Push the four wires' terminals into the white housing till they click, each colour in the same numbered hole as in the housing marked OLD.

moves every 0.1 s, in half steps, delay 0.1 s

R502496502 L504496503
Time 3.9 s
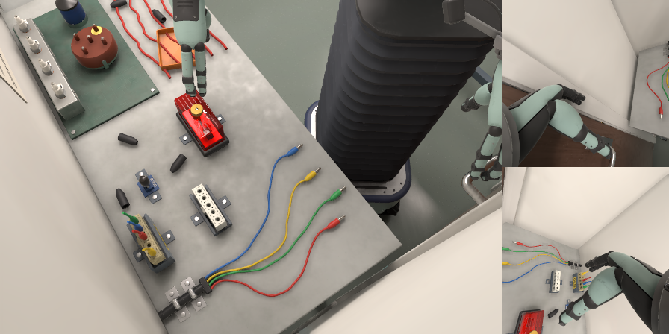C566 R479624350500600500495500400080t513490603i518589604m503590605e457601440 L570621314500600500505500600080t513510603i518411604m503410605e631619351

Rm500499500
Ri498500500m500484499
Ri496500500m500463488
Ri496500500m501452468
Ri497500500m502463463
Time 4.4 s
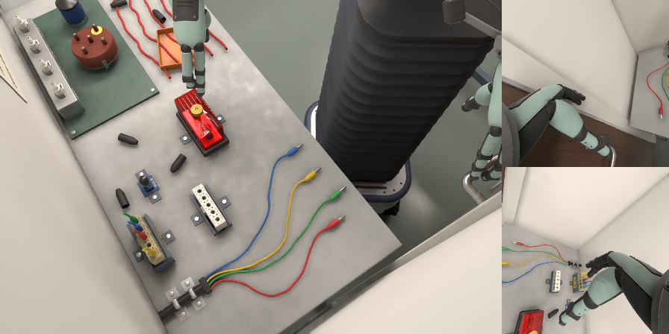C566 R478624350500600500495500400069t513490603i515589604m504554594e457601440 L570621314500600500505500600080t513510603i518411604m503410605e631619351

Rm502482472
Rm501495487
Rm500498494
Rm500500495
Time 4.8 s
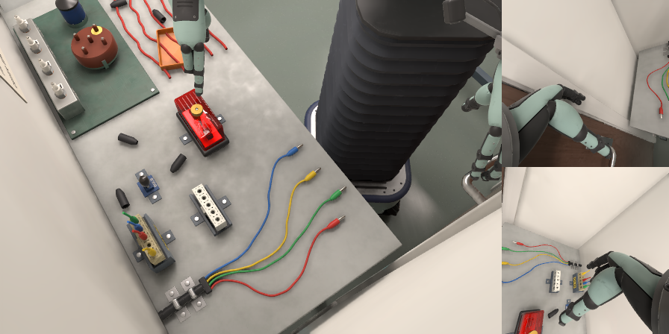C566 R478624350500600500495500400060t513490603i513589604m505536566e457601440 L570621314500600500505500600080t513510603i518411604m503410605e631619351

R504506501500498498500t500506501i499495501
R504518499503496492500t500509500i499490498
R503534494506492487500t500512495i500488494
R504548490507490483500t500513488i500487487
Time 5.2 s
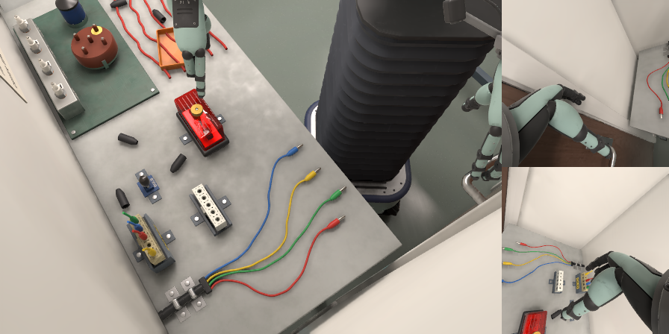C566 R479628349504600502497502400050t513496604i512581604m505537562e457602440 L570620314500600500505500600080t513510603i518411604m503410605e631619351

R504564486510486477500t500512487i501489488 L502498502
R507576483510484473500t500511491i500490493e504544472
R515582480511482471500t501511496i501490498e509562469
R525584480510480473500t501510498i500495499
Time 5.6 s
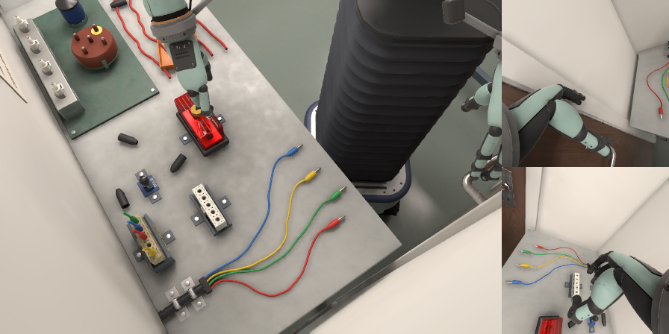C566 R481646345524596513512510401025t513513591i513565592m505537562e458613434 L569621314500600500505500600080t513510603i518411604m503410605e631619351

R538580480506478475500t501505499i501495500
R548576479504478476500i501496500
R552572480504478476500
R554570480503478478500i500498500
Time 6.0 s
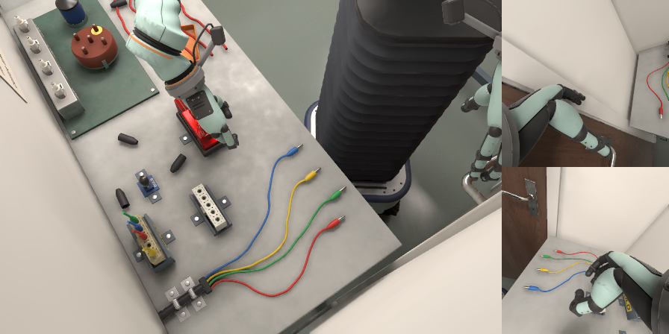C566 R491664340539589523531511405017t514518590i514559592m505537562e463627424 L570621314500600500505500600080t513510603i518411604m503410605e631619351

R560568481503476480500t500503500
R566564482501476482500t500504499i501495498m500500499e544562452
R570558483499478484500t500501500i500499500m500500501e548558455
R573554485498476486500t500503499i500496499m500500499e548550455
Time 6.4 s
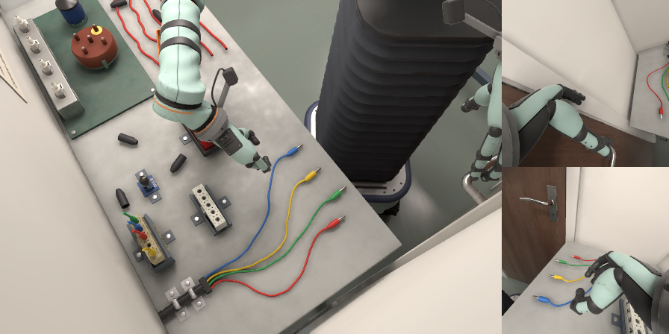C566 R503677336546583532547507412013t514521590i515556591m505537562e469637416 L569621314500600500505500600080t513510603i518411604m503410605e631619351

R573554487498478488500t500500501i499502501m500500501
R569554488498480490500
R556552495499484492500
R538550502499490496500t500499500
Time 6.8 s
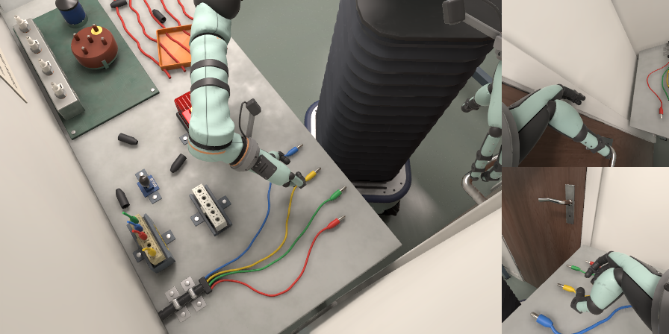C566 R519691333549578540562501422013t514521591i514557592m505537563e482648405 L570621314500600500505500600080t513510603i518411604m503410605e631619351

R521542505498496498500
R511532508
R505520507
hold
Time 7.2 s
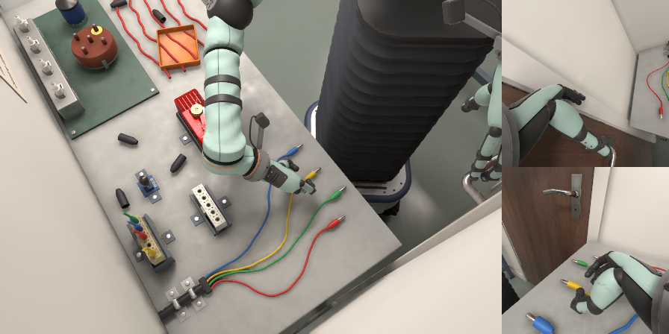C566 R522699334549577540564500423014t514521591i514558592m505537563e486651404 L570621314500600500505500600080t513510603i518411604m503410605e631619351

hold
hold
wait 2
R504492503
hold
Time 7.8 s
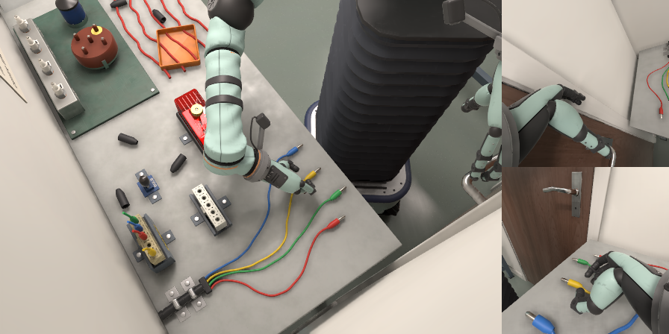C566 R522700334549578540564500423014t514521591i514558592m505537563e486652404 L570621314500600500505500600080t513510603i518411604m503410605e631619351

hold
hold
R515510506
R527524510
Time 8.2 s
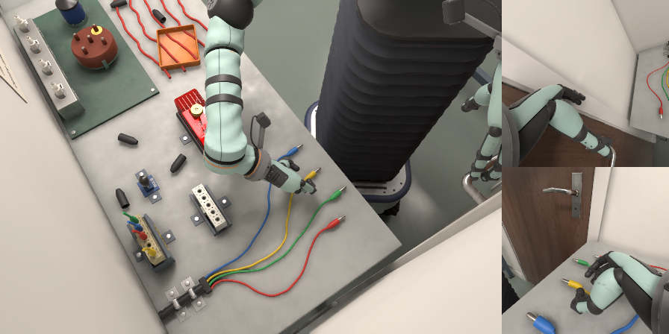C566 R523699334549578540564500423014t514521591i514558592m505537563e486652405 L570621314500600500505500600080t513510603i518411604m503410605e631619351

R525528510
R517526507500498500500
R509516505
R504502503500500502500
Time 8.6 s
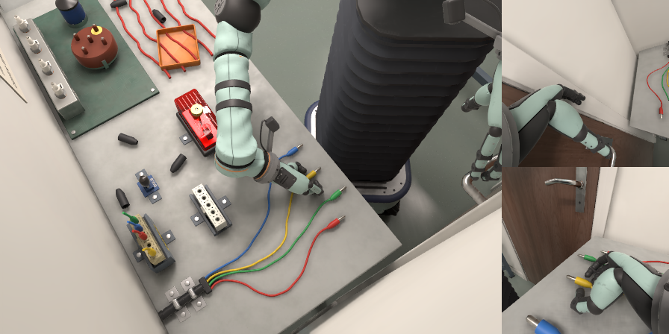C566 R527705336549577541564500424014t515520590i514557591m505537563e490655405 L570621314500600500505500600080t513510603i518411604m503410605e631619351

hold
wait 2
Rt500505500i501496500
hold
hold
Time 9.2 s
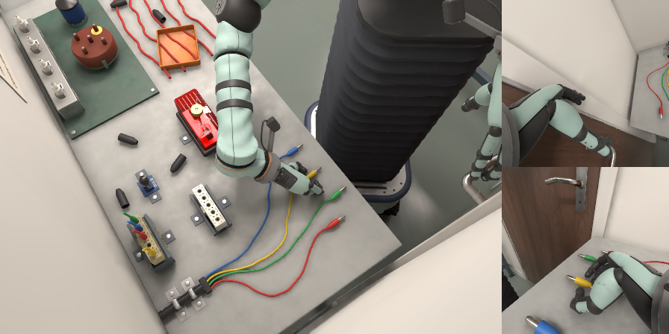C566 R527706336548578540564500423013t515521590i514557591m505537563e490655405 L570621314500600500505500600080t513510603i518411604m503410605e631619351

Rt499503500i500496500
R504500503i500496501
Ri500496501
Rt499502501i500496501
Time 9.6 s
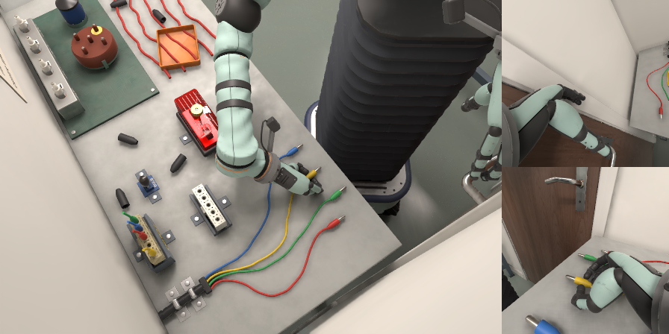C566 R527706336548578540564500423006t516526590i515551591m505537563e490655405 L570621314500600500505500600080t513510603i518411604m503410605e631619351

Rt499503500i500496500
Rt499503500i500495500
Rt499499500i500499500
Rt500506497i501494497m500500498
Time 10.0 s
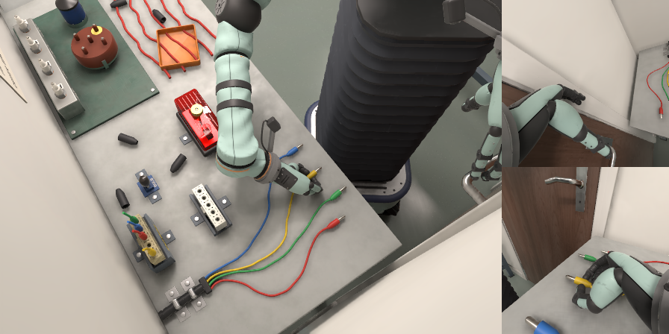C566 R527706336548578540564500423003t515527591i515548592m505537563e490655405 L570621314500600500505500600080t513510603i518411604m503410605e631619351

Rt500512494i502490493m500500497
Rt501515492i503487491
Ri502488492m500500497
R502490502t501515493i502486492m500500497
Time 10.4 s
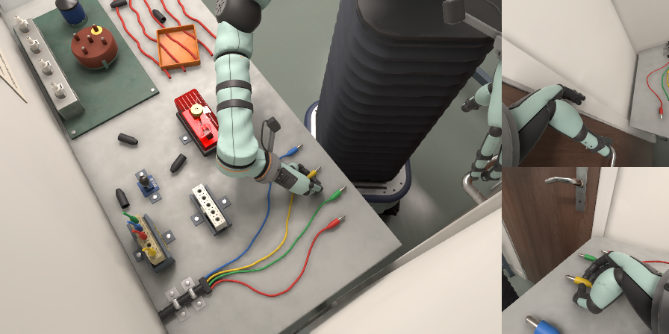C566 R527706336548578540564500423001t516528590i517547591m505537560e490655405 L570621314500600500505500600080t513510603i518411604m503410605e631619351

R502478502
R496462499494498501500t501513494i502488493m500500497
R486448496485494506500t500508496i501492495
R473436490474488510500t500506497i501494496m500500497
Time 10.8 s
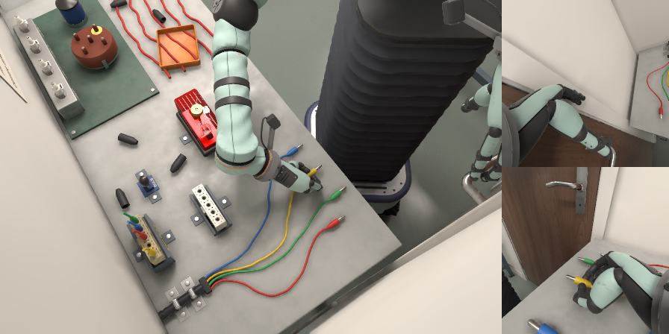C566 R526700335547580538565498424001t515528590i515547591m505537557e486653407 L570621314500600500505500600080t513510603i518411604m503410605e631619351

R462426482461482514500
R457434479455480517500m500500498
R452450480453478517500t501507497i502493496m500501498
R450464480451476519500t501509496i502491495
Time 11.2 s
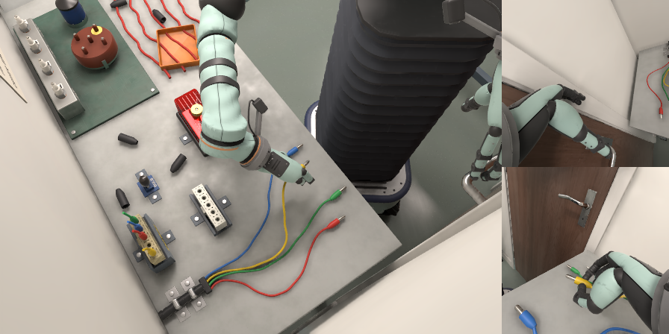C566 R518688331535591521574487434001t515528590i515547591m505537554e482649408 L570621314500600500505500600080t513510603i518411604m503410605e631619351

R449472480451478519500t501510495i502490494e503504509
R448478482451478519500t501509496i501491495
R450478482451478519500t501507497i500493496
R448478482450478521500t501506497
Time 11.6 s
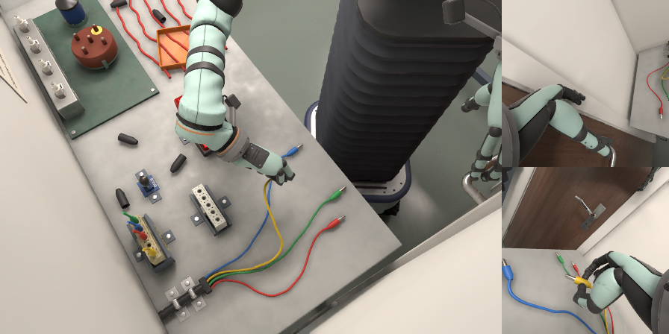C566 R504682325519597485588476458002t515528590i518547591m505538553e481649411 L570621314500600500505500600080t513510603i518411604m503410605e631619351

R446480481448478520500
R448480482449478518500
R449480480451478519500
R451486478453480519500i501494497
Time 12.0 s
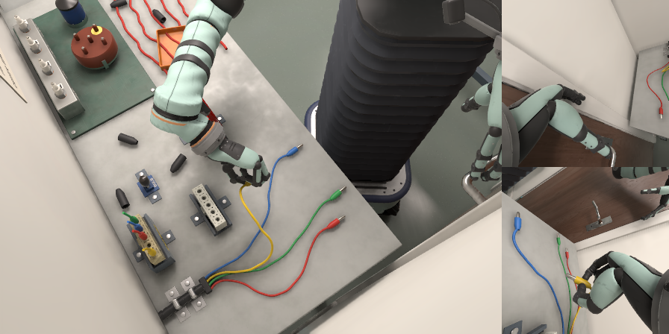C566 R492678319511587451596478483002t515528590i516547591m505538553e482650411 L570621314500600500505500600080t513510603i518411604m503410605e631619351

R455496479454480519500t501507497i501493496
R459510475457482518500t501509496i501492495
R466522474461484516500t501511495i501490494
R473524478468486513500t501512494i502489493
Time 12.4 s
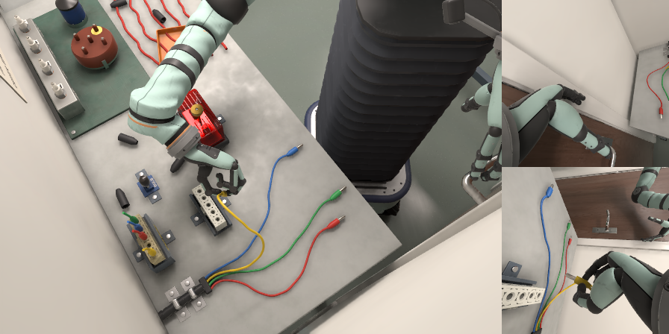C566 R482678313510570429599487502002t515528590i516547591m505538553e484651408 L570621314500600500505500600080t513510603i518411604m503410605e631619351

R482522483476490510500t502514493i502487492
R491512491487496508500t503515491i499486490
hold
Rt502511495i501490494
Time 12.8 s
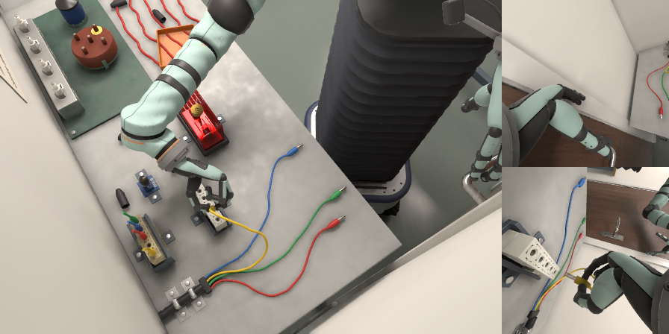C566 R478682309512556418599495511001t515528590i516547591m505538553e487651402 L569621314500600500505500600080t513510603i518411604m503410605e631619351

R504496503500500500500t501506498i501494497
R502498502
Rt501506497
hold
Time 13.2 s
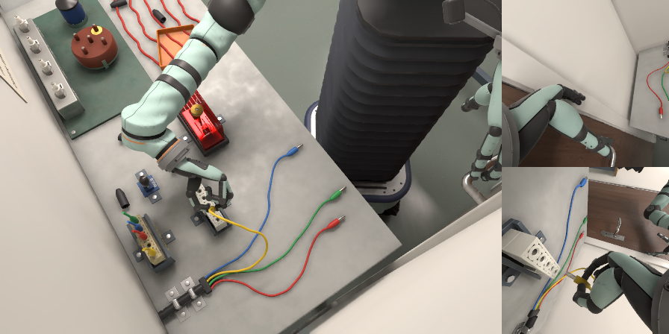C566 R478682309512556418599496511002t516528590i516547592m505538553e487651402 L570621314500600500505500600080t513510603i518411604m503410605e631619351

hold
R504500501494500501500
R504506499489500504500
R502508498489500504500
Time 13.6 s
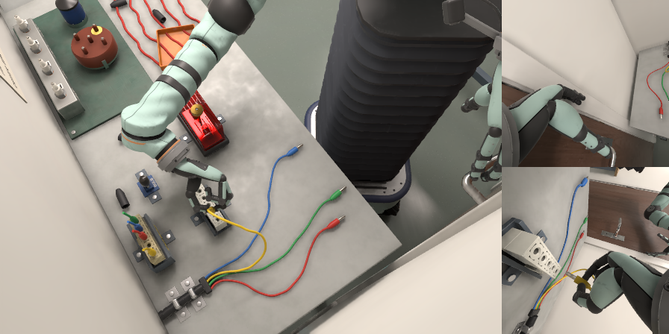C566 R478683309512555417599496511002t516528590i516547591m505538553e487651402 L570621314500600500505500600080t513510603i518411604m503410605e631619351

R502508498490502502500
R504510499491502503500
R506512499498500502500
R509510495
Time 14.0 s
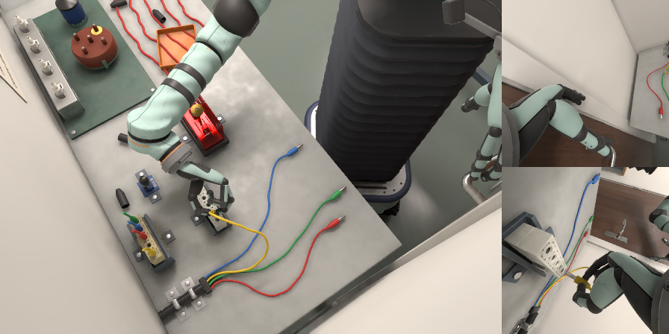C566 R478686308510548413599500511002t516528590i516547591m505538553e490653401 L570621314500600500505500600080t513510603i518411604m503410605e631619351

R509506495
R507504497
R504504501
R501500504
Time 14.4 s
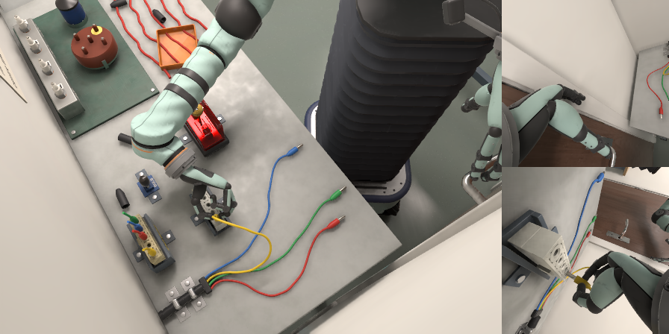C566 R479688306510549413599500511002t516528590i516547591m505538553e490653400 L570621314500600500505500600080t513510603i518411604m503410605e631619351

hold
hold
hold
R501496504
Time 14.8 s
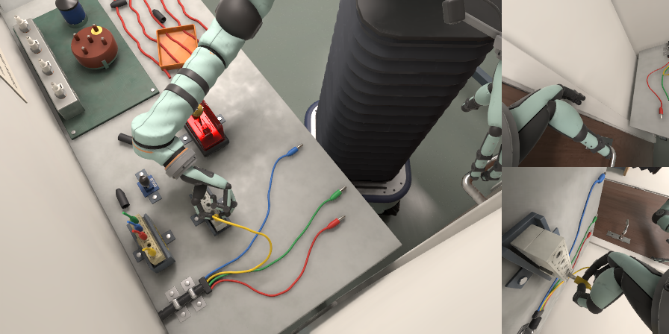C566 R479689307510549413599500511002t516528590i516547591m505538553e490653400 L570621314500600500505500600080t513510603i518411604m503410605e631619351

R501498508
R499500508504500499500
R499500504509500495500t501507497i501493496
R502502500513500496500t501509496i501491495
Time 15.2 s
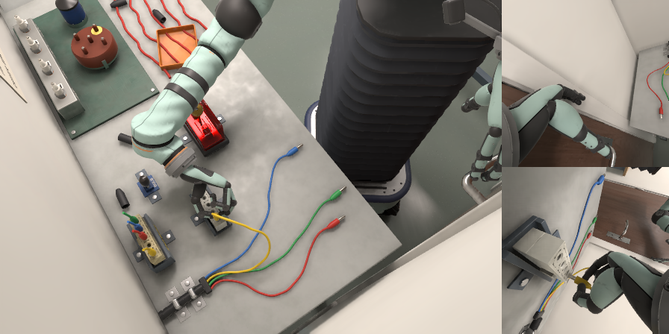C566 R479689308510550414599499511002t516528590i516547591m505538553e490653401 L570621314500600500505500600080t513510603i518411604m503410605e631619351

R502504500515498496500t501511495i502490494
R500506502517498497500t502512494i502489493
R500506502515500496500t503514493i503487492
R502504502509500497500t503515492i503486490
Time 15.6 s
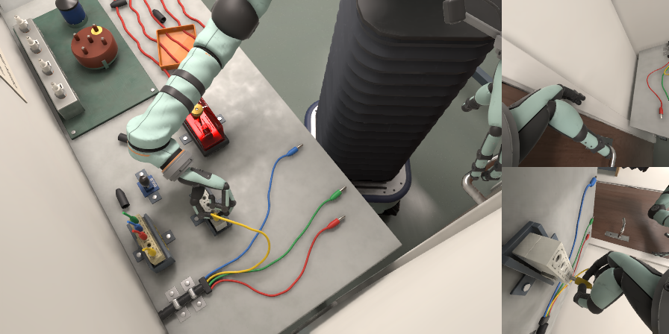C566 R478690308512558420599494511002t515528590i516547592m505538553e488650397 L570621314500600500505500600080t513510603i518411604m503410605e631619351

hold
R502498502
hold
Rt504517490i504484488
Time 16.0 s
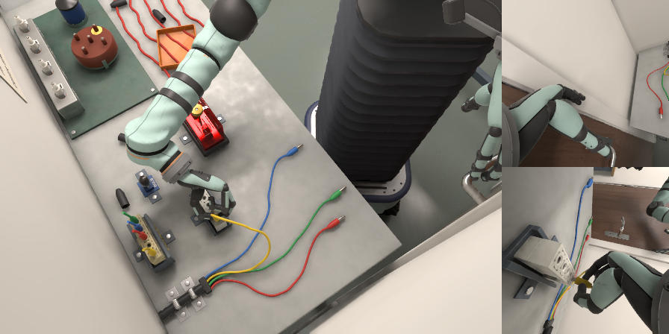C566 R478691308513561422599493511001t515528590i516547592m505538553e488649396 L570621314500600500505500600080t513510603i518411604m503410605e631619351

R500502502501500496500t504521487i505481485
R500508502501500492500
R500512502501500492500t504522487i505479484
R498516502503500492500
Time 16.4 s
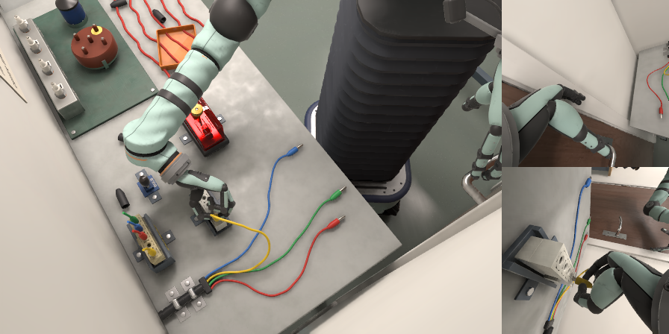C566 R478691308516561422599489511001t514529590i515547592m505538553e488648395 L570620314500600500505500600080t513510603i518411604m503410605e631619351

R498518502503500494500
R498520502501500496500t504521486
R498518500
R498516500502500498500
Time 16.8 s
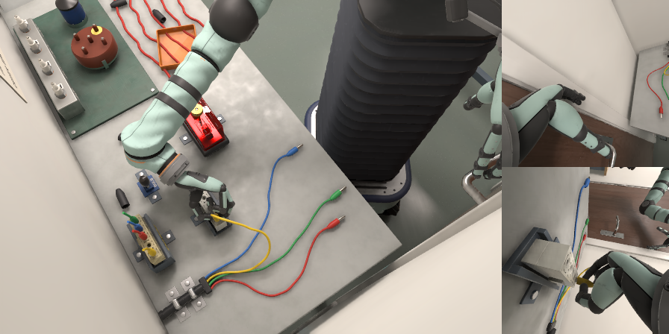C566 R478693308518560422598485511000t513530589i515548592m505538553e488645391 L570620314500600500505500600080t513510603i518411604m503410605e631619351

hold
hold
R500502500t504515491i504482488
R502496502t501506498i501493497
R502496502t500499500i500501500
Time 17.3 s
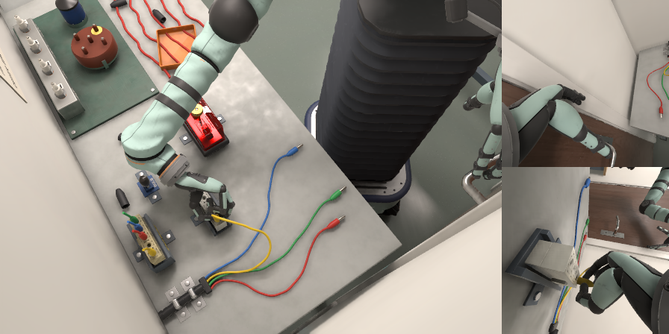C566 R478693308518561423598485511000t513530589i515549592m505538553e488645391 L570621314500600500505500600080t513510603i518411604m503410605e631619351

hold
R502496500t500497500i500501500
Rt500497500i500501500
Rt500493500i499506499m500500501
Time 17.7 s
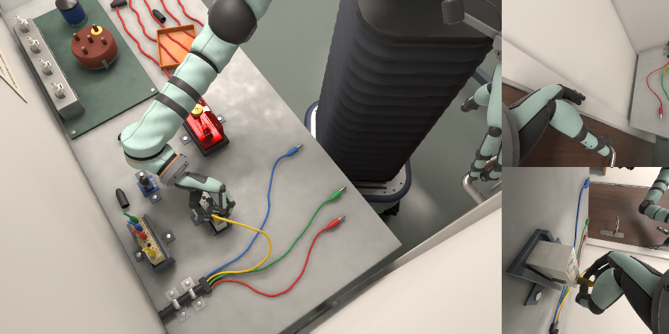C566 R478693308518561423598484511003t512529589i515551593m505538553e488646392 L569621314500600500505500600080t513510603i518411604m503410605e631619351

R501492504t500492502i499509499m500499505
R499482518t501494501i499508498m500498506
R501470533504502499500i500503499m500499506
R514448539517508495500t501499500m500500505
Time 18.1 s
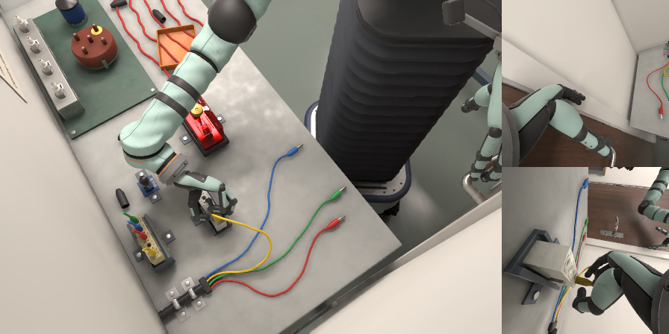C566 R477691310518562423598484510014t513521590i514559591m505536558e487649398 L569621314500600500505500600080t513510603i518411604m503410605e631619351

R533430536530514489500
R553432526541520482500i500499500m500500503
R563444514548522479500
R569470497550522479500m500500501
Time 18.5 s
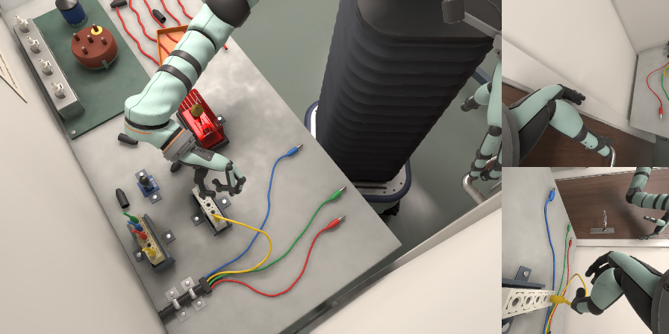C566 R484680316516575436597476496014t514521590i514559591m505536562e484651408 L569621314500600500505500600080t513510603i518411604m503410605e631619351

R573498483552524480500
R574514477552524480500
R577518476550524479500
R577520474550524479500
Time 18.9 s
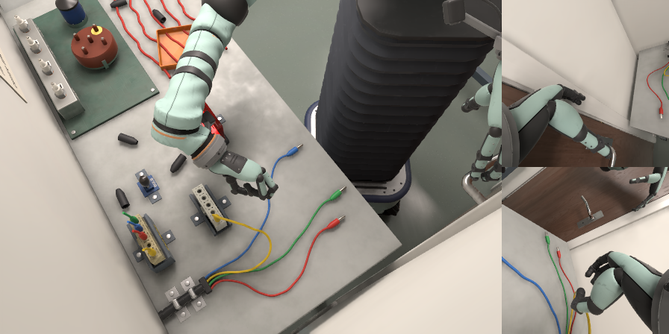C566 R501680314520593470588469464014t514521590i514558591m505536563e485649402 L570621314500600500505500600080t513510603i518411604m503410605e631619351

R575522473549524481500
R573524473549524481500
R573526475552524480500
R568528476549524481500
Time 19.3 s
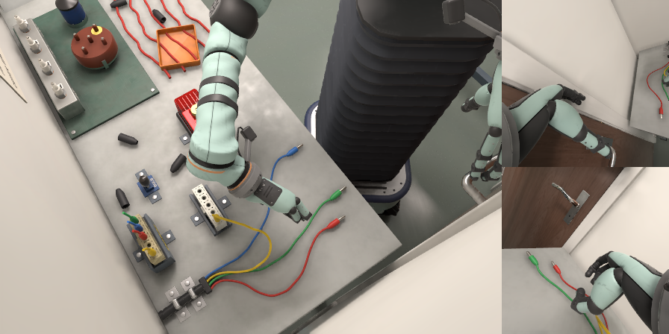C566 R516685309530595499577475441014t514521590i514558591m505536563e489648393 L570621314500600500505500600080t513510603i518411604m503410605e631619351

R564530480545522483500
R552538492543520484500
R538546502536518487500
R523542506528514490500
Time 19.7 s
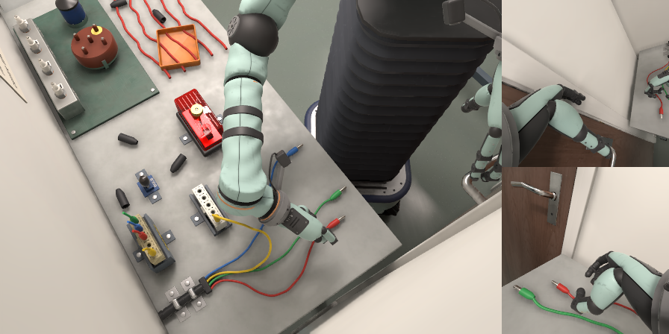C566 R530693305545585526563491423014t514521590i514558591m505536563e498646382 L570621314500600500505500600080t513510603i518411604m503410605e631619351

R513532508519510495500
R507516505509506497500
hold
hold
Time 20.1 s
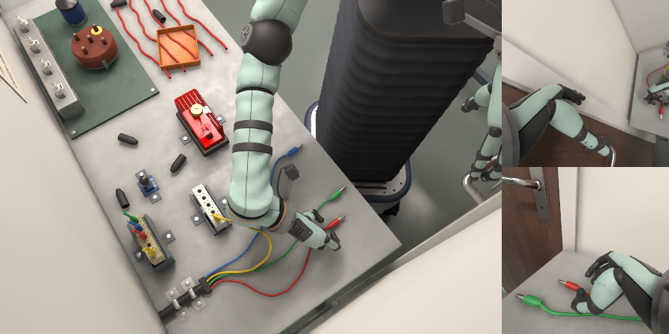C566 R533700306552578535556500417014t514521590i514558591m505536563e504646378 L570621314500600500505500600080t513510603i518411604m503410605e631619351

hold
R511506510
R522518516
R522522516
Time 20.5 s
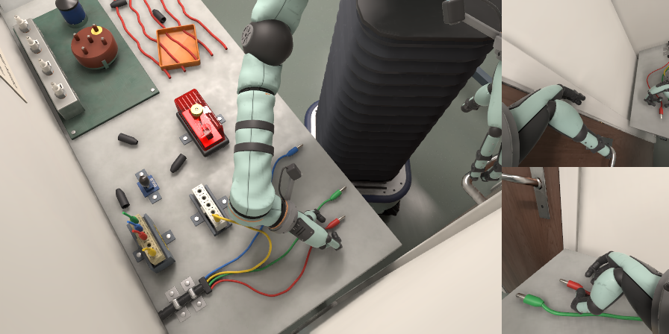C566 R535702307552578535556500417014t514521590i514558591m505536563e504646379 L569621314500600500505500600080t513510603i518411604m503410605e631619351

R516520513
R509510507
R503502505
hold
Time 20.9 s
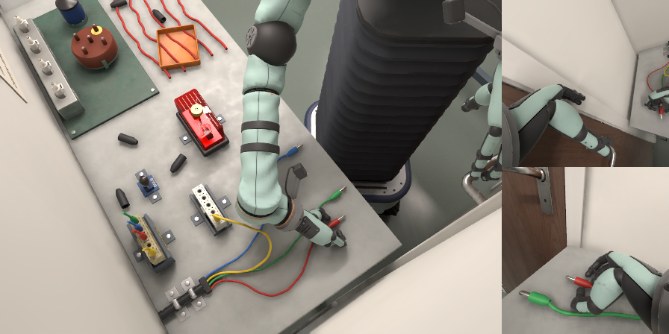C566 R537706309552578535556500417013t514521590i514558591m505536562e506648380 L570621314500600500505500600080t513510603i518411604m503410605e631619351

Rt500499501i500500501
Rt500502501i500498501
Rt500504501i500496501
Ri500496501
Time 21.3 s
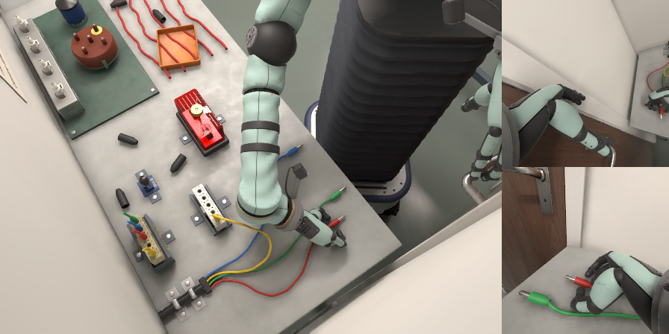C566 R537706309552578535556500417013t515522590i514557591m505536562e506648380 L570621314500600500505500600080t513510603i518411604m503410605e631619351

Ri501495500
Rt499503500i500495500
Ri500495500
Rt499502500i500496500
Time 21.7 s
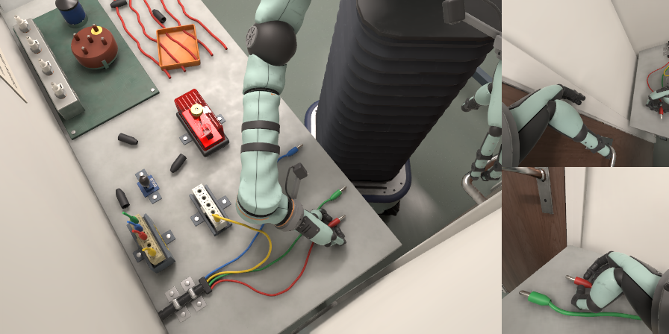C566 R537706309552578535556499417006t515525590i515552591m505536562e506648380 L570621314500600500505500600080t513510603i518411604m503410605e631619351

Rt499502500i500496500
Rt499498500i500496500
Ri500496500
Rt500504498i501496498m500500499
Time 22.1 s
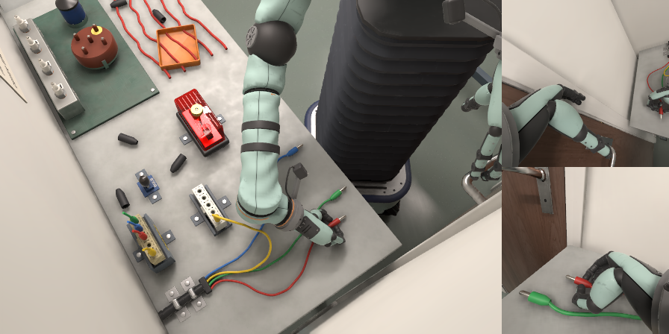C566 R537706309552578535556499417004t515526590i515548591m505536562e506648380 L570621314500600500505500600080t513510603i518411604m503410605e631619351

Rt501512495i502492495m500500497
R499498504t501517492i503488492
R501484504i503487492m500500497
R499470504500498502500t501515493m500500497
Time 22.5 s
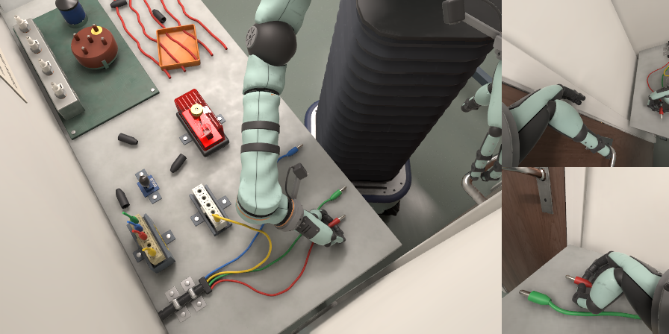C566 R537705309552578535556500417001t516528589i516547591m505536560e506648380 L570621314500600500505500600080t513510603i518411604m503410605e631619351

R489454504491494505500t501514494i503488493
R475440506481490507500t501513494m500500497
R458432512468484513500t500510495i502490494
R445428516459480518500t501512494i503488493m500500497
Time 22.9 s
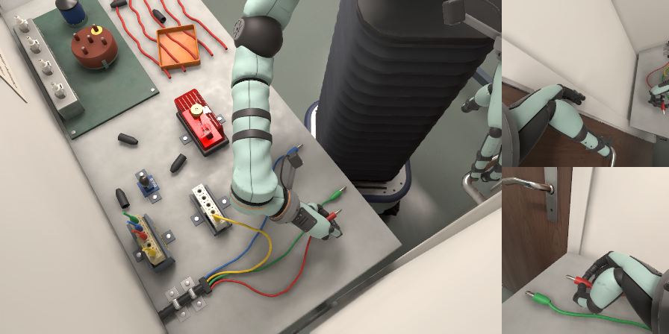C566 R531694310544586527562492422001t515528590i516547591m506536556e497649387 L570621314500600500505500600080t513510603i518411604m503410605e631619351

R436440520454476519500t501513493i503487492
R432456522452474521500t502515492i503486490m500500498e465502543
R430468523450476521500m500501498
R429476525452476521500
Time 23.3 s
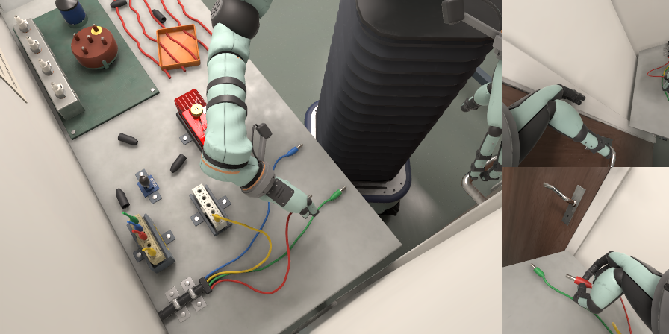C566 R517685313529596503576479438001t515528590i515547591m506536554e489649395 L569621314500600500505500600080t513510603i518411604m503410605e631619351

R429478525452474521500
R429478525452474521500
R429480525452476521500
R427480525450476523500
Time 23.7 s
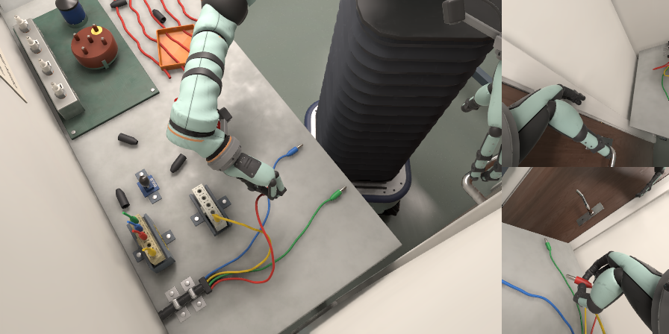C566 R499680318515593467590474466001t515528590i515547591m506537553e483650408 L570621314500600500505500600080t513510603i518411604m503410605e631619351

R427480525450476523500
R430482523452476521500
R435492516454476521500
R443502505456478521500
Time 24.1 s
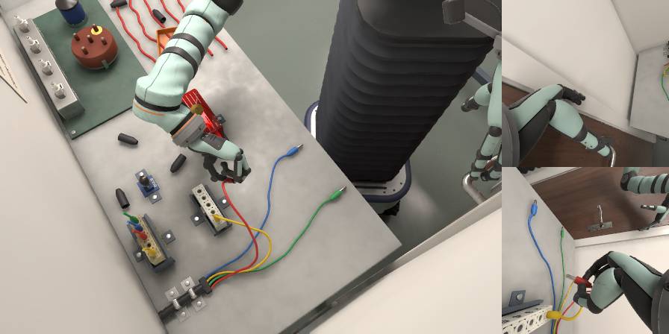C566 R482677321510577437598481492001t515528590i515547591m506537553e481651415 L570621314500600500505500600080t513510603i518411604m503410605e631619351

R455514491461480518500
R466524483465482517500
R476526482472488514500
R486518486480492509500
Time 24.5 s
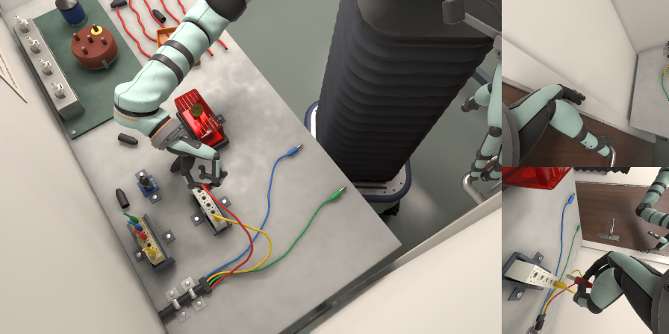C566 R474680318511561421599492508001t515528590i515547591m506537553e483651411 L570621314500600500505500600080t513510603i518411604m503410605e631619351

R495508493
R500500500497500504500t502513493i503487492
Rt501508496i502491495
Rt500506497i501494496
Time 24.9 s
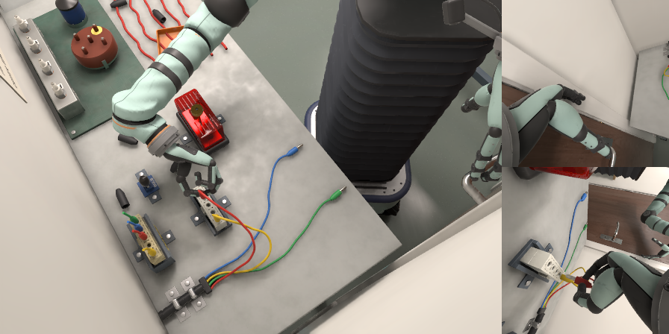C566 R473683316511556418599496511001t515528590i515547591m506537553e484651408 L570621314500600500505500600080t513510603i518411604m503410605e631619351

hold
R504506501
R504516501498500502500
R504518501
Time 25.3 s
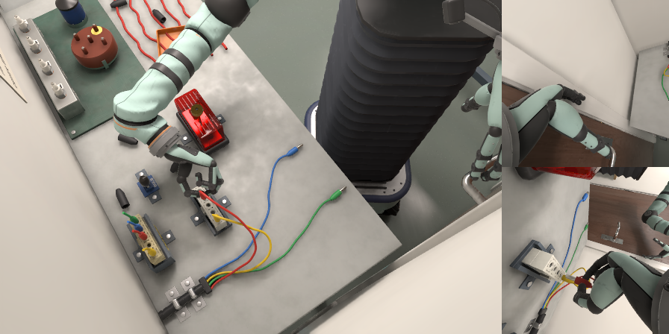C566 R473684316511556418599496511002t515528590i515547591m506537553e485652408 L570621314500600500505500600080t513510603i518411604m503410605e631619351

R506514499500500502500
R509510495
R509506495
R506504499
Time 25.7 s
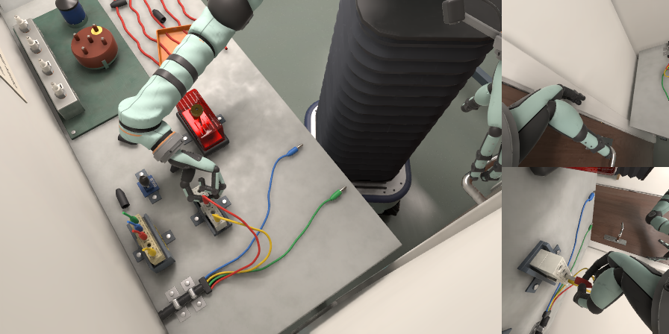C566 R474688315511555417599497511002t515528590i515547591m506537553e486652406 L570621314500600500505500600080t513510603i518411604m503410605e631619351

R502504502
hold
hold
hold
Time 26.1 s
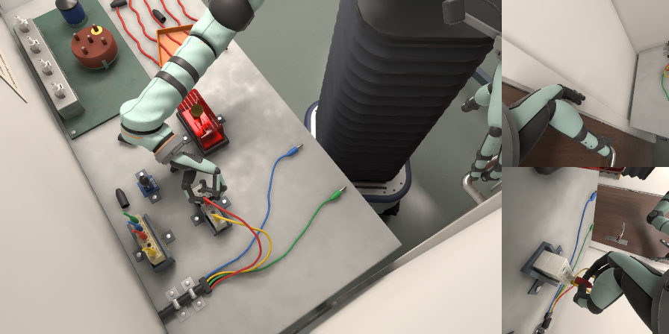C566 R474689315511555417599497511002t515528590i515547591m506537553e487652406 L570621314500600500505500600080t513510603i518411604m503410605e631619351

R502498502502500498500
R500502502505500495500
R500504502507500495500
R502504502507500495500t502507497i502493497
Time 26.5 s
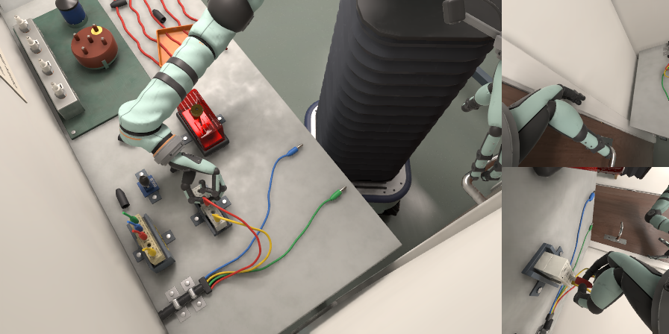C566 R474690315512558419599494511001t514528590i515547591m506537553e486651404 L570621314500600500505500600080t513510603i518411604m503410605e631619351

R502506502509500495500t502509496i502491496
R500506502509500495500t502510495i502490494
Rt502512494i501488493
Rt502513493i501486491
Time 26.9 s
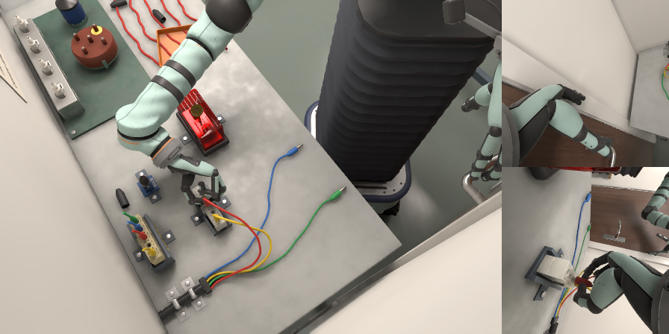C566 R473691315514561422599490510001t515528590i517548592m506537553e485650402 L570621314500600500505500600080t513510603i518411604m503410605e631619351

Rt503515492i502485490
hold
R502498502t503517490i503483488
R502502502501500496500t504520487i505481485
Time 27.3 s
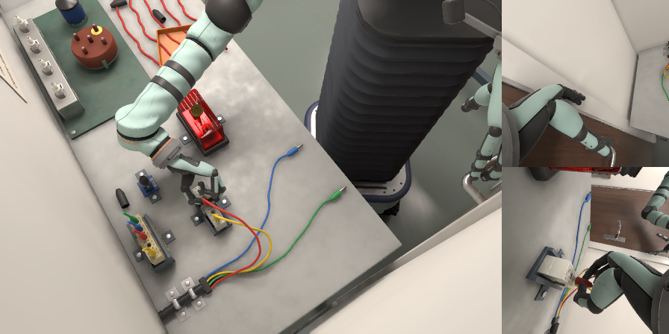C566 R473691315514561422599490510001t515529590i516547591m506537553e485650402 L570621314500600500505500600080t513510603i518411604m503410605e631619351

R500508502501500492500t504521487i505480485
R498512502501500492500i505479484
R500514502501500492500t504521487
R498518502501500492500
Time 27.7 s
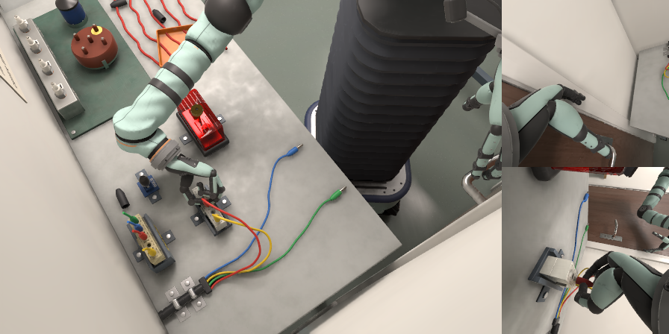C566 R473692315517561422598485510001t514529589i515548592m506537553e485648399 L570620314500600500505500600080t513510603i518411604m503410605e631619351

R498520502
R498518502
hold
hold
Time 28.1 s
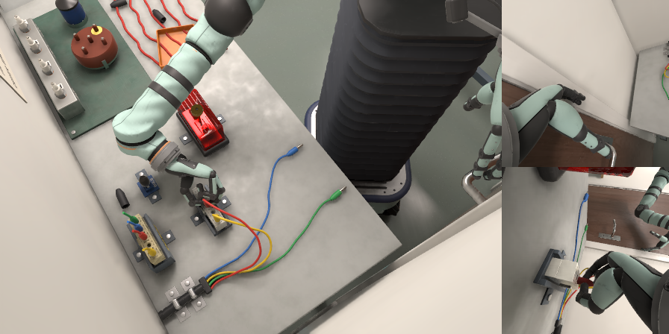C566 R473693315519560423598483510000t513530589i515549592m506537553e485647397 L570620314500600500505500600080t513510603i518411604m503410605e631619351

hold
R500502502t504515492i504482488
R502496502t501505498i501493497
R502494502t500499500i500501500
hold
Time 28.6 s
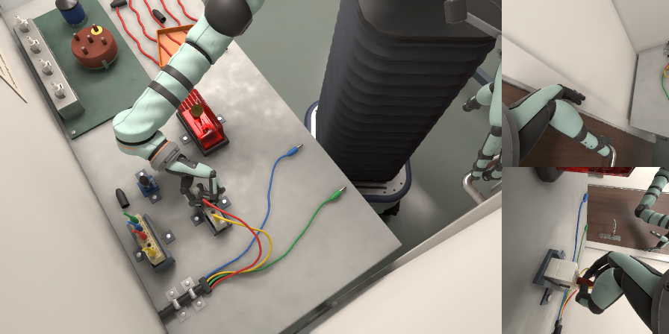C566 R473693315519561423598483510000t513530589i515549592m506537553e485647398 L570621314500600500505500600080t513510603i518411604m503410605e631619351

Rt500498500i500501500
Rt500497500i500501500
Rt499493501i499506499m500500501
R501494504t500492502i499509499m500499505
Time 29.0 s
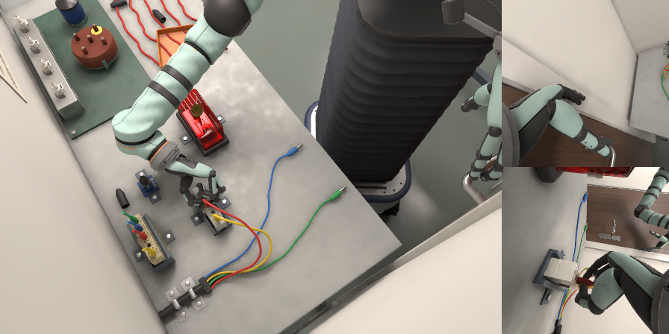C566 R473693315519561423598483510004t513528589i515552593m506537553e485648398 L570621314500600500505500600080t513510603i518411604m503410605e631619351

R500484516500500498500t501494501i499508498m500500505
R499470530504502499500i500503499m500500505
R513448536517508495500i500499500m500500505
R533432537530514489500
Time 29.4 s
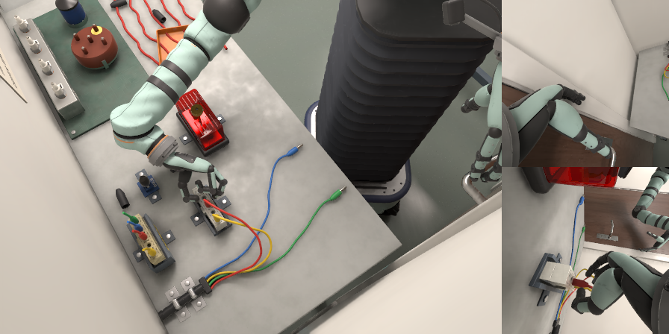C566 R472690318519562424598482509014t513521590i514560591m506537558e484650404 L569621314500600500505500600080t513510603i518411604m503410605e631619351

R549432536541518484500m500500503
R556442531549520481500
R556470529551520482500e484490528
R554496529551520482500e491494519
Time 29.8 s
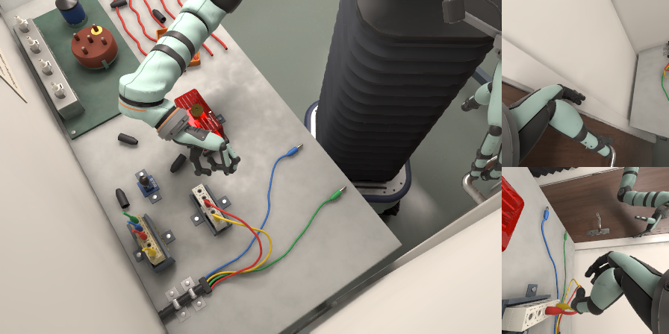C566 R481677326517580443596473489014t514521590i514558592m506537562e480650417 L570621314500600500505500600080t513510603i518411604m503410605e631619351

R552512530552522480500
R552520530550522479500
R552524530549522481500
R550524530551522482500
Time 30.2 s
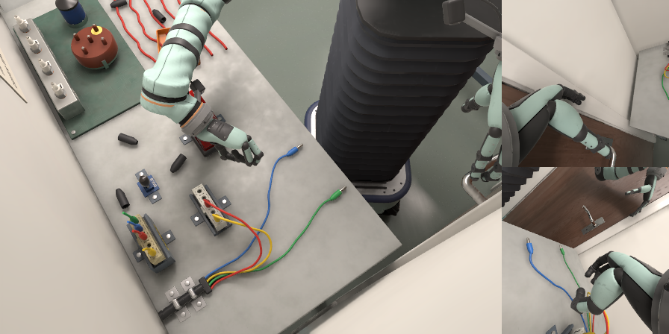C566 R494681335523595479586470458014t514521590i514558592m506537562e478649422 L570621314500600500505500600080t513510603i518411604m503410605e631619351

R550524530551522482500
R550526530551522484500
R548528528549520483500
R544532527547520483500
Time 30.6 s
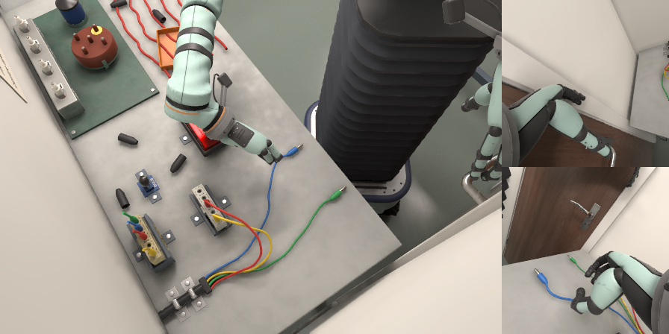C566 R505687342535593511573481435014t514521590i514558592m506537562e477648422 L570621314500600500505500600080t513510603i518411604m503410605e631619351

R537540524543520484500
R529546519538516488500
R520542513530512490500
R513532508519508493500
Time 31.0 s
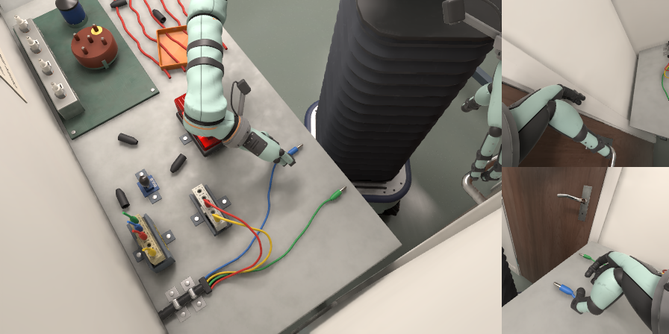C566 R513697347548581534562496422014t514521590i514558592m506537562e479650420 L570621314500600500505500600080t513510603i518411604m503410605e631619351

R507516505509504497500
R504502503502502500500
hold
hold
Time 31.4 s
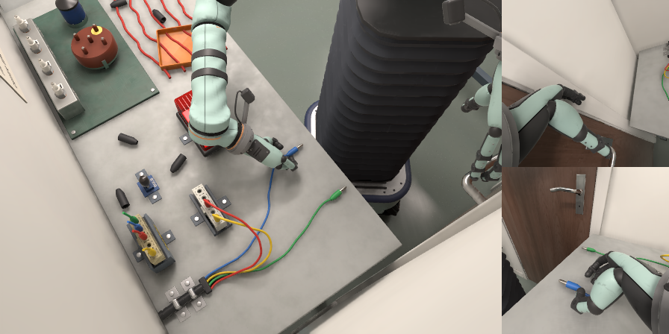C566 R514700348551578538559500420014t514521590i514558592m506537562e480650420 L570621314500600500505500600080t513510603i518411604m503410605e631619351

R511508508500498500500
R520520513
R520522513
R516520513
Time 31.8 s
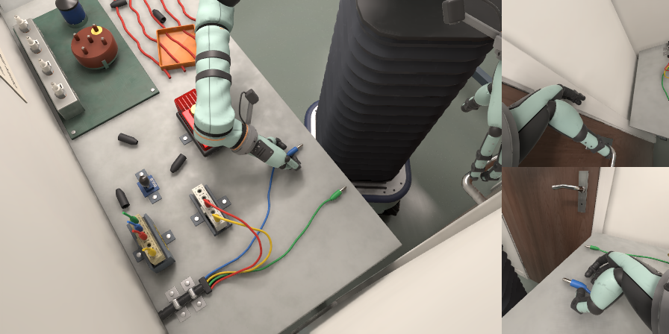C566 R517703349550578538560500420014t514521590i514558592m506537562e481652420 L570621314500600500505500600080t513510603i518411604m503410605e631619351

R509512507
hold
Rt500500501
hold
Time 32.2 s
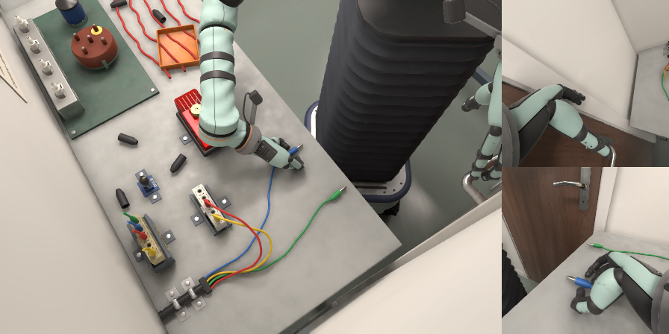C566 R518705350550578538560500420013t514521590i514557591m506537562e482653421 L570621314500600500505500600080t513510603i518411604m503410605e631619351

Rt500502501i500498501
Rt500505500i500496500
hold
Ri501495500
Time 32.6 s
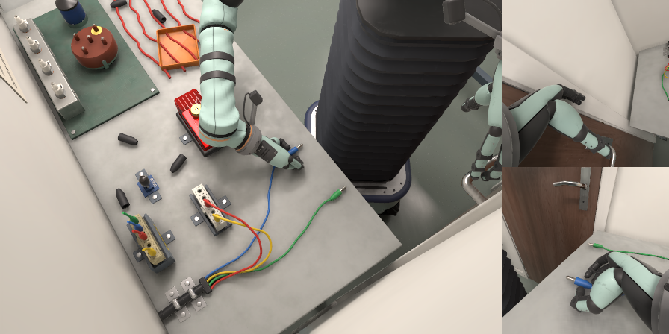C566 R518706350550578538560500420009t515524590i515555591m506537562e482653421 L570621314500600500505500600080t513510603i518411604m503410605e631619351

hold
R501500504i500496501
Rt499497501i500496501
Ri500496501
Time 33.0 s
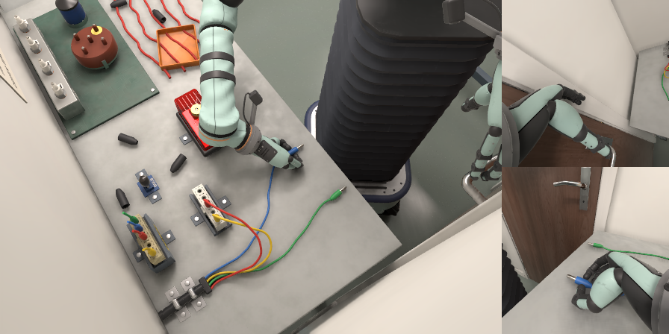C566 R518706350550578538560500420005t515525590i515550591m506537562e482653421 L570621314500600500505500600080t513510603i518411604m503410605e631619351

Rt499497500i500495500
R501500504500498500500i500495500
Ri500495500
Rt499502500i500498499
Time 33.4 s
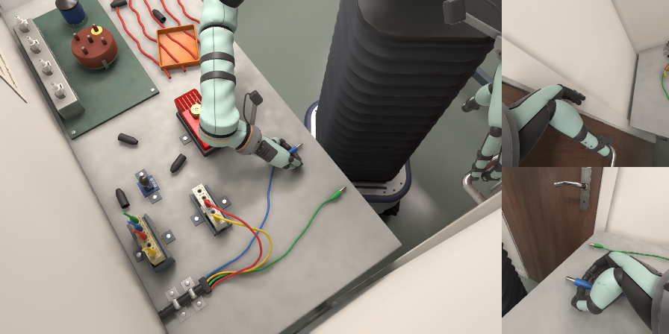C566 R518706350550578538561500421005t515523590i516545592m506537562e482653421 L570621314500600500505500600080t513510603i518411604m503410605e631619351

Rt500509497i501494496m500500498
Rt501515494i502490492m500500497
R502498502t501515493i503488491
R502486500t501515493i503486491m500500497
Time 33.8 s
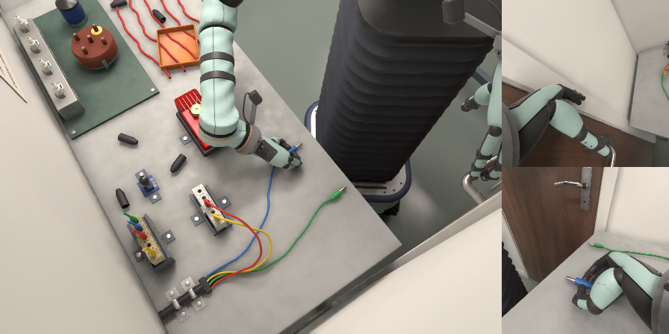C566 R518706351550578538561500421002t515526590i516545591m506537560e482653421 L569621314500600500505500600080t513510603i518411604m503410605e631619351

R500472500498500502500t501515493
R492456497489496504500t501511495i502489493m500500497e489490506
R483442491481490507500t500506497i501493496e485486506
R470430483470486513500m500500497
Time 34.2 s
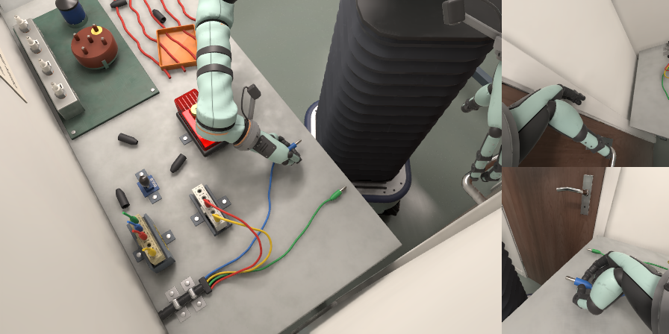C566 R516699350547581535563497422002t515526590i516545592m506537557e481652422 L570621314500600500505500600080t513510603i518411604m503410605e631619351

R461428478459480516500
R455442477453478517500t501507497i502492495m500500498
R451458474451478519500t501509496i502490494m500501498
R451468476450476521500t501511495i502489493
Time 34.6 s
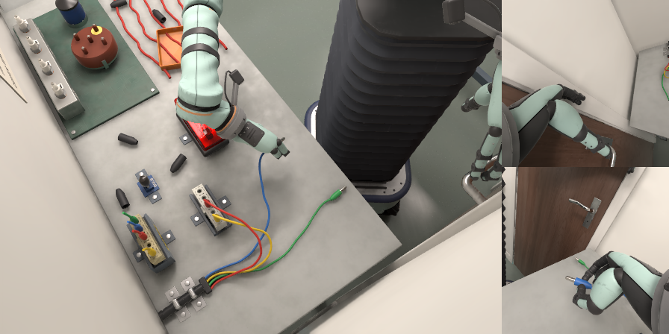C566 R507686344533594513575483436002t515526590i516545592m506537554e476647423 L570621314500600500505500600080t513510603i518411604m503410605e631619351

R453474476450476521500t501512494i502487492
R451478476450478521500t501508496i501491494m500500499
R451478476450478521500t501507497i501493496
R451478478450478521500
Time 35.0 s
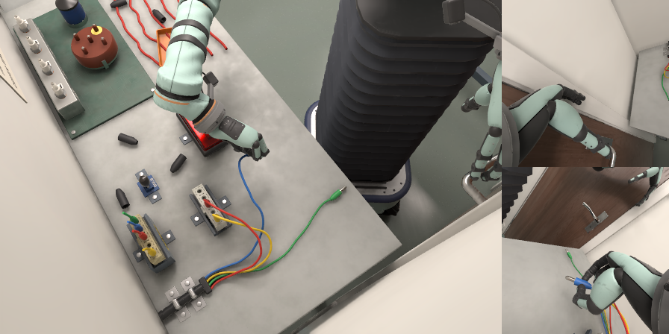C566 R493681336517596476589475462003t515526590i516545592m506538552e477648424 L570621314500600500505500600080t513510603i518411604m503410605e631619351

R451480478450476523500t500507497
R451480476450476523500i501492495e515514484
R451482476450478521500
R453492474454480519500t501509496i500490494
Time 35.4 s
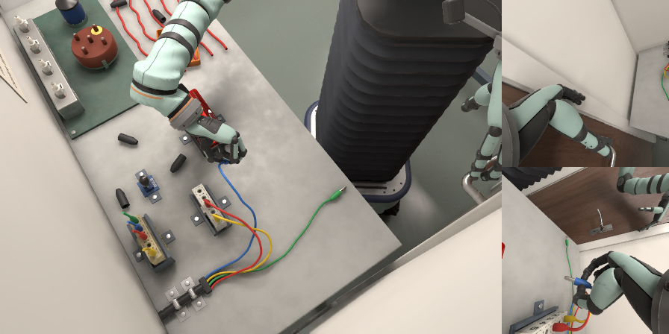C566 R483677330511585448596478485003t515526591i518545592m506538552e479650422 L570621314500600500505500600080t513510603i518411604m503410605e631619351

R458500473456480520500t501511494i499489492
R462514474459482518500t502513493i499488491
R468526475465484517500t502514492i501487490
R479526480474488512500t503515491i502485489
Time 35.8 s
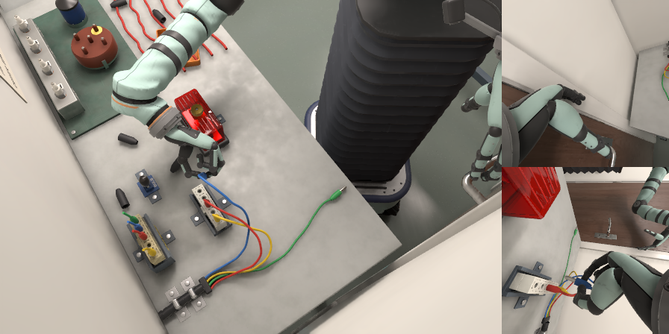C566 R473679323510565425599489505002t514526590i517545592m506538552e482652416 L570621314500600500505500600080t513510603i518411604m503410605e631619351

R486518488480492509500t503515492
R495506493489496506500
Rt502511495i502489493
R502496502t501506497i501493496
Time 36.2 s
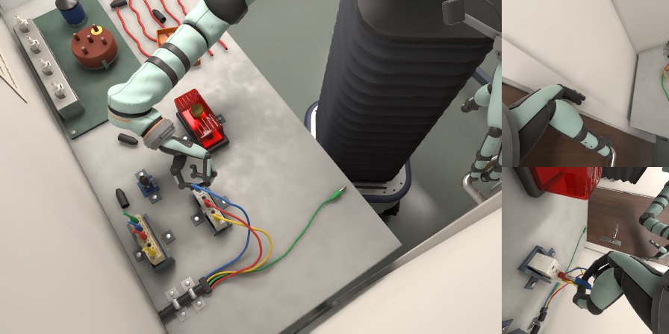C566 R470682320512556418599496511002t515526590i516545592m506538552e484652410 L569621314500600500505500600080t513510603i518411604m503410605e631619351

hold
hold
R504502503496500499500
R506508503490502498500
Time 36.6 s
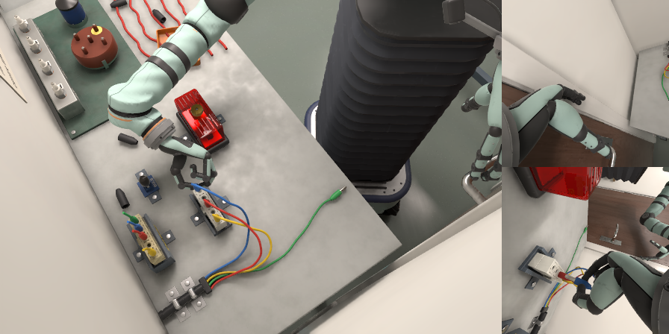C566 R470683320511556418599496511002t515526590i516545592m506538552e484652410 L570621314500600500505500600080t513510603i518411604m503410605e631619351

R506510503488502500500
R506510503490500500500
R506510501494500499500
R507512497
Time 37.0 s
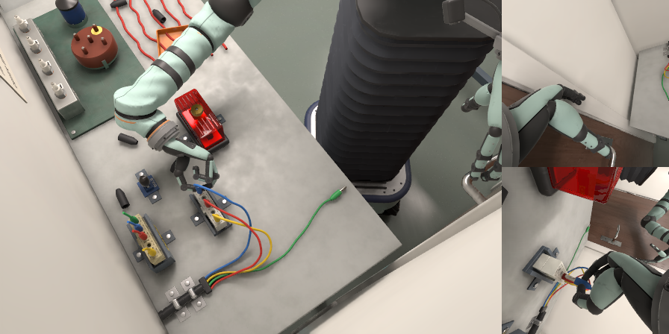C566 R471686320511549414599496511002t515526590i516545592m506538552e486654411 L570621314500600500505500600080t513510603i518411604m503410605e631619351

R509510495
R509506495
R506504499
R504504503
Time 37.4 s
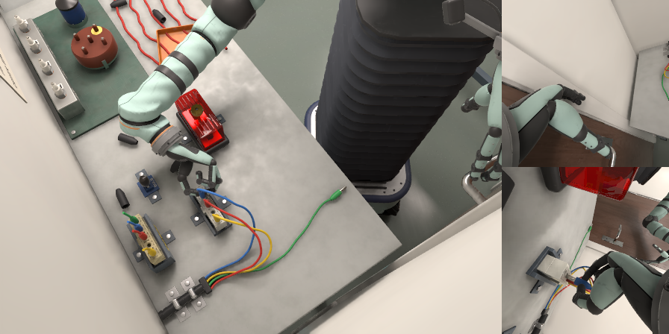C566 R472688319511549413599496511002t515526590i516545592m506538552e488655409 L570621314500600500505500600080t513510603i518411604m503410605e631619351

hold
hold
hold
R500500502504500499500
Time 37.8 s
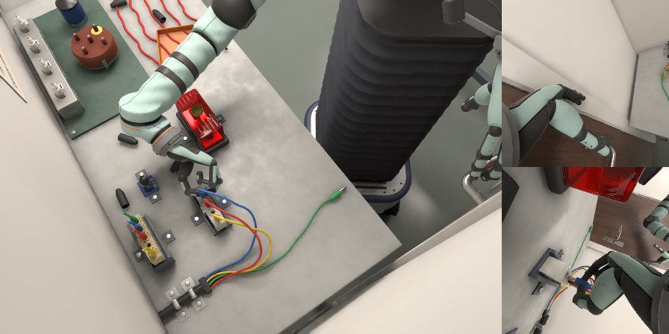C566 R472689319511549413599496511002t515526590i516545592m506538552e488655409 L570621314500600500505500600080t513510603i518411604m503410605e631619351

R500502502509500497500t502508496i502491494
R500504502513500496500t502510495i502490493
R500506502515500494500t502511495i502489493
R502506500517500495500t502513494i503487492
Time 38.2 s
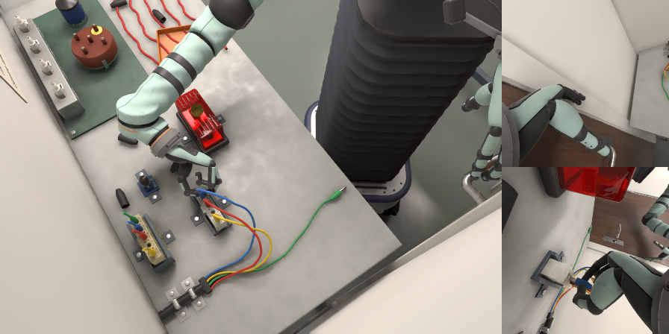C566 R472690319513555417599493510002t515526590i516545592m506538552e487653408 L570621314500600500505500600080t513510603i518411604m503410605e631619351

R502504500515498496500t502514493i503486490
R502500502508498499500t503515492i503485489
R502500502504500501500
hold
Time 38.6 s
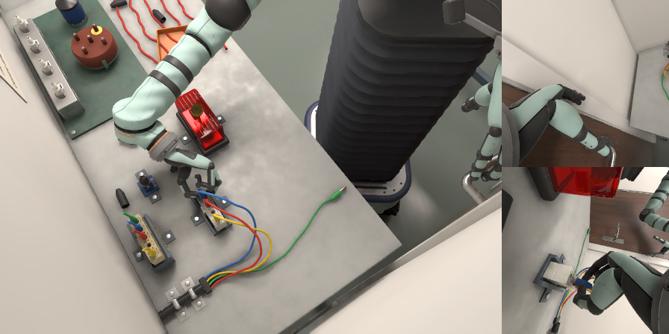C566 R472691319515561422599490511002t514526590i516545592m506538552e485651405 L570621314500600500505500600080t513510603i518411604m503410605e631619351

hold
R500504502501500496500t504520488i505481485
R500508502501500492500t504521487i505480484
R499514504502500490500t504523487i505479483
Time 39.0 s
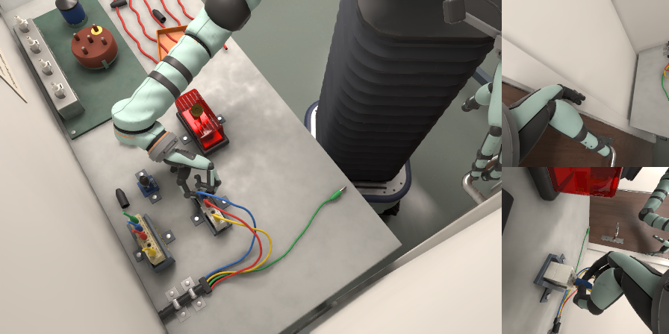C566 R471691319516561422599488510002t514527590i516545592m506538552e485650404 L570621314500600500505500600080t513510603i518411604m503410605e631619351

R498516502501500492500
R498518502501500494500
R498520502501500494500
hold
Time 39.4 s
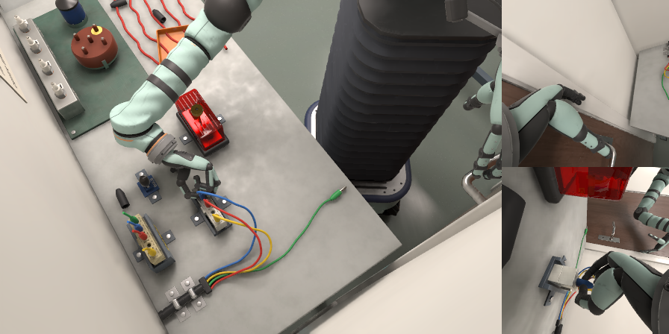C566 R471693319519560422598483510001t512528590i515546592m506538552e485648400 L570620314500600500505500600080t513510603i518411604m503410605e631619351

hold
hold
R500504502t503511494i503487492
R502496502t500499500i500499500
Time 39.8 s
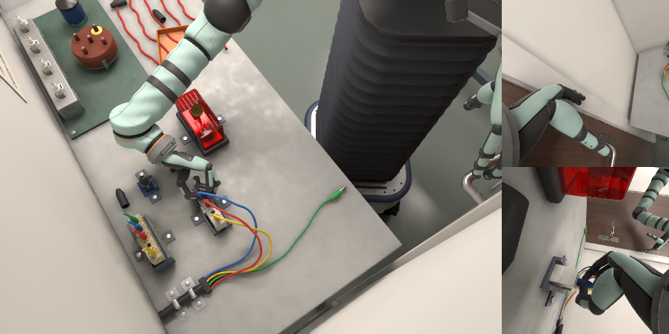C566 R471693319519560422598482510001t512528590i515546593m506538552e485648399 L570620314500600500505500600080t513510603i518411604m503410605e631619351

Ri500501500
Rt500498500i500502500
R502496502500500500500t500498500i500501500
Rt500497500i500501499
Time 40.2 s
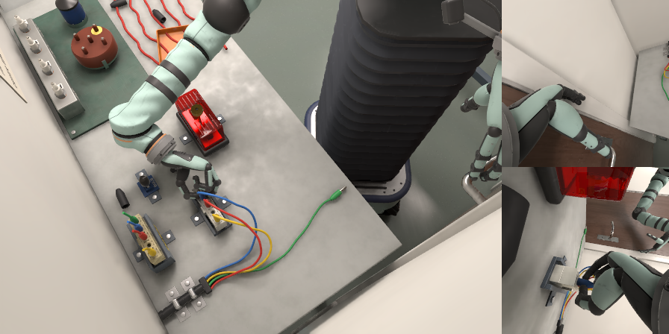C566 R471693319520561423598481510004t512527590i515549593m506538552e485649401 L569621314500600500505500600080t513510603i518411604m503410605e631619351

R504494501t500492501i499510498m500499504
R502492502t501493501i498512498m500498506
R499484518t502497501i499509499m500499507
R499472532504502499500t502500500i500502500m500500505
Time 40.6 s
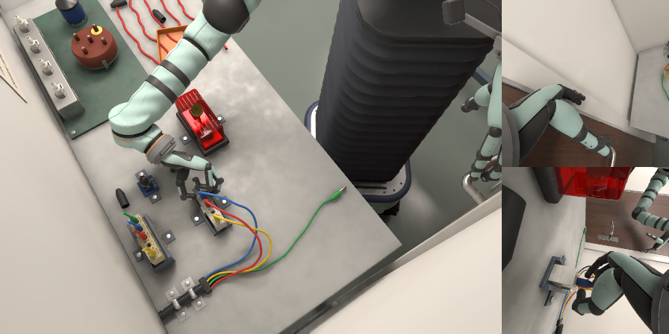C566 R471692320520561423598481510015t512520591i514559591m506536557e485649401 L569621314500600500505500600080t513510603i518411604m503410605e631619351

R515450537517508495500m499501504
R533430534530512490500
R553430526541516486500i500499500m500500502
R566442516549518483500
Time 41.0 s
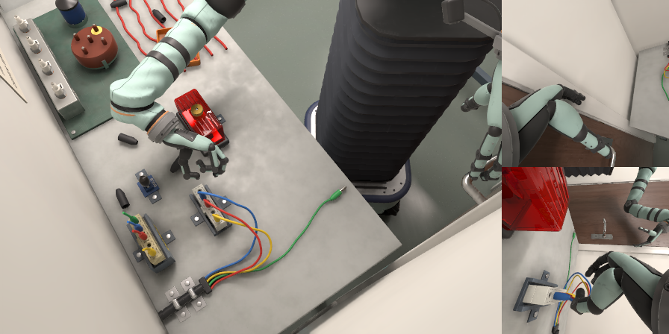C566 R475682327517572433597476499015t514520590i514559591m505537561e482652414 L569621314500600500505500600080t513510603i518411604m503410605e631619351

R581470502551520482500
R587496489551520482500
R590512482551520482500
R593520478553520484500
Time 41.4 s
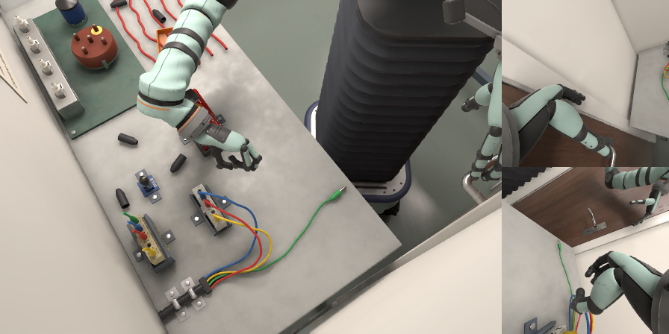C566 R495679327520592467590470470014t514521590i514558591m506537562e480650416 L570621314500600500505500600080t513510603i518411604m503410605e631619351

R593522478551520484500e520504452
R593524478551522484500
R593524478551522484500
R592526480551522484500
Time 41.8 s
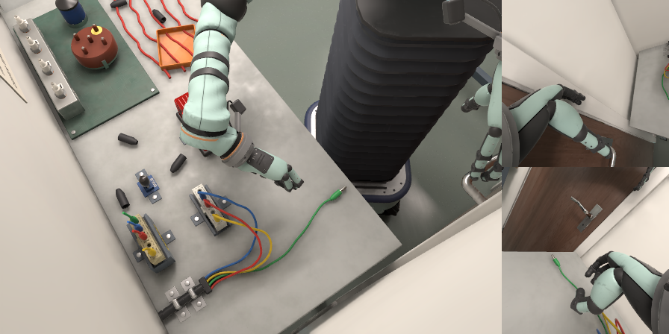C566 R513684323528596497582475448014t514521590i514558591m506536562e483650408 L570621314500600500505500600080t513510603i518411604m503410605e631619351

R586528481549520483500
R577532484547518485500
R560540493543518486500
R542546503538516490500
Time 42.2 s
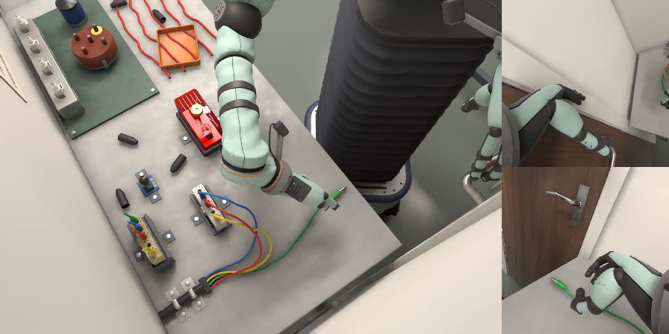C566 R531692320541587527570489430014t514521590i514558591m506536562e490651396 L570621314500600500505500600080t513510603i518411604m503410605e631619351

R525540508528512492500
R513532508519508495500
R507516507509504497500
R503502505
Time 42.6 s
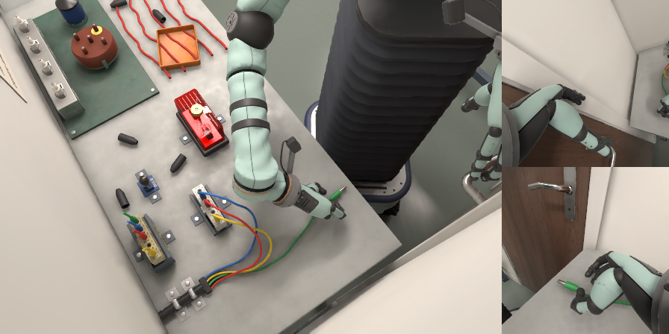C566 R536700322548578540564500423014t514521590i514558591m506536562e496652392 L569621314500600500505500600080t513510603i518411604m503410605e631619351

hold
R502496502500500500500
hold
R504498503
R511508508
R518518515
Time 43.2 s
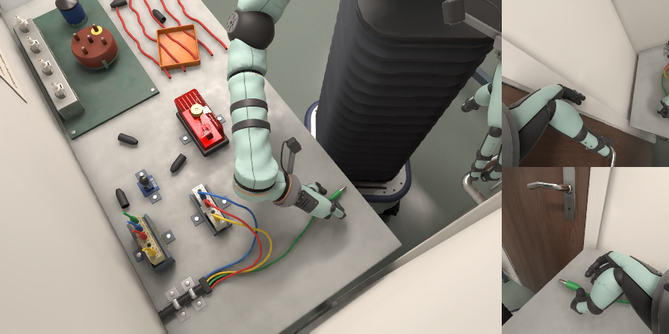C566 R536701322549578540564500423014t514521590i514558591m506536562e496652392 L570621314500600500505500600080t513510603i518411604m503410605e631619351

R520520515
R516518513
R509512507
hold
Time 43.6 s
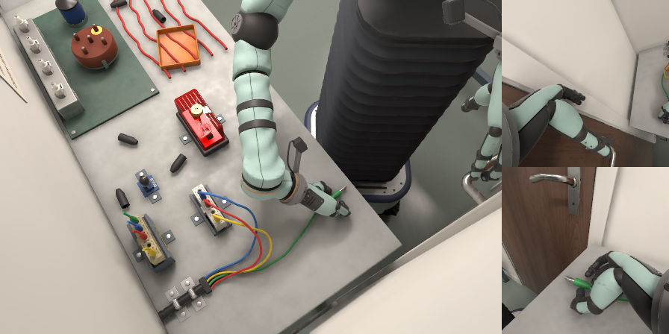C566 R540705324549578540564500423014t514521590i514558591m506536562e498655394 L570621314500600500505500600080t513510603i518411604m503410605e631619351

hold
hold
Rt500504501i500496501
hold
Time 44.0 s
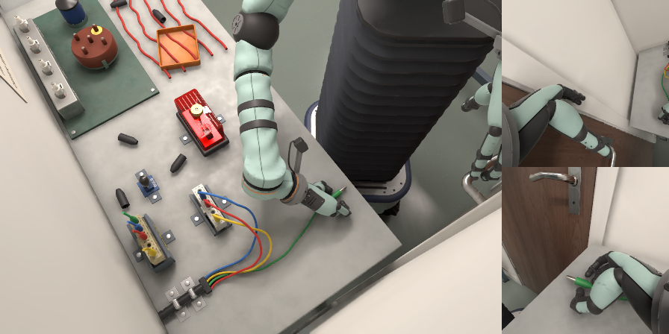C566 R540706324549578540564500423014t515521590i514558591m506536562e498655394 L570621314500600500505500600080t513510603i518411604m503410605e631619351

Ri500496500
Rt499503500i500495500
hold
Rt499502500i500496501
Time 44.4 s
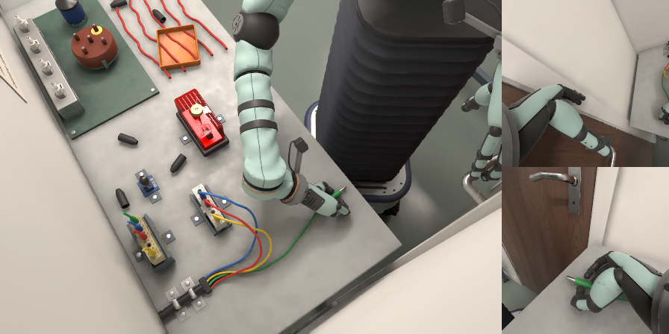C566 R540706324549578540564500423008t515524591i515553591m506536562e498655394 L570621314500600500505500600080t513510603i518411604m503410605e631619351

Rt499503500i500496501
Ri500495500
Rt499498500i501495500
Rt499499500i500499500
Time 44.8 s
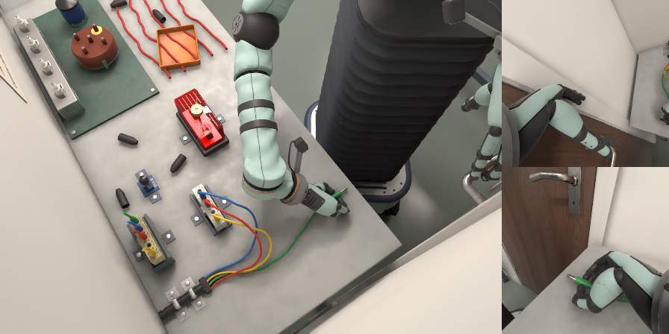C566 R540706324549578540564500423004t515526591i515549592m506536562e498655394 L570621314500600500505500600080t513510603i518411604m503410605e631619351

Rt500505497i501495497m500500499
Rt501512495i502491494m500500497
Rt501516492i503487491
Ri502488492m500500497
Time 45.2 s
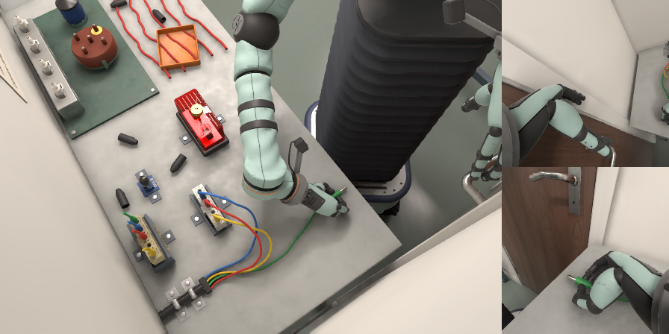C566 R540706325549578540564500423002t516527590i516547591m506537561e498655394 L570621314500600500505500600080t513510603i518411604m503410605e631619351

R502492502t501515493i502486492m500500497
R502480502
R494462501495498503500t501513494i502488493m500500497
R481450503487494506500t501509496i502492495
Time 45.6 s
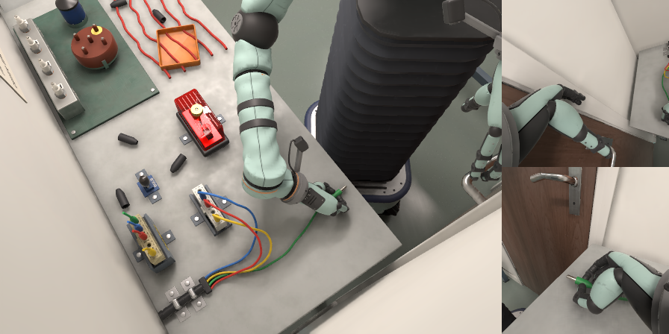C566 R540703325548578540564500423001t515528590i516546592m506537557e496654395 L570621314500600500505500600080t513510603i518411604m503410605e631619351

R465438505474488508500t501507497i502493496m500500497
R446428506464484513500t501509496i501491495
R432432508457480516500t501511495i500490493m500500498
R425448513453478519500t501512494i500488492m500501499e466490537
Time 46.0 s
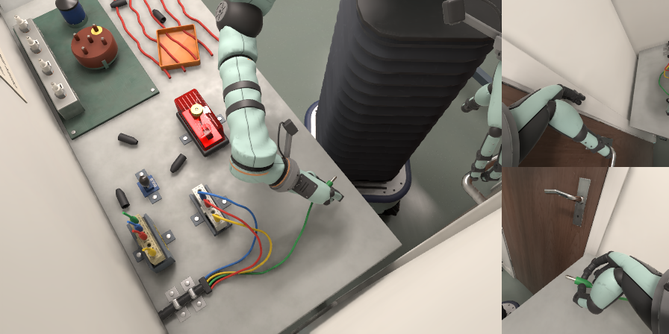C566 R531692325540587528570491429001t515528590i518547592m506537554e489651399 L570621314500600500505500600080t513510603i518411604m503410605e631619351

R421462514451478519500t502514493i500487491m500501499
R419472514451478519500t503515492i501486490
R419478516451476519500
R419480516450476521500t503516492i503484490
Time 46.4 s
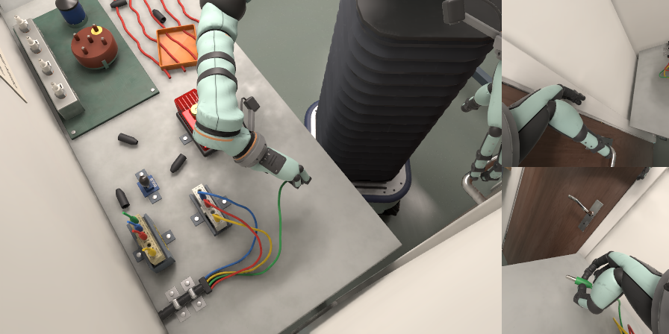C566 R513683326524597498583479448001t515528590i516547592m506538553e482650409 L570621314500600500505500600080t513510603i518411604m503410605e631619351

R419478516450478521500
R419478516451478519500
R419480516451478519500
R419482514450478521500e503508519
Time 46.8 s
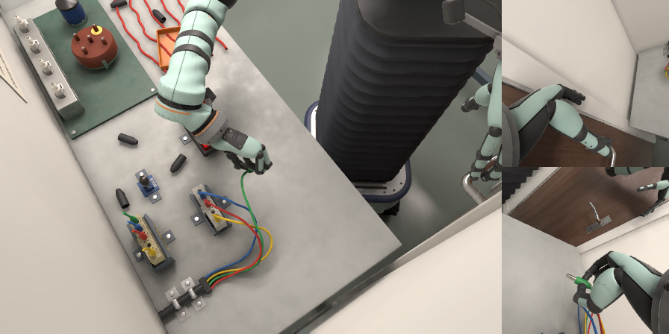C566 R494679328513593464593476472001t515528590i515546592m506538553e479650418 L570621314500600500505500600080t513510603i518411604m503410605e631619351

R423488510452478521500
R433496504454480519500
R442508493457482518500
R456522483461482516500
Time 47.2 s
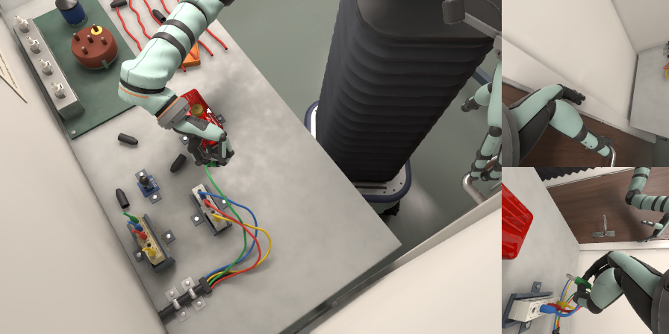C566 R476677329510575435599484496001t515528590i515546592m506538553e480651421 L570621314500600500505500600080t513510603i518411604m503410605e631619351

R471526479468486513500
R480522483476490510500
R491514491487494508500
R498504498
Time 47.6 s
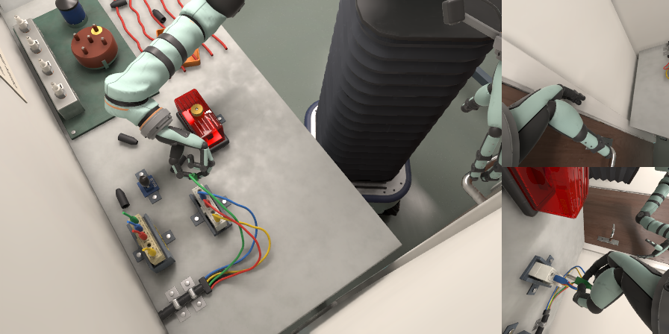C566 R468682324512558419599494510001t515528590i515546592m506538553e482652414 L569621314500600500505500600080t513510603i518411604m503410605e631619351

Rt502513494i503488492
Rt501508497i501492495m500500499
hold
R504502501496500501500
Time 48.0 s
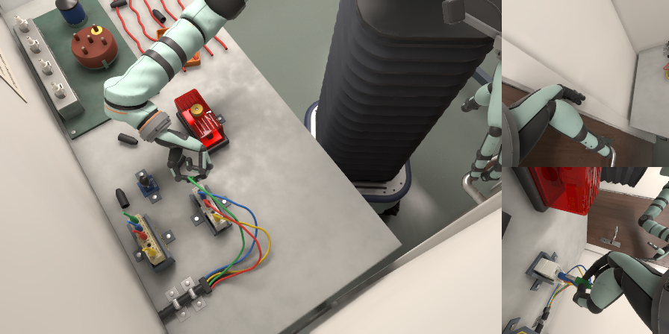C566 R468683324511556418599496511002t515528591i515546592m506538552e483652413 L570621314500600500505500600080t513510603i518411604m503410605e631619351

R506514501489502504500
R506520501489502504500
R506516499493500503500
R509510497
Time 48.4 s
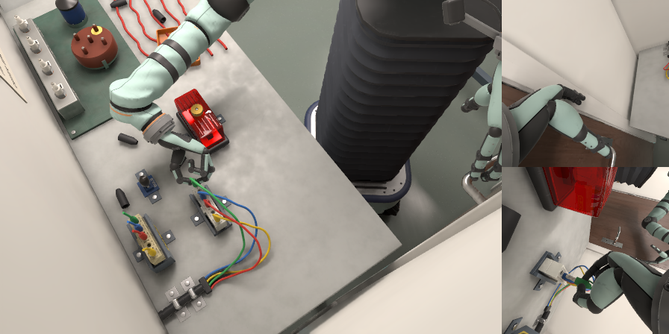C566 R468686323510551415599499511002t515527591i515546592m506538552e485654413 L570621314500600500505500600080t513510603i518411604m503410605e631619351

R509508495
R507506495
R504504499
R502502502
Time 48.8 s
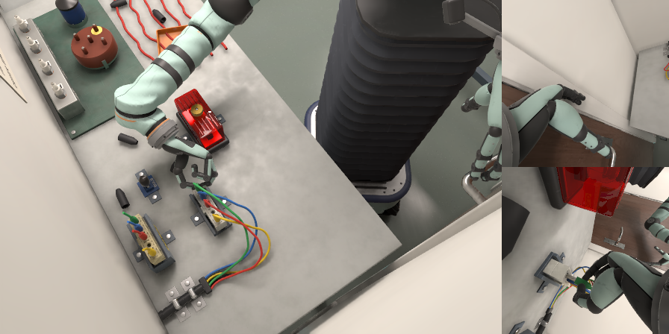C566 R469689322510551415599499511002t515527591i515546592m506538552e486654412 L570621314500600500505500600080t513510603i518411604m503410605e631619351

hold
hold
hold
R502500502504500499500
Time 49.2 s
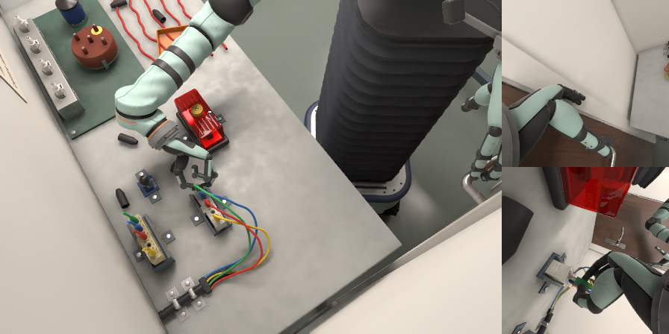C566 R469689322510551415599499511002t515527591i515546592m506538552e486654412 L570621314500600500505500600080t513510603i518411604m503410605e631619351

R500502502509500495500
R500502502511500496500
R500504502513500496500t502510495i502491494m500500501
R500506502513500496500t503512495i503489493
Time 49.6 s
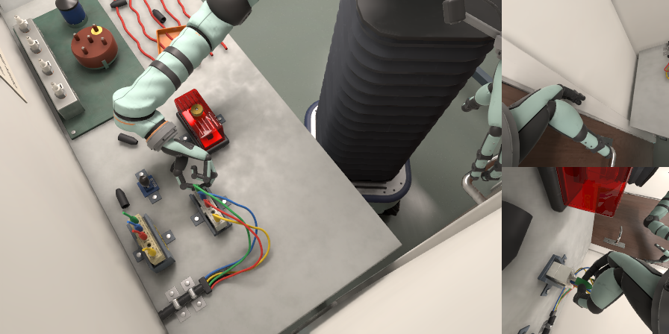C566 R469690323511555417599496511002t515528591i515546592m506538552e485653410 L570621314500600500505500600080t513510603i518411604m503410605e631619351

R500504500511500496500t503510496i502490494
R502500502507500497500t502511495i502490493
Rt503513494i503488492
Rt503515493i503486491
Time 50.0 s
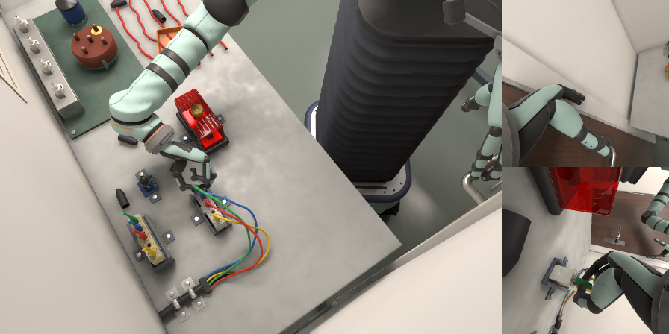C566 R469691323513561422599492510002t515528591i516546592m506538553e484651408 L570621314500600500505500600080t513510603i518411604m503410605e631619351

Rt503516491i502485489
R502498500t504517491i504485489
R502500500500500498500t504522487i505481485
R502506502501500494500t504523486i505480483
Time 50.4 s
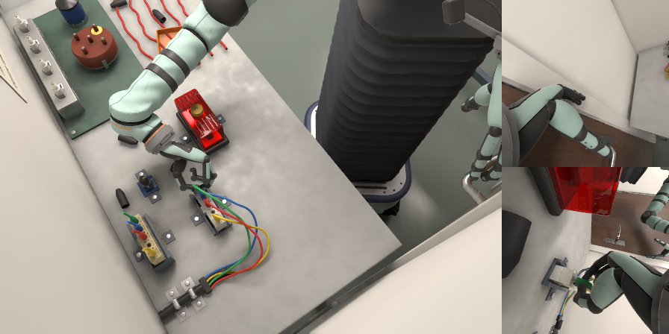C566 R469691323513562422599492510001t515528590i516546592m506538553e484651408 L570621314500600500505500600080t513510603i518411604m503410605e631619351

R500510502501498492500i505479483
R498512500501500492500
R498516500501500492500
R498518500
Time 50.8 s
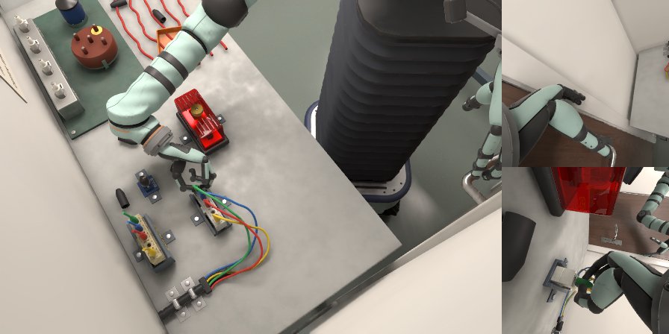C566 R469692323516561423599487510001t514529590i515547592m506538553e483650405 L570620314500600500505500600080t513510603i518411604m503410605e631619351

R498514500501500496500
hold
hold
R500504500t504517490i504482487
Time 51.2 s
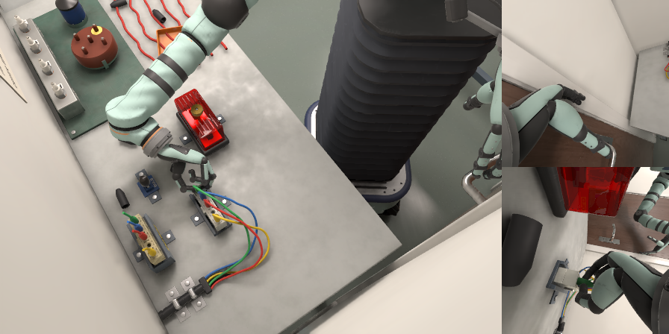C566 R468693323518561423598484510001t513529590i515547592m506538553e483648403 L570620314500600500505500600080t513510603i518411604m503410605e631619351

R502496500t501506498i501493497
R502494500t500499500i500500501
Rt500499500i500501500
Rt500497500i500501500
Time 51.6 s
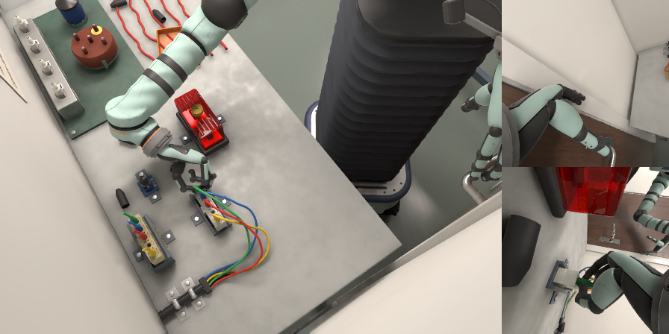C566 R468693323518561423598484510002t513529590i515549593m506538553e483649404 L569621314500600500505500600080t513510603i518411604m503410605e631619351

Rt500497500i500501499
Rt500493501i499506499m500500501
R501492504t500492500i499510498m500499505
R499482520t501495500i499510498m500500505
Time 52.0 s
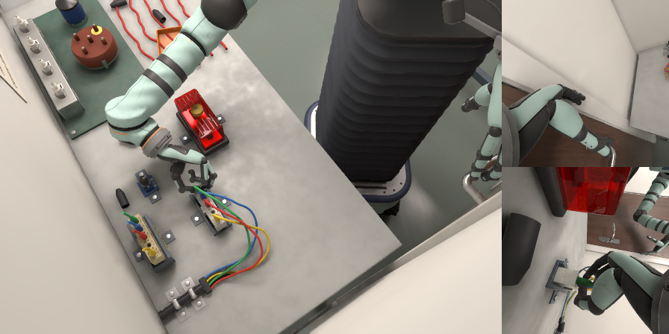C566 R468693323518561423598484510009t513524590i515553592m506538553e483649404 L570621314500600500505500600080t513510603i518411604m503410605e631619351

R498468536500504502500i499504499m500500505
R511442544497516504500m500500505
R529420549497528506500i500498501
R545418550497540508500m500499503
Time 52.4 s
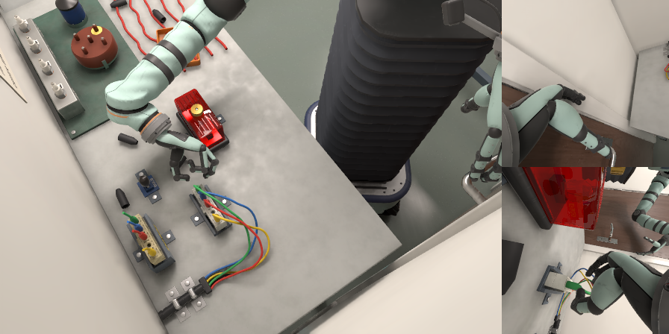C566 R468686328513561422599486505015t514520590i514559591m506537559e483653417 L569621314500600500505500600080t513510603i518411604m503410605e631619351

R552428543494550511500e559542600
R548444532492552511500e573542574
R541460523495548509500e573536550
R530472517495536507500e562526530
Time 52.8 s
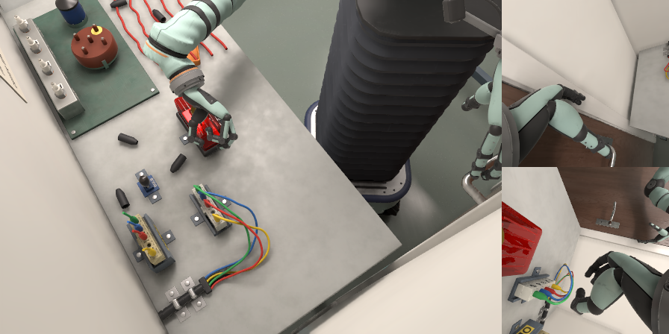C566 R478670338476558423594494466014t514520590i514558592m506536562e499664441 L570621314500600500505500600080t513510603i518411604m503410605e631619351

R521480511495524505500
R511488508498512502500
R505494505498504500500
hold
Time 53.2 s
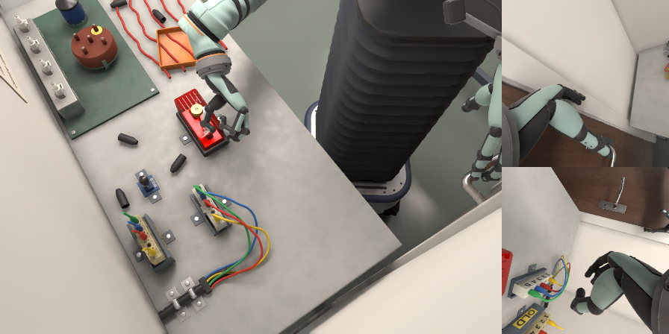C566 R481667340462556426588496452014t514520590i514558592m506536562e505666444 L570621314500600500505500600080t513510603i518411604m503410605e631619351

hold
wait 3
R504498501
hold
hold
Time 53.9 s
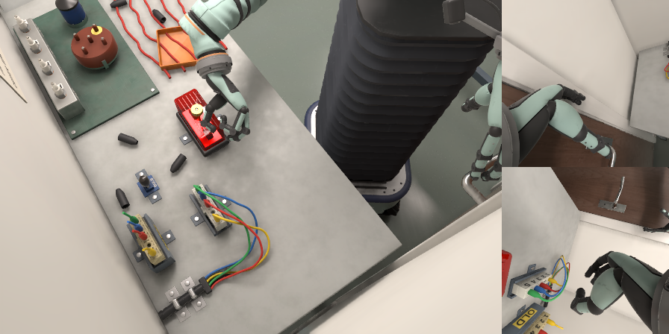C566 R481667340462556426588496452014t514520590i514558592m506536562e505666444 L570621314500600500505500600080t513510603i518411604m503410605e631619351

R502496502
hold
hold
hold
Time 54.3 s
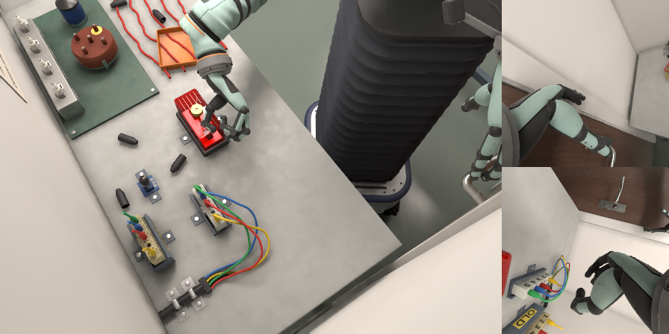C566 R481667340462556426588496452014t514520590i514558592m506536562e505666444 L570621314500600500505500600080t513510603i518411604m503410605e631619351

hold
hold
hold
hold
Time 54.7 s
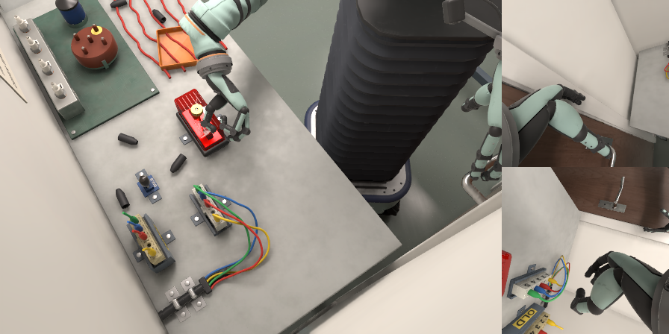C566 R481667340462556426588496452014t514520590i514558592m506536562e505666444 L570621314500600500505500600080t513510603i518411604m503410605e631619351

done
